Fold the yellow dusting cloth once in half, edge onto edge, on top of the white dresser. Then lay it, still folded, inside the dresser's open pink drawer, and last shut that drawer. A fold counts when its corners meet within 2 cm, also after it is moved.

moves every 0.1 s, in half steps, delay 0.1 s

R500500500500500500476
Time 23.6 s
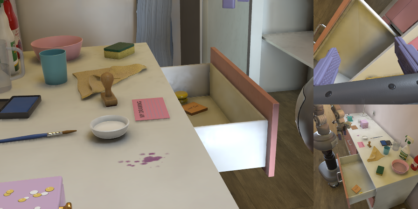C522 R545542512500600500452500412094e587427465

R488504502500498500500
R468510504501492502500
R436520511501486504500
R406530514500480506500
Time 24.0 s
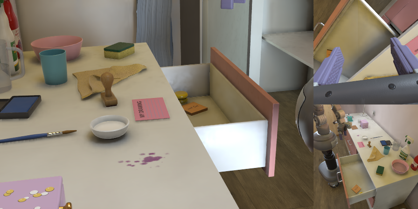C522 R541544513499600500455500410070e584428467

R384536517500474506500
R372540519501472508500
R368540521501470508500
R365542519501470510500
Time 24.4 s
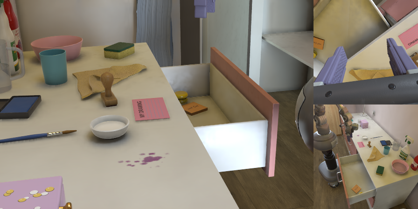C522 R521550516496600500469499405070e572435476

R365542519501470510500
R365542519501472510500
R367542519501472510500
R368542521503472509500
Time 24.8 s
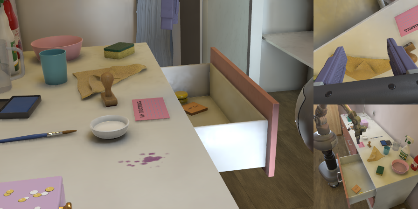C522 R499557519492600499485498401070e559445485

R368542521503470509500
R365542519503470509500
R365542519501470510500
R365542519501470508500
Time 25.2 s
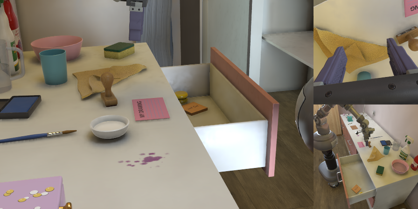C522 R477564523488599498502498400070e546458491

R368542521501470510500
R368542521501470510500
R378546519501472510500
R391554515503476508500
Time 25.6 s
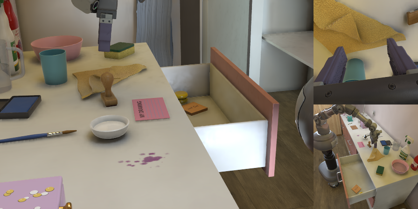C522 R455571526484599495519499402070e534478496

R420564514502482506500
R449574506
R474574504
R491570503
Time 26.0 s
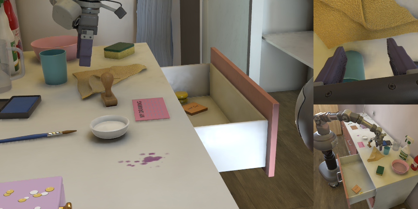C522 R445582527483598495527499404070e527496496

R496552501
R500530500501500502500
hold
hold
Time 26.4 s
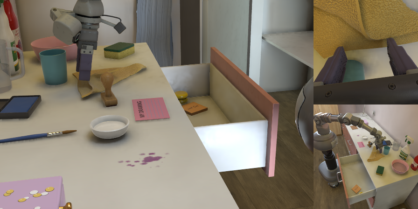C522 R444589527482598495527500404070e526501497

hold
hold
hold
hold
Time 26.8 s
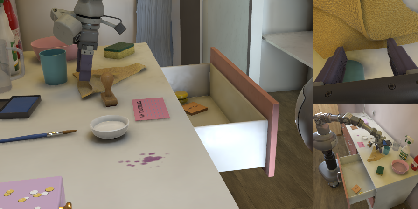C522 R444589527482598495527500404070e527501497

R500504500
R500508500
R500512500
R500512500
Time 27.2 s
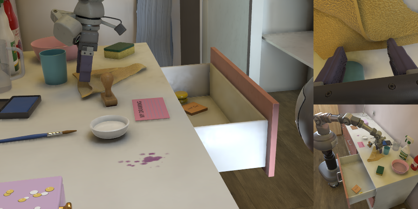C522 R444590528482598495527500404070e526502497

R500512500
R500512500
R502512499
R502512499
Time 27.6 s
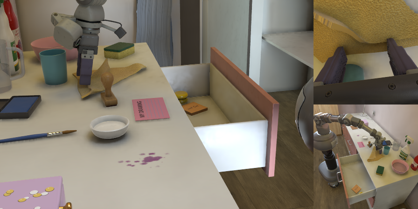C522 R444592528482598495527500404070e526503497

R502514499
R500514500
R500514500
R500500500
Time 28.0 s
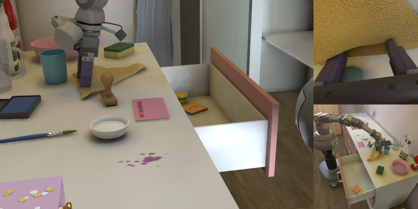C522 R444593527482598495527500404070e526505497

hold
hold
hold
R500500500
hold
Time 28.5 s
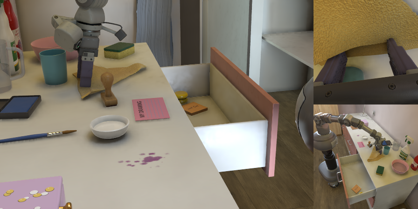C522 R445593527482598495527500404070e526504497

R500496500
R500490500
R496486499
R487486498
R482494496
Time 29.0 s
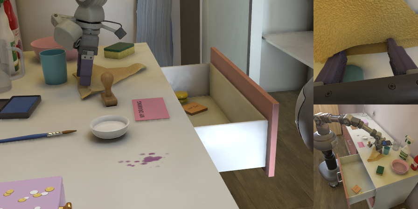C522 R444592527482598495527500404070e526504496

R482504496
R489510497
R494514500
R498514501
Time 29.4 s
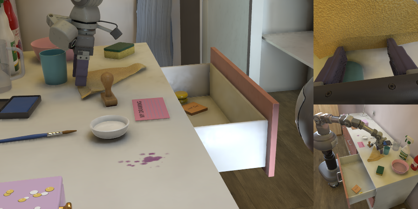C522 R441593527482598495527500404070e525509495

hold
hold
hold
R511504509
R523506520
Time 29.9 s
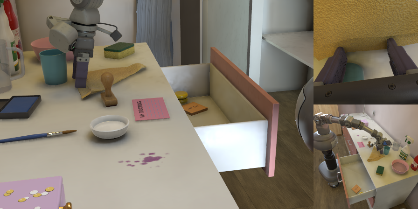C522 R441594527482598495527500404070e525509495

R540506533500504500500
R554506543500506500500
R568506545502508499500
R576506546
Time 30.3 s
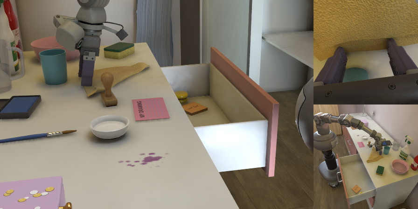C522 R447594532481598495525500403070e529502500

R585506541500506500500
R592506537500506500500
R596506536
R599506533502504499500
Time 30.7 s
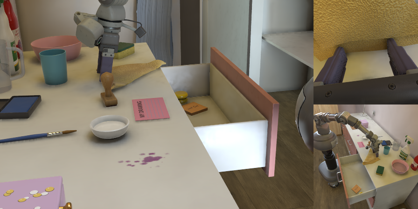C522 R461594539480598496521500402070e536491506

R599506533501504497500
R599506531501504497500
R599506531499504498500
R597506531500504500500
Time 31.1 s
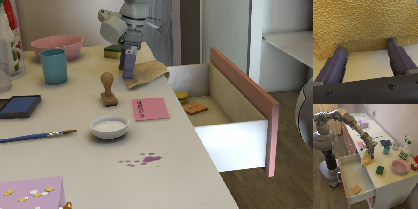C522 R476594544481598497519501402070e545483511

R587506528500504500500
R573506524
R549506515501502497500
hold
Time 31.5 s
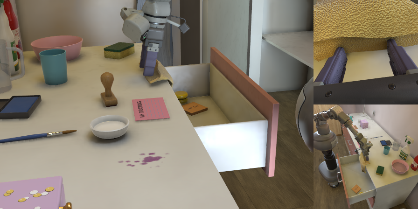C522 R489594548480598497517500401070e552478514

hold
hold
hold
hold
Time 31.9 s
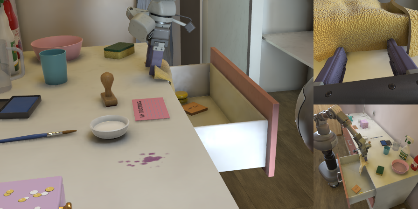C522 R491594548481598497517500401070e552478514

hold
hold
hold
hold
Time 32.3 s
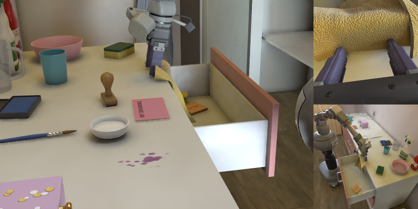C522 R491594548481598497517500401070e552478514

hold
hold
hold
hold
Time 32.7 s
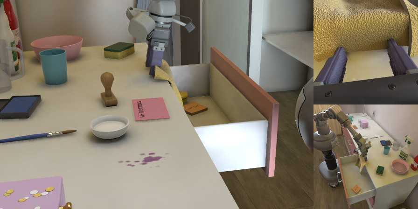C522 R491594548481598497517500401070e552478514

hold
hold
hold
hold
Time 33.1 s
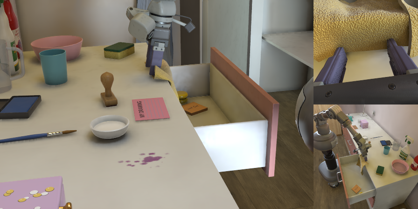C522 R491594548481598497517500401070e552478514

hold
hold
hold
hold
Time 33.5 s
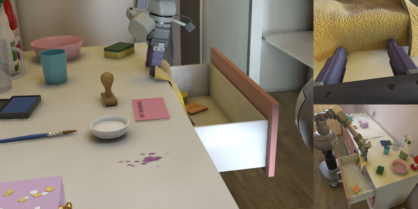C522 R491594548481598497517500401070e552478514

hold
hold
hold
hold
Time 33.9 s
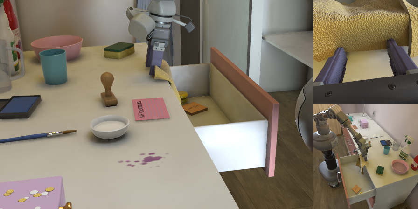C522 R491594548481598497517500401070e552478514

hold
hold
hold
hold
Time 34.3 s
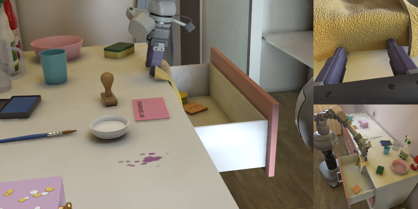C522 R491594548481598497517500401070e552478514

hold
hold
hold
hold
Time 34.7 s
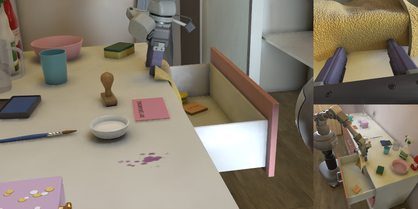C522 R491594548481598497517500401070e552478514

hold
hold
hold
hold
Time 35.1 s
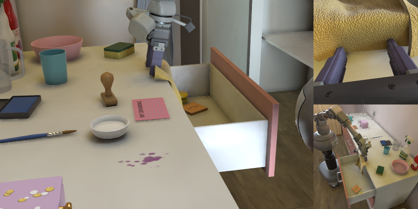C522 R491594548481598497517500401070e552478514

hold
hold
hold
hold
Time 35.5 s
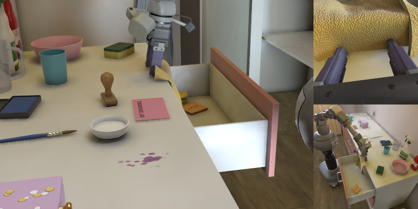C522 R491594548481598497517500401070e552478514

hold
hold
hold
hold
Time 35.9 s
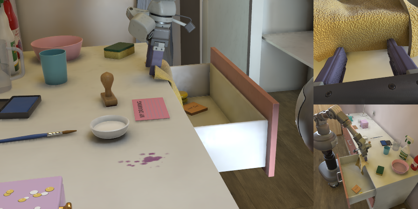C522 R491594548481598497517500401070e552478514

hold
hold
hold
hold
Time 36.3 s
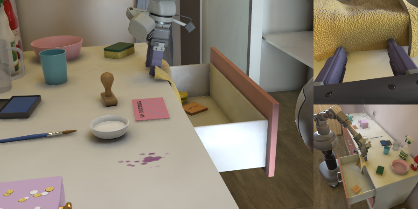C522 R491594548481598497517500401070e552478514

R503504501496502499512
R502504499493502498524
R503504497493502498500
R505504490
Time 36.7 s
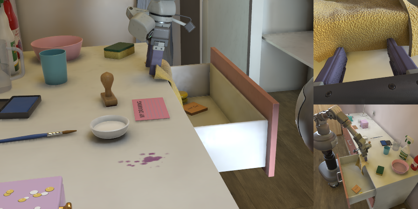C522 R491593548481598495516498401085e553479515

R504506488
R504506486
R503506484
R504504486
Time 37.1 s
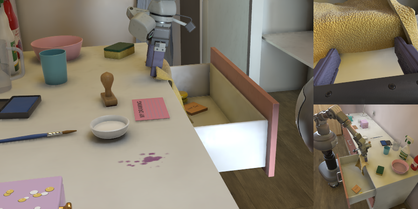C522 R492593547481598495516498401094e553478514

R503504491496500499500
hold
hold
hold
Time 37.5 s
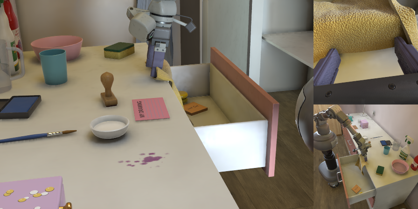C522 R492593546482598495516498401094e553477514

hold
hold
hold
R496508495500500500500
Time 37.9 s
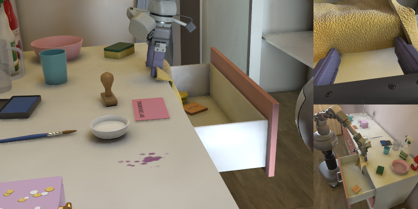C522 R492593546482598495516498401094e553477514

R487508492502500499500
R470508491
R451508493
R440508497
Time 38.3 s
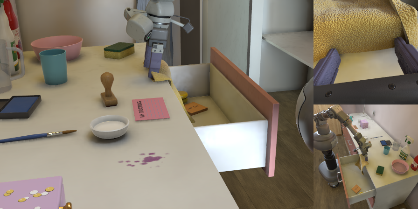C522 R488594545482598497516500401094e550478512

R435506496
R433506495
R433506495
R437506495
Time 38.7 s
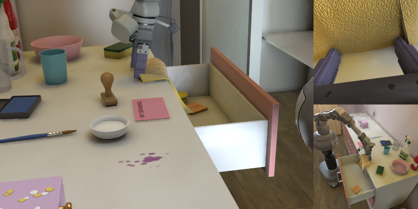C522 R478594545482598497515499401094e544484510

R446508497
R463508497
hold
hold
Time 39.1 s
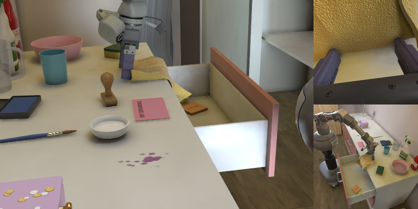C522 R471594545482598497515500401094e540489509

hold
hold
hold
hold
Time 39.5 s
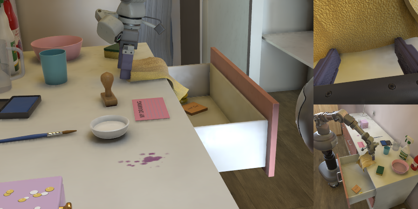C522 R470594545482598497515500401094e540489509

hold
hold
hold
hold
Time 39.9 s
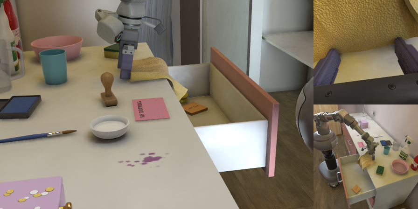C522 R470594545482598497515500401094e540489509

hold
hold
hold
hold
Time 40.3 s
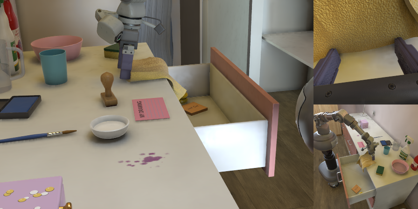C522 R470594545482598497516500401094e540489509

hold
R491506497499498503500
R479506494
R460506492
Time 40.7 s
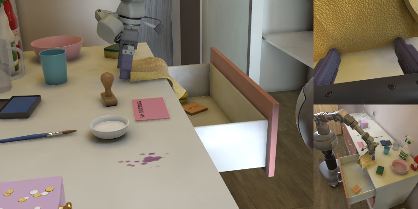C522 R469594545481598497516500401094e540489509

R444506489
R432506487
R428506486
R434506486
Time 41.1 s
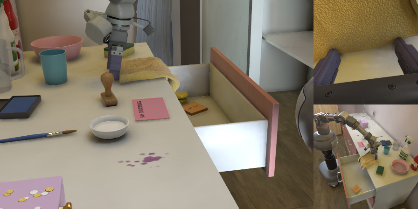C522 R460594543481598497516500401094e534497506

R446506488
R463506491
hold
hold
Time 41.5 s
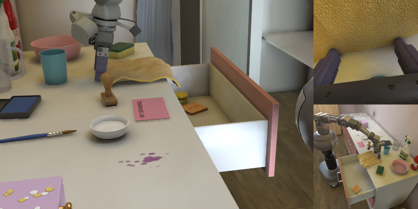C522 R453594542481598497516500401094e531504503

hold
hold
hold
hold
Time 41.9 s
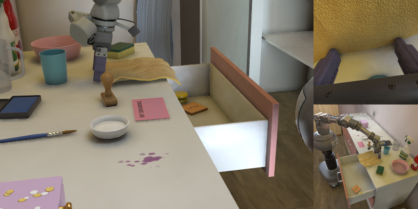C522 R452594542481598497516500401094e531505503

hold
hold
hold
hold
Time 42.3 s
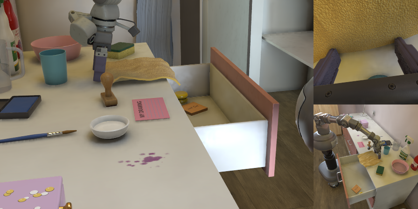C522 R452594542481598497516500401094e531504503

hold
R497506497498508501500
R493506498498514501500
R491506497498520501500
R491508497498520501500
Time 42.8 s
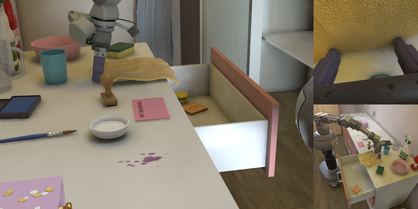C522 R452594542481598498510500401094e530505503

R492508496498516501500
hold
hold
hold
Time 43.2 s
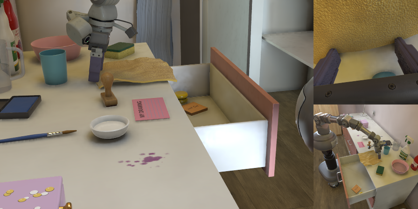C522 R451594542480598499503500400094e529505502

hold
R499488498
R504466499498502501490
R520446502492512503490
R542436505487524506476
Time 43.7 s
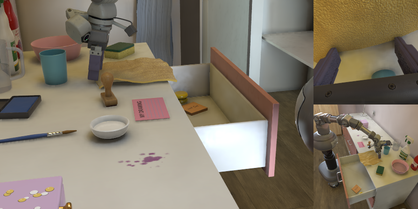C522 R451590542480598498502499400084e530501502

R566452508478540509500
R583470510470550512500
R594486511466558513500
R599492514465562514500
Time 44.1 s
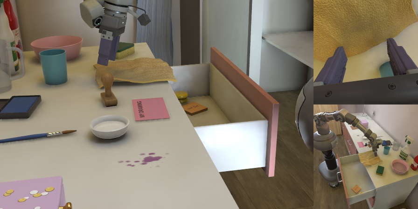C522 R463584543472596491477484404070e541486508

R601494513465564514500
R601494513465564514500
R601494513465564514500
R601494513465562514500
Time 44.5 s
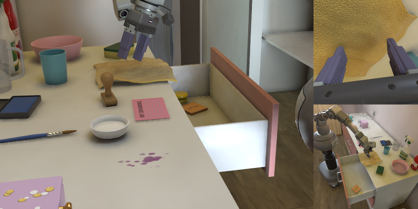C522 R480583545460590485447463424070e557476516

R601494517465564516500
R601494517465564516500
R599496518465562516500
R596500517465560516500
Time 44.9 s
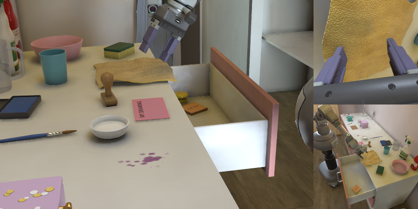C522 R496582548446583485429445456070e576472524

R583510515466554520500
R567522512469544527500
R546534506474528542500
R529542505480514559500
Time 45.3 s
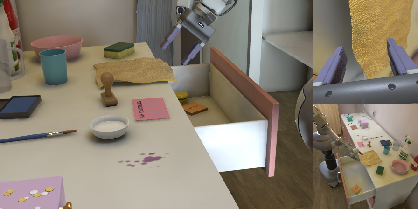C522 R508585550431571487430430487070e599480532

R518548504485506570500
R510550505488502573500
R508546504492502564500
R505540503494502551500
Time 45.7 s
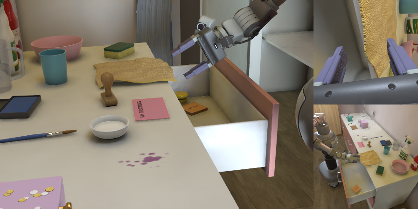C522 R511593551409540485461408495070e624515537

R504526499496502533500
R501514497497500518500
hold
hold
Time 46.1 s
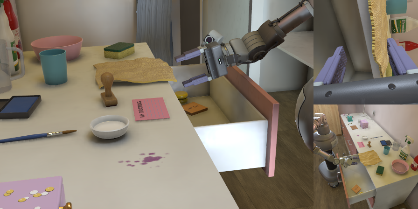C522 R511596551405526485475403496070e628528535

hold
R500500500
R491500499
R474498498
R457496497
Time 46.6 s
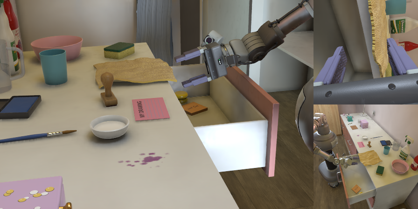C522 R510596551405526484475403497070e627529535

R444496495502500499500
R443490494
R450482495
R463470497
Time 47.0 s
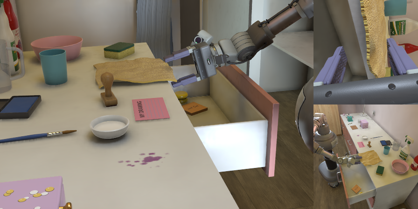C522 R501595550405526484474403496070e621529536

R480460498
R491454499
R498454501
R500464500500500500460
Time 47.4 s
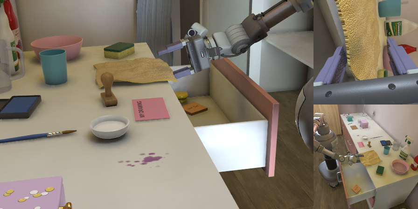C522 R498588550405526485474403496070e620525537

R502480499
R504498499500500500460
R506512500
R507524502500500500460
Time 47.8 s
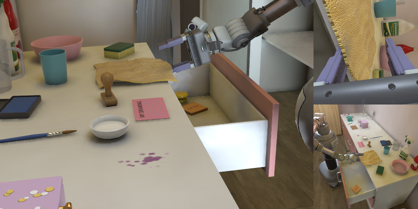C522 R499587550405526485474403496044e621524537

R509528501500500500460
R509528501500500500470
R506524500
R504518501
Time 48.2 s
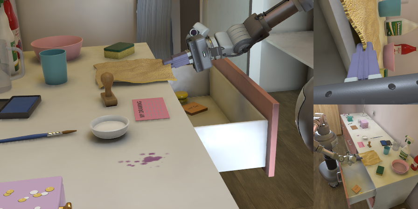C522 R500591550405526485474403496002e621527537

R503512501
R502508499
hold
hold
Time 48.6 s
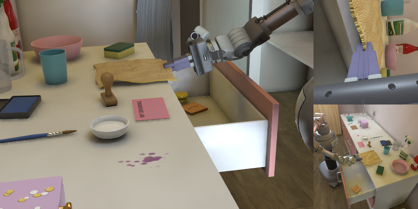C522 R500593550405526485474403496002e621528537

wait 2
R497494499503500482500
R493490498506500462500
R491484497510498436500
R490482495513498418500
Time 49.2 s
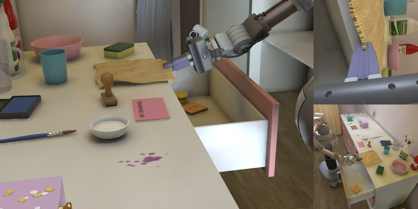C522 R500592550408537485463407495002e615515538

R488476496515498406500
R482466497519500403500e229254387
R473456502520500403500e219308344
R465448503521500405500e237374322
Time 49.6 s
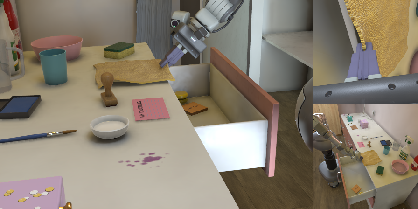C522 R498590548438577487424437488002e577477526

R458446499519500405500
R450446495520500407500
R434452490520500415500
R417460485518500427500
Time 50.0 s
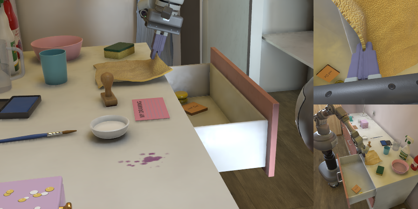C522 R491582548484599495403483484002e542472501

R403478480514500447500
R393494476508500468500
R404508477505500484500
R420514480
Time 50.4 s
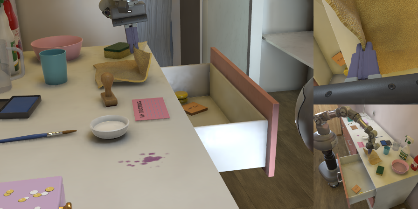C522 R475578545512599502402512484002e527492493

R449514485
hold
hold
hold
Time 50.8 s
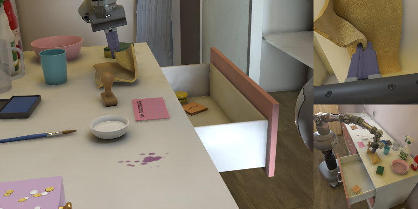C522 R466580543514599502402514484002e525502494

hold
hold
hold
hold
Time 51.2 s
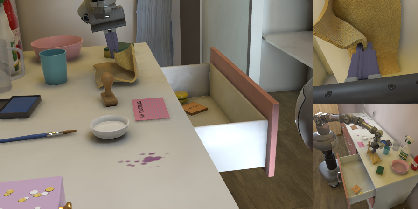C522 R466580543514599502402514484002e525502494

R498498501509508497500
R496496499520516491500
R493496498530524488500
R492496496535526486500
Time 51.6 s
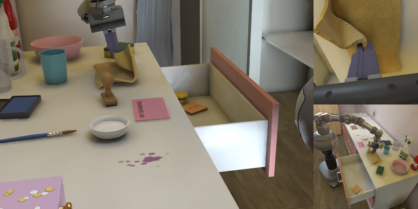C522 R466580543516598507402517490002e523503491

R495496497534526487500
R495496497532524487500
R496496499522518491500
hold
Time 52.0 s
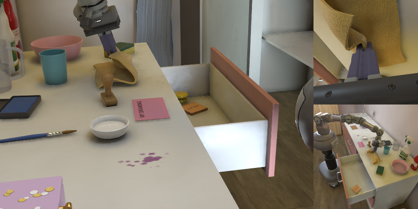C522 R464580543525594522403524508002e520508486

hold
R502500499
hold
hold
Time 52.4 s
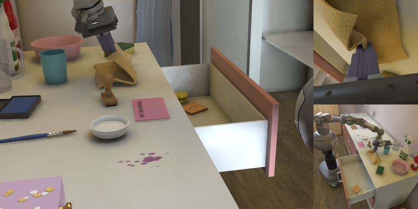C522 R464580543528593525404526511002e520509486

hold
hold
hold
hold
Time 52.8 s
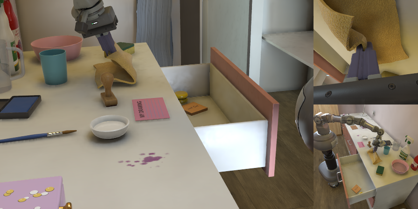C522 R464580543528593525404526511002e520509486

hold
hold
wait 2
R491506499497492505500
R480514496494482508500
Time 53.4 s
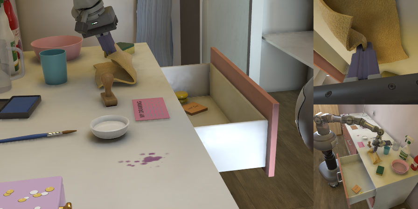C522 R464580543527593525404525511002e520509486

R471520495491474511500
R466526494492470513500
R469528495490470514500
R471530495490470514500
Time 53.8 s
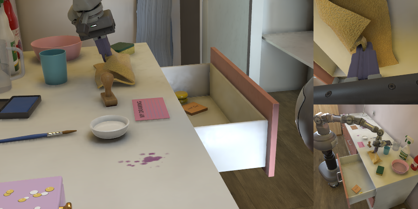C522 R460583542518595524402520496002e520508486

R475530496491472511500
R480530496491474511500
hold
R496510499497490505500
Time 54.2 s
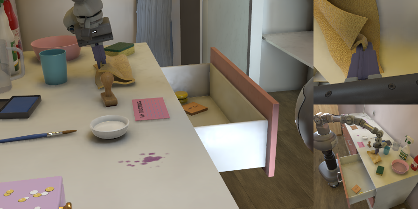C522 R456588541509597521403513480002e520508487

R498502501
R500500500
hold
hold
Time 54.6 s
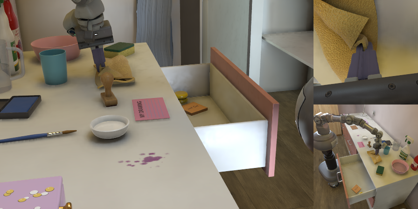C522 R455589541507598520403512478002e520507487

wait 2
R500498500500500500528
R497498499
R495500497500500500540
R491500497500500500540
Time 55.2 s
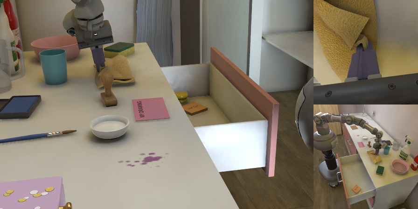C522 R455589541507598520403512478006e520508487

R491498497500500500540
R491496499500500500522
R493492498
R496476499
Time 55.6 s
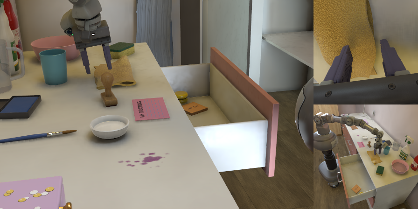C522 R453589541507598520403512478050e520511487

R498462501498498501480
R504452501498490501500
R511452503496478499500
R516462503493458498500
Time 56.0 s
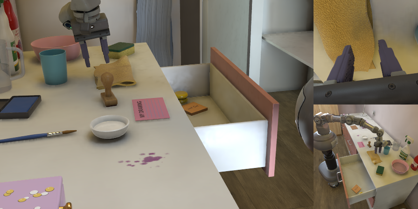C522 R454582541506598520404511473030e520505487

R520474504491440497500
R525486504488428496500
R527490504486422496500
R528492503486420496500
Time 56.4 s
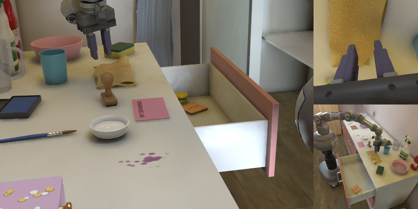C522 R457579542502599515421511440030e524494489

R529492505486420496500
R528492503486420496500
R529492505487420494500
R529494505485422494500
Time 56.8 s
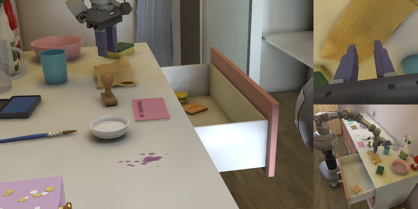C522 R462578543499600508456506410030e528489494

R528494503488426496500
R524494503489438497500
R520494502491452497500
R511496503495472497500
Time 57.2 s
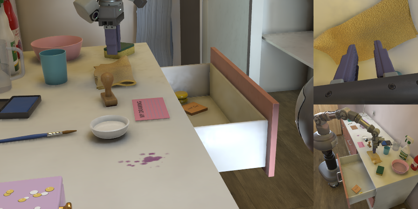C522 R466577543499600501493501400030e532487499

R504500501497486499500
hold
hold
hold
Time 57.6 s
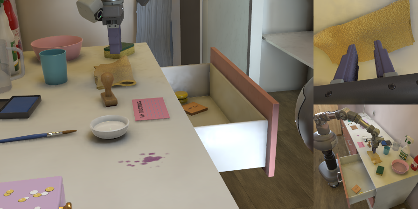C522 R467577543500600500499500400030e532488499

R508508510500494500540
R513520521500486500540
R520536535500476500540
R523548543500472500540
R519558538500476500540
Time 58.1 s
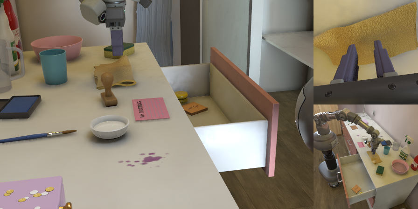C522 R469581547500600500508500400049e533492503

R514562529500484500534
R509556514
R504544505
R503532501
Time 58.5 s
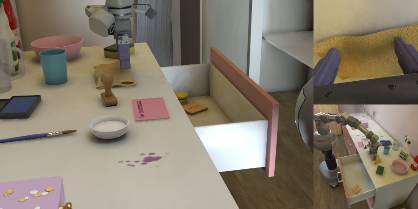C522 R471590551500600500517500401094e533499505

R500524500
R500514500
hold
hold
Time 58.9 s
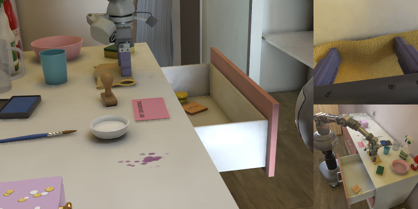C522 R471594551500600500517500401094e533501505

hold
R502500499
R500486500
R499472504
R500464519498500501500
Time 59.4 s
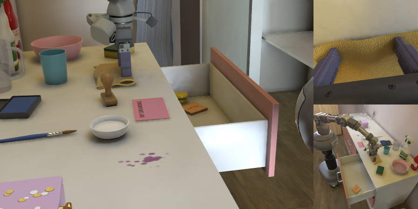C522 R471593552500600500517500401094e533500505

R498470532
R499492534
R498514526
R498524513
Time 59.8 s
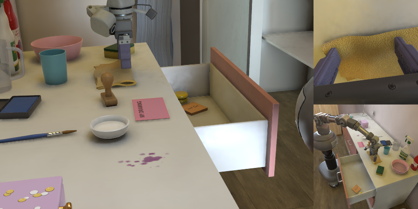C522 R471589556500600499517499401094e534505507

R500526506
R501522502
R500520500
R500514500
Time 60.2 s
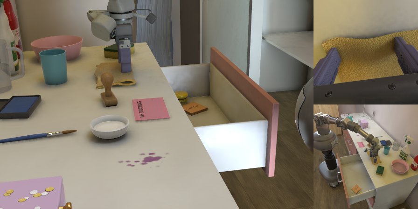C522 R471594557500600499517499401094e534509508

hold
hold
hold
R501504497
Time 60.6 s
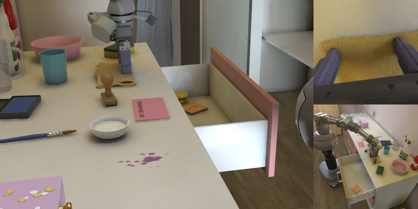C522 R471594558500600500517500401094e533509507

R501488497
R499472492
R496460470497504499500
R493462446499506498500
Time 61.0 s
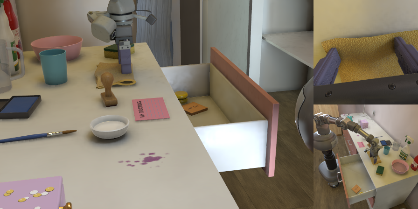C522 R470592557500600500517500401094e534505507

R490484432499508498500
R491508435
R494524456500506500500
R496530476
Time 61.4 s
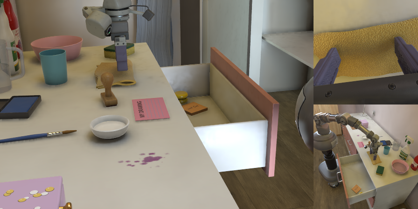C522 R469590547501600500513499401094e532497503

R499526492
R501522497
R500514500
hold
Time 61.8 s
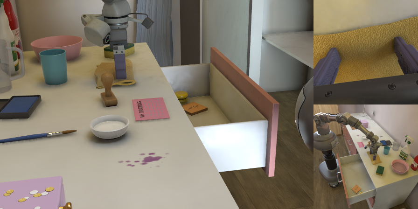C522 R469594545500600500512500401094e531498502

hold
hold
R501506497500518500500
R501506496500538500500
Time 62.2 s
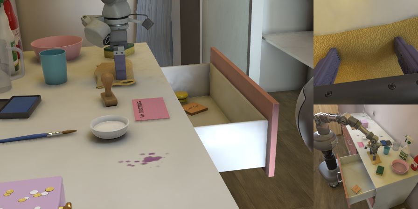C522 R469594545500600500510500400094e531498502

R500504494500558500500
R502504493500572500500
R502504493500582500500
R504504492500586500500
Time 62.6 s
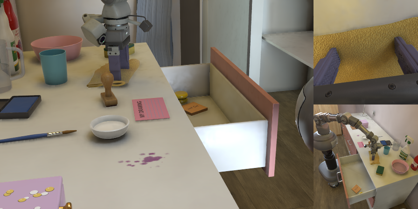C522 R469594544500600500474500403094e530497501

R502504493499588498500
R501504491499588498500
R501504491500588500500
R503504491500588500500
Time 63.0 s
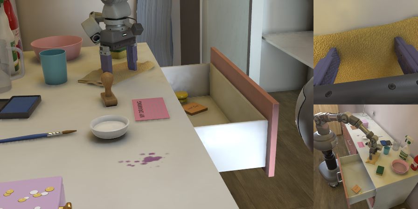C522 R469594543500600499431500427094e529496498

R503504491500588500500
R504504492499588498500
R502504493499588498500
R504506492499588498500
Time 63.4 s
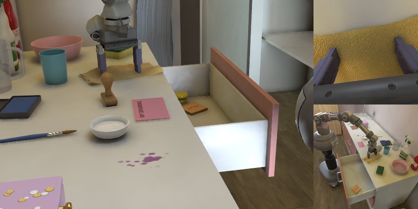C522 R469594542500600499405500469094e527495495

R506504494500588500500
R509504495500588500500
R511504496499588498500
R514504498499588498500
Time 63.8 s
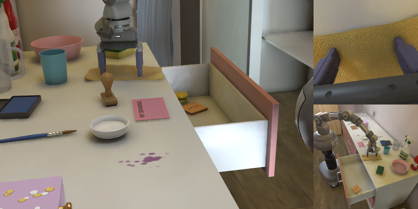C522 R470594541499600500402500518094e526494492

R515504499499588498500
R517504501499588498500
R520504504499588498500
R524504503499586498500
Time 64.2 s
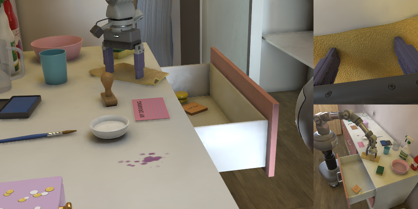C522 R472594541499600500422500562094e525493490

R531504505499584498500
R540504506499578498500
R553504508499570498500
R566504510499562498500
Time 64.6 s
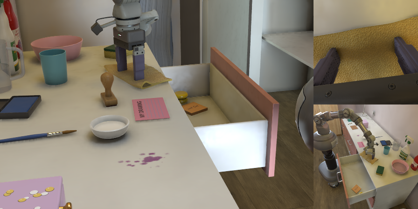C522 R478594542499600500457500590094e524490488

R571504510499552498500
R564504510499542498500
R547504508499528498500
hold
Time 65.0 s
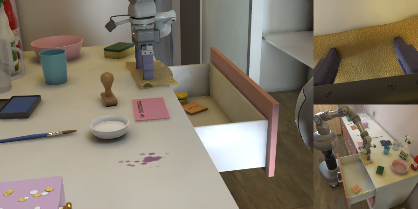C522 R488594544499600500481500598094e526485487

hold
hold
hold
R504484499
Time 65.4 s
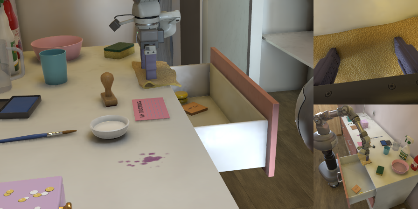C522 R489594544500600500483500599094e526484487

R506464500500498500490
R514452504504482507490
R521456506509464514490
R526470508515448520500
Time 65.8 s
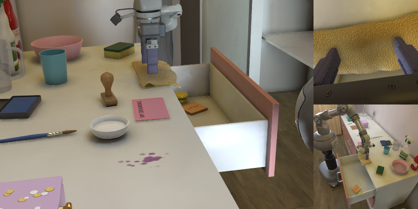C522 R491588544497600502475497597085e529478487

R528480508517438526485
R530486509520434529500
R532488508520432529500
R532488508520432529500
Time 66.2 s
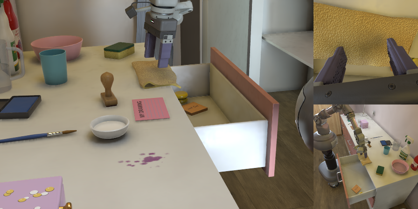C522 R495586546479598508444482581070e541467494

R534488506520432529500
R534488506520432529500
R535488505520432529500
R533488504521430531500
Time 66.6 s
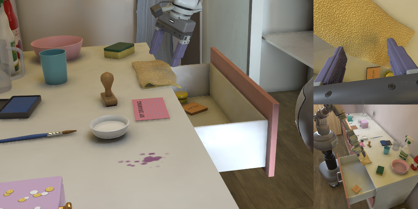C522 R501584547461592508422463551070e562462510

R531490505519430532500
R528492503519430532500
R528496501519432532500
R527502499516436535500
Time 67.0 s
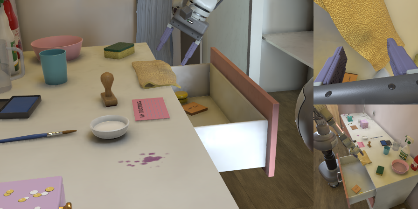C522 R506583547445584499417446513070e586468524

R527510499513444540500
R523524501507462553500
R522536501499480566500
R516546503491494575500
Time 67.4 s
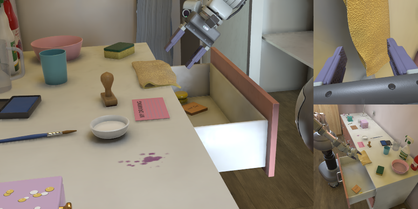C522 R510586547427568488433426490070e612490535

R512552504488500578500
R507550502487502570500
R506544500489504556500
R506530498493502536500
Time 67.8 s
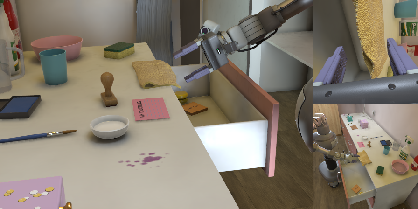C522 R511594548407534484466406494070e635531532

hold
hold
hold
hold
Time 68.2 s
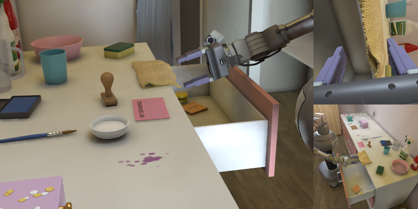C522 R512596547405526484474404496070e637540529

hold
R499480496500500500515
R496456493
R495424491499500503500
R491406486
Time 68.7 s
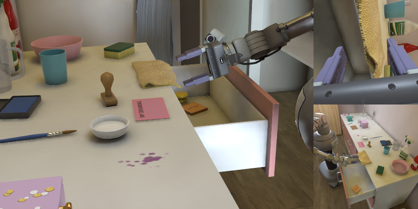C522 R511592547405526484474403496070e638536530

R481400475
R465408459501500502500
R442434439
R424458424
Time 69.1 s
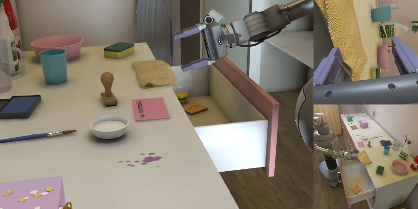C522 R508577542404525485475403496085e638527531

R415478414
R412486413
R413490415
R419494419
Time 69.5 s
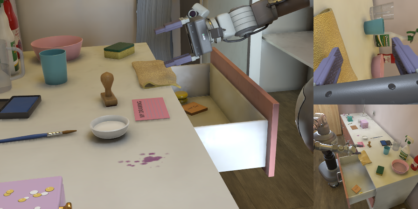C522 R494572529404525485475403496085e628531534

R434508435
R453522452
R470534472
R480538484
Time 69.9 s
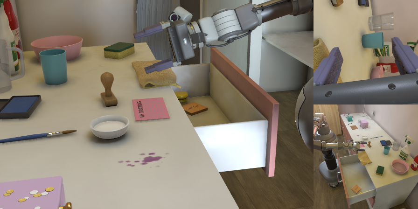C522 R483574519404525485475403496085e620538535

R489530491
hold
hold
hold
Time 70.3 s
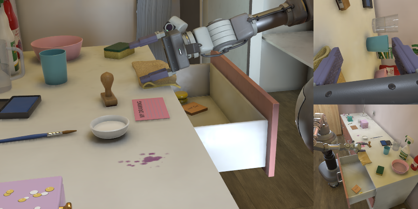C522 R481579517404525485476403496085e619542534

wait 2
R502502499
R502506499
R502510499
R500512500
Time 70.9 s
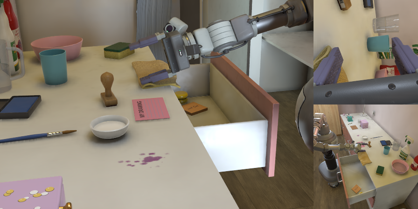C522 R481580517404525485476403496085e619543534

R500512500501500502500
R502512499
R502510499
hold
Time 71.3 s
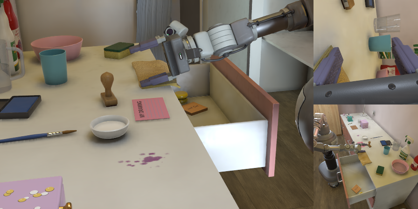C522 R481581517404524485477403496085e619545533

R500500500
hold
hold
hold
hold
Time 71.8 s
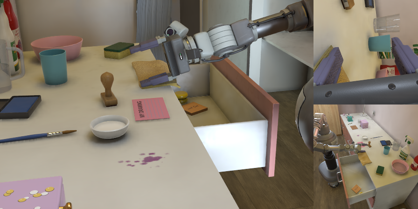C522 R481581517404524485477403496085e619545533

hold
R503482501
R508462504499498498485
R520446516
R535444530
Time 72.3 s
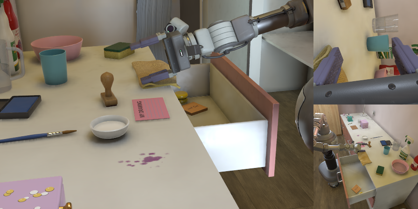C522 R483577518404524484476403496085e620540534

R557462551
R573482567
R585498579
R590504586
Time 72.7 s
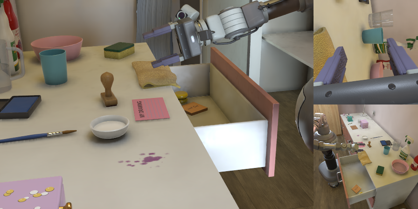C522 R493572528404525484476403496070e629531534

R591508586
R588514582
R574538570
R554564556
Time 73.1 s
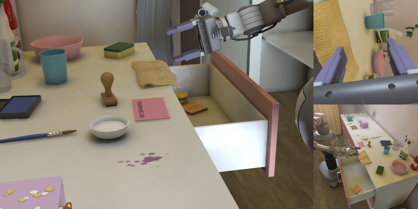C522 R508575541404524484476403496070e639527531

R529590537499500498500
R512602523
R502594512
R499576504501500497500
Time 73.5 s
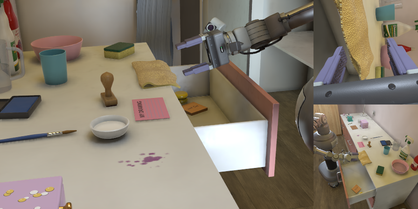C522 R511590547405525484475403497070e638537530

R499546503501500497500
R500524500
hold
hold
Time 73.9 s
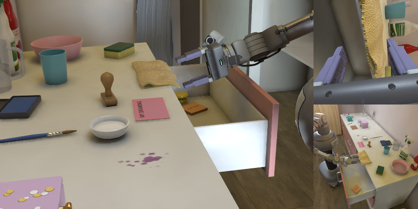C522 R511596547405526484475403496070e636540529

hold
hold
R499486498507498489485
R501472496516494478500
R502452493529490461500
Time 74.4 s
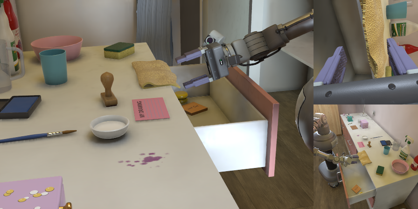C522 R511594547406531484470405493070e636535531

R503442489538484450500
R499440484544478441500
R493448479546472441500
R488460477544460450500
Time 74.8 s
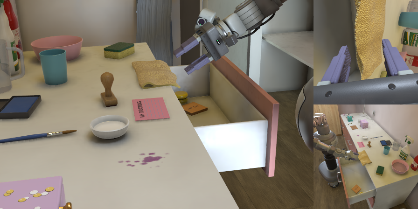C522 R511586544422560485446422468055e622499535

R483474474543448458500
R480486471539438464500
R477496468537434465500
R474500466537434465500
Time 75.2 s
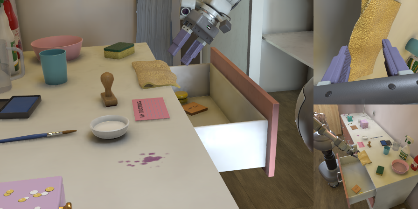C522 R508583539443580480447446435055e599477531

R474502466537434465500
R475502468535434465500
R475502468535432465500
R476502472535434465500
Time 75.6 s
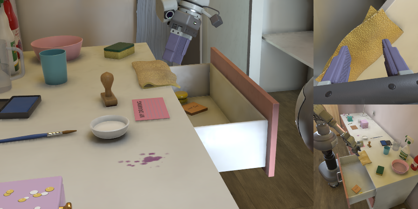C522 R504583534468593480468470410055e578469523

R477502474537434465500
R480502479537434467500
R482506483534436468500
R482520483527450474500
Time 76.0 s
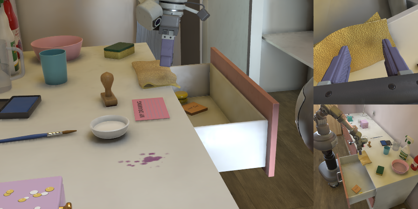C522 R501584530492599493502493400055e561466512

R479534482518468484500
R484544484510484491500
R491544492
R499538498
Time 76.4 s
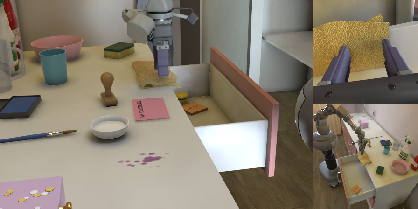C522 R498590528501600500516500401055e552470509

R500530500
R501518497
hold
hold
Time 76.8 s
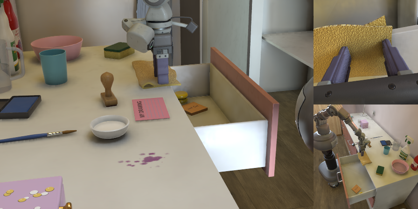C522 R498594528501600500516500401055e551472509

hold
R504502499501500502490
R504504501499500503490
R504504501499498503490
hold
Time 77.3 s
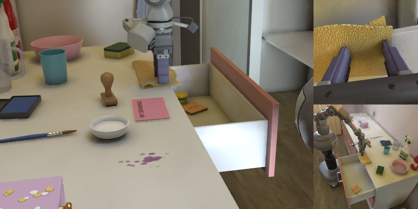C522 R498594528499600500516500401055e551472510

R504504499500500500500
hold
hold
R500504500500500500490
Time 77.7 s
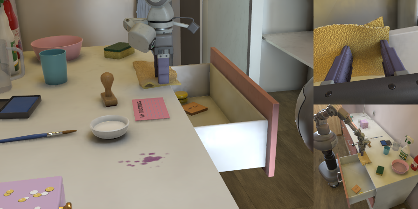C522 R498594528499600500516500401045e551472510

R501504502500500500490
R503504501500500500490
R502504499500500500490
R500504500499500498490
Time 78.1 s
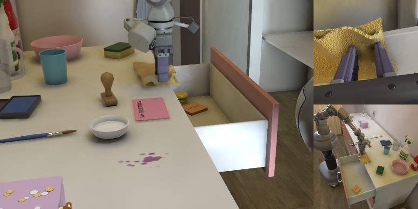C522 R498594528499600500516500401026e552472510

R500504500499500498490
R503504501500500500490
R502504499500500500492
R502504499500500500494
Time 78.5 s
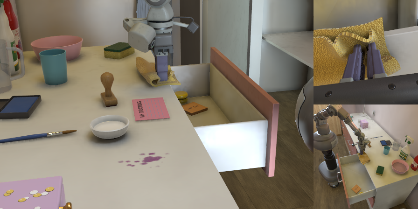C522 R498594528499600500517500401008e551472509

hold
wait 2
R500496500
R502488499497502499500
R503480501
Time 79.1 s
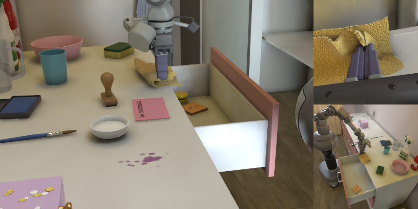C522 R498593528500600500517500401003e552471509

R503476501
R501482502
hold
hold
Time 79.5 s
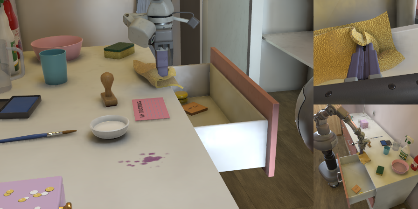C522 R499590528500600499516499401003e553470509

hold
R500498500
hold
R503500501500496500500
R509504501502482499500
R514510504502474499500
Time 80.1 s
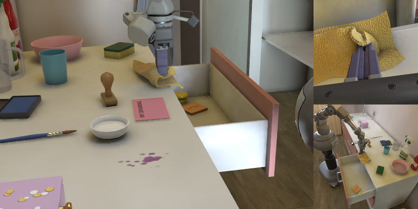C522 R499590529500600499517499401003e553470509

R513516502502478499500
R509520501
hold
hold
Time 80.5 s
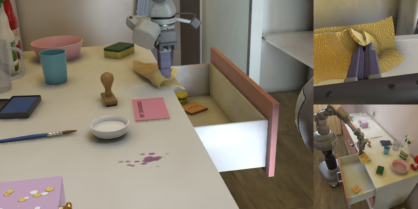C522 R500593529500600500528500404003e553471510

R500502500
hold
hold
R500502500498498501509
R502506499498498501522
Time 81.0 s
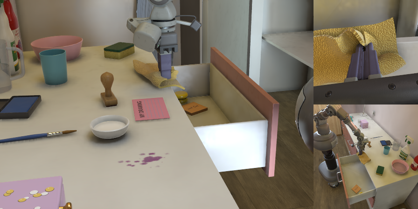C522 R500593529500600500528500404003e553471511

hold
R502504499500500500535
hold
R500502500500500500512
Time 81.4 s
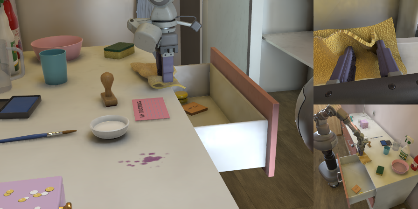C522 R501594529500600500528500404038e553472511

hold
R502502499500500500510
hold
R502502499
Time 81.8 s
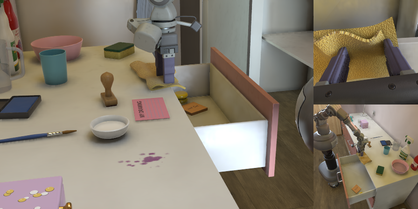C522 R501594529500600500528500404059e553472511

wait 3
R502486499
R503468501500500500511
R506452504501504502500
R511446507499510504500
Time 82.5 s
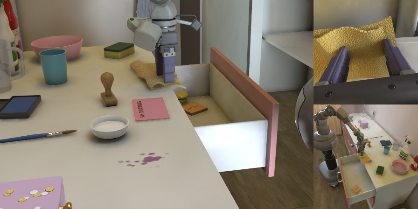C522 R501591529500600500528500404060e555469510

R518448515496526514500
R527454523490542522500
R535456530488554527500
R538460534487558530500
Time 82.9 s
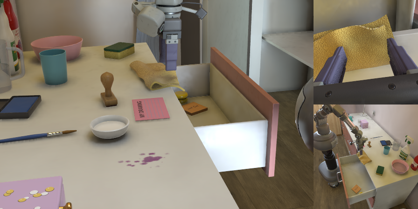C522 R504583532491600498513499401070e564462511

R533466531488550527500
R527474525490540522500
R516482516494526513500
hold
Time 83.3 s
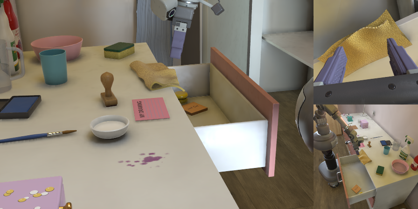C522 R509578536476597496486492401070e575458514

R503496503499504503500
hold
hold
R499500498
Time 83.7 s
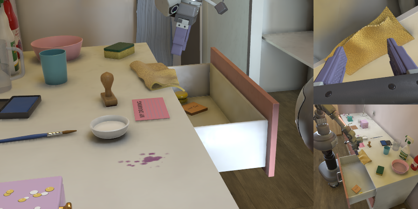C522 R510577537474597496483491402070e577458514

hold
hold
R499500498
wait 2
R502502499495508504500
R503504503488518508500
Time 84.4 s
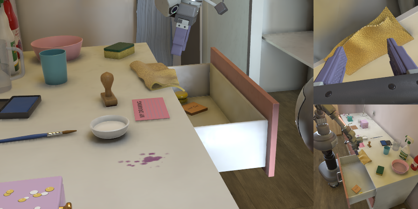C522 R510577537474596496482491402070e577458514

R506506506478532516500
R508508510470542523500
R508510512465550526500
R509512514463552529500
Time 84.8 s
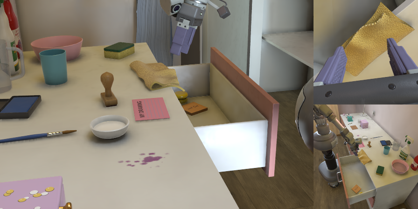C522 R511578538462592488464474411070e586463520

R507512515461554530500
R508510516461554530500
R508510516461554530500
R508512516461554530500
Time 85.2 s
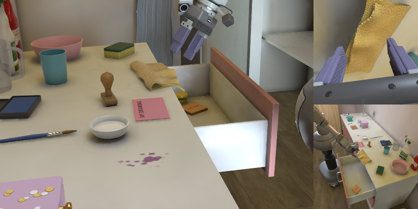C522 R512580541444581484446449433070e601473529

R505516515462554532500
R505520515462550532500
R502532514460540538500
R501542515459528547500
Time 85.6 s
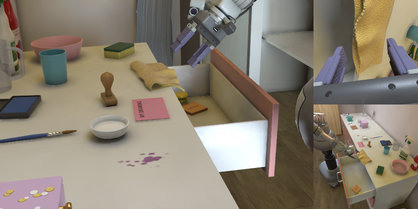C522 R513584543426566486442427464070e618490534

R499552515459522556500
R498556513462518557500e601750473
R497550511466516549500
R498542507473512539500
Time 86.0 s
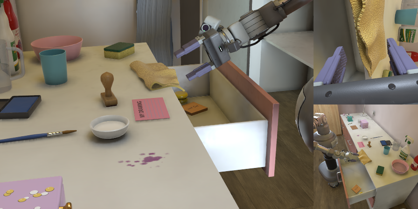C522 R512593545409537484464407488070e635528532

R499526504483508525500
hold
hold
hold
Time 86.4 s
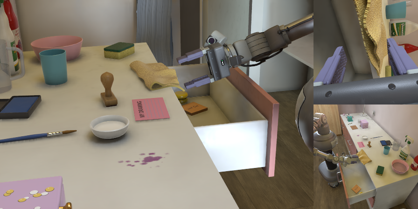C522 R512596546405526485474403496070e638541528

hold
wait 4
R484498497500494500500
R466498492500488500500
R448496488500484500500
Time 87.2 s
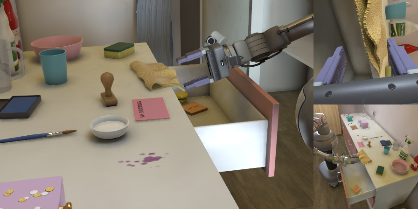C522 R510596546405526482474403495070e635540530

R443496487500482500500
R448486488500482500500
R456478489500486500500
R470466493500490500500
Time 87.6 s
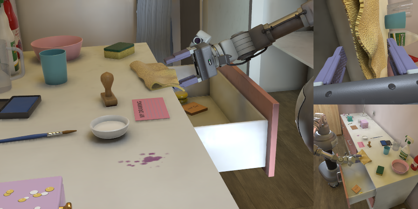C522 R501594544407526473475403493070e625538534

R486458496
R495454497
R500456500500500500460
hold
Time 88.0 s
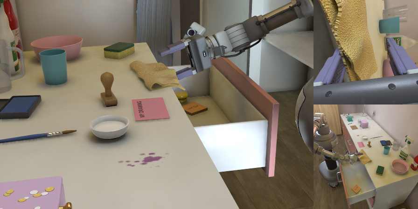C522 R500587543408526471475403492070e624533535

R502488499501500502460
R504506501
R507518502
R507526502
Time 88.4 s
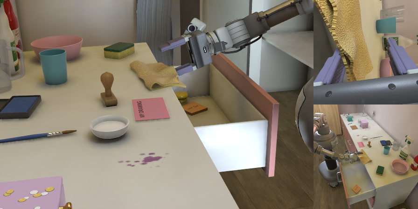C522 R500587543408525471476403492062e625533535

R507528502499500498460
R506526500499500498460
R507520502
R504516501
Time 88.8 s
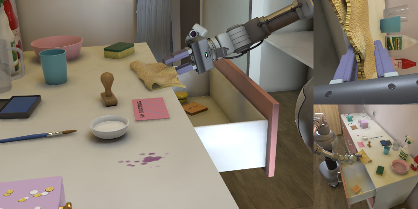C522 R501591544408526471475403492029e625535534

R503510501
R502506499
hold
hold
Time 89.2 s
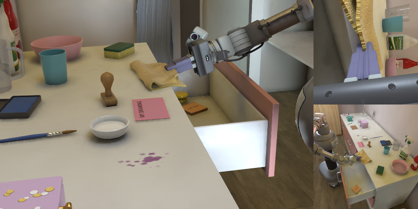C522 R502593544408526471475403492003e625536534

hold
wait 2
R496496499505504484500
R493492498510508465500
R489486497516514440500
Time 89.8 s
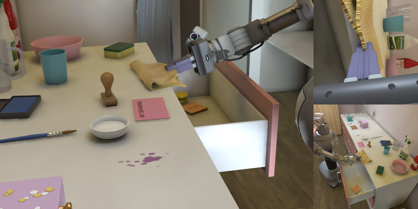C522 R501592544409532473469405491003e624531535

R488484496520518420500
R488480496522518406500
R486472496524516401500
R479460501524512401500e213248363
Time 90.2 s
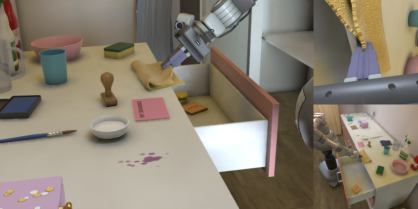C522 R499590542432572485429431487003e598489535

R472448503522506402500e220318327
R465436503520504403500e249392320
R463426502521502405500e291452333
R468412500519502418500e346484366
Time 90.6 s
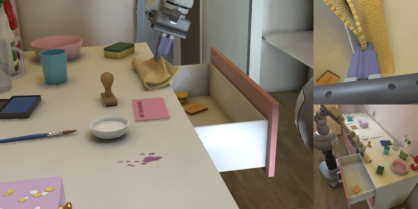C522 R494582542478597494404477485003e557466510

R480404498516500434500
R509410501511500456500
R539424504
R569452511
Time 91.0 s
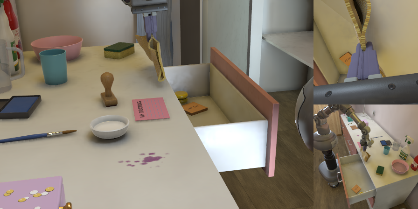C522 R494567542507600502401507484003e546463497

R589476515
R599496518
R603506519498500501500
R603516519
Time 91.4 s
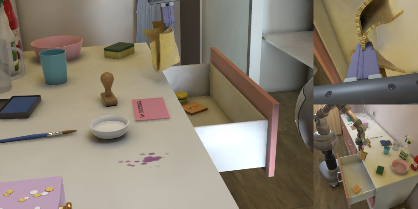C522 R509565545508600502402508484003e554456497

R601526517
R592546516
R581564515
R563584511501500497500
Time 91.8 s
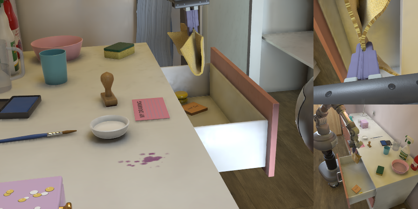C522 R524571548507600501402507484003e560454500

R547598508501500496500
R535606505
R531608505503500495500
R538600506502500493500
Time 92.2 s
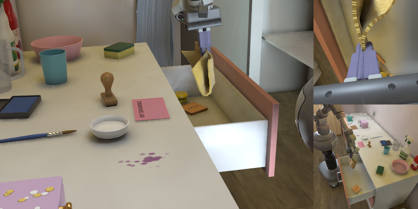C522 R531588549509600501402509484003e557463507

R544590506503500491500
R553578508503500489500
R560572510502500487500
R560570510502500487500
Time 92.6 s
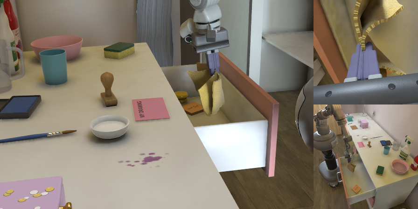C522 R539602550515599502402515484003e553472511

R554570510503500489500
R540570506
R524568503503500495500
R509566501
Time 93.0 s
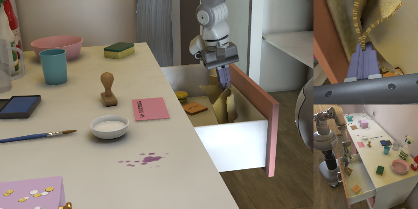C522 R547614552520598503403520485003e550481514

R496564499
R487560498501500502500
R476554497499500504500e494546513
R466550494499500509500e499544515
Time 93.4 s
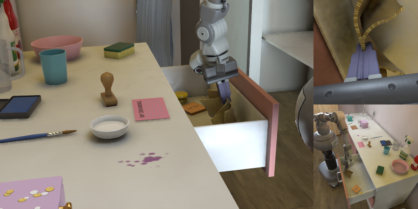C522 R545624552520598503403520485003e548490516

R458546493499500511500e503540516
R451540491499500515500e508534516
R446536490498500520500e512528517
R440530490496500525500
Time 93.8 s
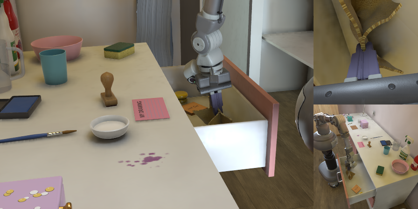C522 R538632550513599502402513485003e548496519

R435524488495500529500
R436516490495500531500
R440512490495500531500
R458506495497500522500
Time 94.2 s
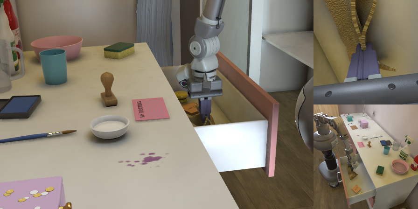C522 R527635549497600500401497484003e553500523

R478502497
R491500499
hold
hold
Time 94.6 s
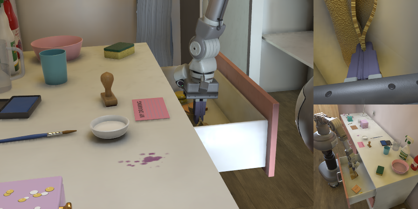C522 R524636548492600499402492484003e555500525

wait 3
R493508498501500502500
R484518497499500504500
R477528495
R477532495499498504500
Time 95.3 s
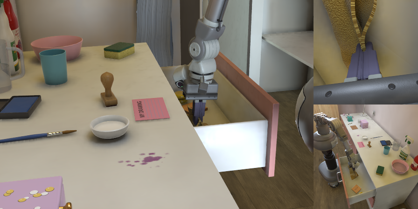C522 R523638548491600499402491484003e555503525

R479532494
R484530495
R489520497
hold
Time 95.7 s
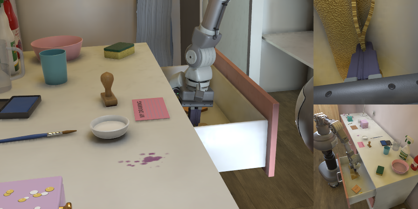C522 R519643547490599498402489484003e554508525

hold
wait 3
R501500502500502500517
hold
R498500501
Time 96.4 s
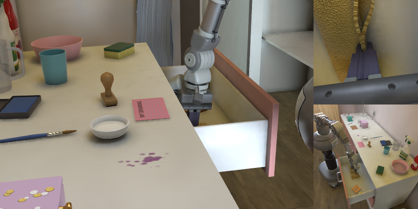C522 R519644547489599499402489484003e553509525

R493500498499500504500
R486498496497500509500
R480494496496500514500
R473492496496500518500
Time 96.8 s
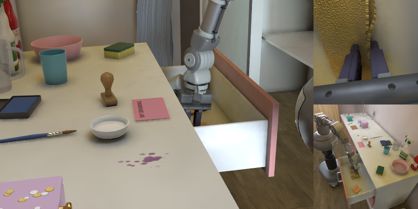C522 R518644547487599498402487485020e556509526

R471484495498500520500
R484470497499500515500
R503452501500500506500
R535436505502500493500
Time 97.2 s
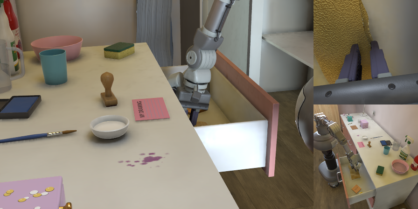C522 R514641547478597497404477485020e561507529

R563426511503500482500
R578418514504500473500
R580412518504500473500
R569398524501500478500
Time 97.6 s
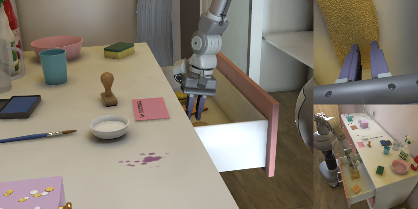C522 R524629548486599498402486484020e560492525

R556388528
R540396527499500492500
R528416520
R515448512
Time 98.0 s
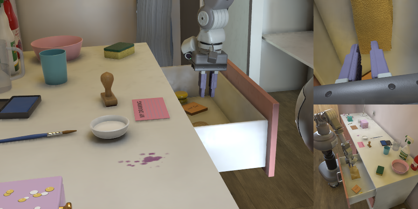C522 R532612552493600499401493484020e564478522

hold
hold
hold
hold
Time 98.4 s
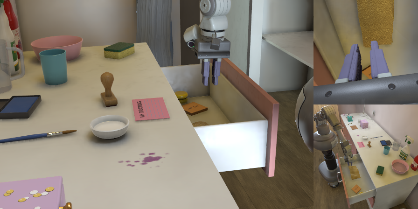C522 R534607554495600499401494484020e565476521

R506480504501500502480
R511460509500500506500
R520428516499500511500
R531408523497500518500
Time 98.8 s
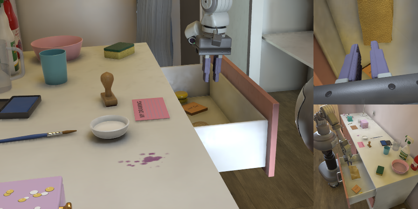C522 R535602555492600499402492484020e570472521

R548406537495500523500e630448510
R568418547495500529500
R585446558494500534500
R597472563493500536500
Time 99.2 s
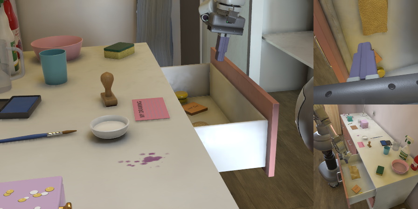C522 R544588562478597497404478484000e592465523

R602490567493500536500
R604500567494500538500
R594518562494500540500
R582538551494500540500
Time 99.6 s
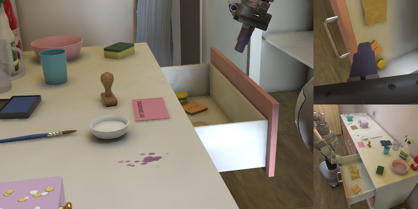C522 R561587572458591493411458485000e619474527

R558566536494500540500
R534584520495500537500
R518596509495500535500
R505596503495502531500
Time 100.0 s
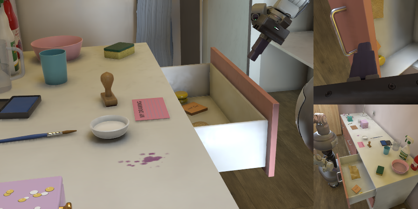C522 R569600577440579490422439487000e636495530

R491580499496502525500
R477558495497502518500
R466534494
R464516493
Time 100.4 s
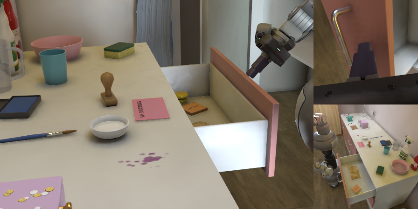C522 R566611577431571489430430489000e640511531

R473506494
R484500497
hold
hold
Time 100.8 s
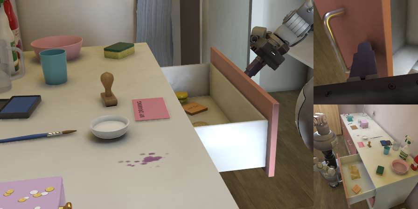C522 R563612576431571489430430489000e638512532

hold
hold
R489500497
R473500494500498500500
R455500492
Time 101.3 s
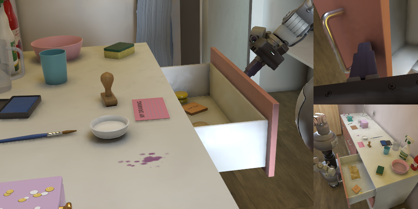C522 R562612576431571489430430489000e638512532

R437500487499498503500
R415500484
R399500481
R387500478
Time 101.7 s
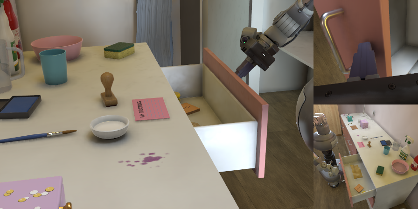C522 R551612574430571489430429488000e632512534

R381500478
R381500478
R381500478
R383500478
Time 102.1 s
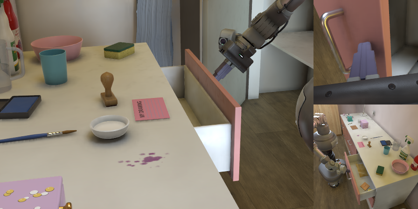C522 R533612571430571489430429488000e620512537

R383500478
R386500479
R392500479
R410500483
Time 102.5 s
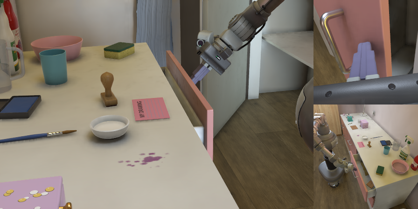C522 R515612568430571488430429488000e607513539

R430500485
R446500488
R453500490
R454500490
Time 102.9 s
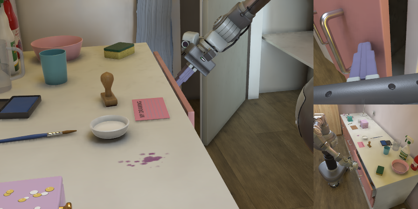C522 R506612567430571488430429489000e600514539

R459500490
R468500494
hold
hold
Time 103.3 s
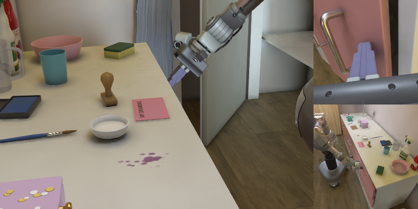C522 R501612566430571488430429489000e596515539

R492500496
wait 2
R492500496
R491500497500500500500
R488500496
R486500496
R486500496
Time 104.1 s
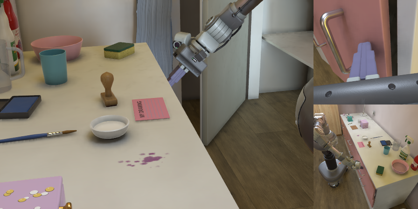C522 R501612566431571489430430489000e595514539

R486500496
R486500496
R486500496
R486500496
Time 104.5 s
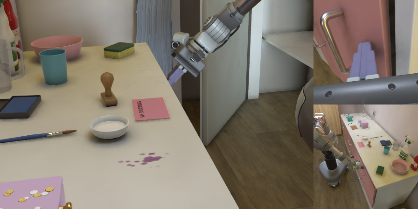C522 R500612566431571489430430489000e594514539

R486500496
R486500496
R486500496
R486500496
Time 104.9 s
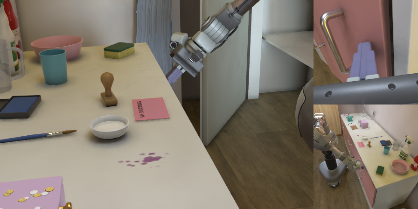C522 R498612565431571489430430489000e593515539

R486500496
R486500496
R486500496
R484500495
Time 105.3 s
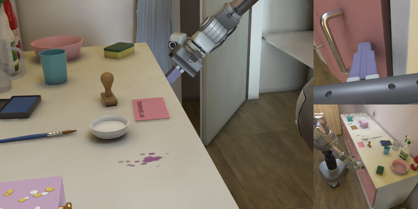C522 R498612565431571489430430489000e593515539

R482500496
R480500496
R498500501500500500500
R497500499
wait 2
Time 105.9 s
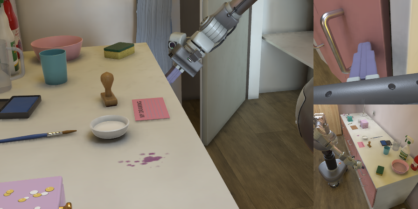C522 R498612565431572489429430488000e592514539

hold
R495500497
R497500497501500502500
R513496500
R530490503499500503540
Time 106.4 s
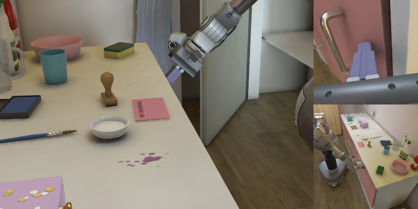C522 R498612565431571489430430488000e593514539

R553476508499500503540
R567464512500500500540
R573444512501500491540
R575426511504500480540
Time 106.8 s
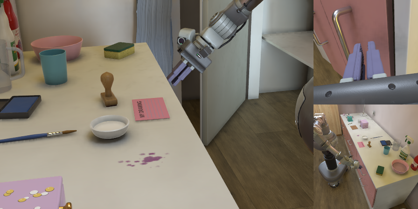C522 R507607567431571489429430488032e602509539

R575406511505500471540
R573396512506500466540
R564404510505500469523
R551420508503500476500
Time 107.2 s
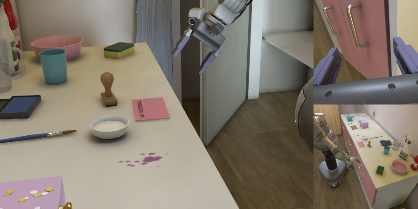C522 R520591569443582492419443487094e600485534

R532448506501500483500
hold
R504490501
hold
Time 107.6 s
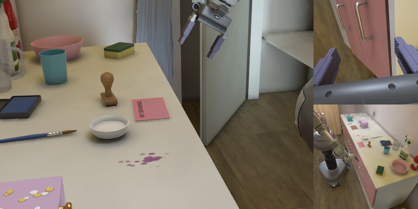C522 R524585569449586492415449487094e598477531

hold
hold
hold
hold
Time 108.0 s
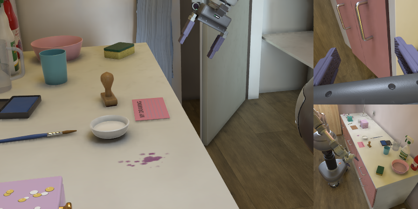C522 R524585569450586492415449486094e598477530

hold
hold
hold
hold
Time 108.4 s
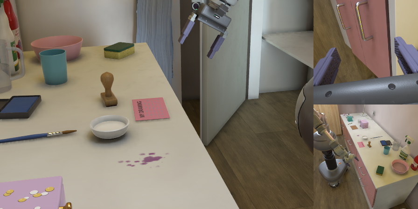C522 R524585569450586492415449486094e598477530

done
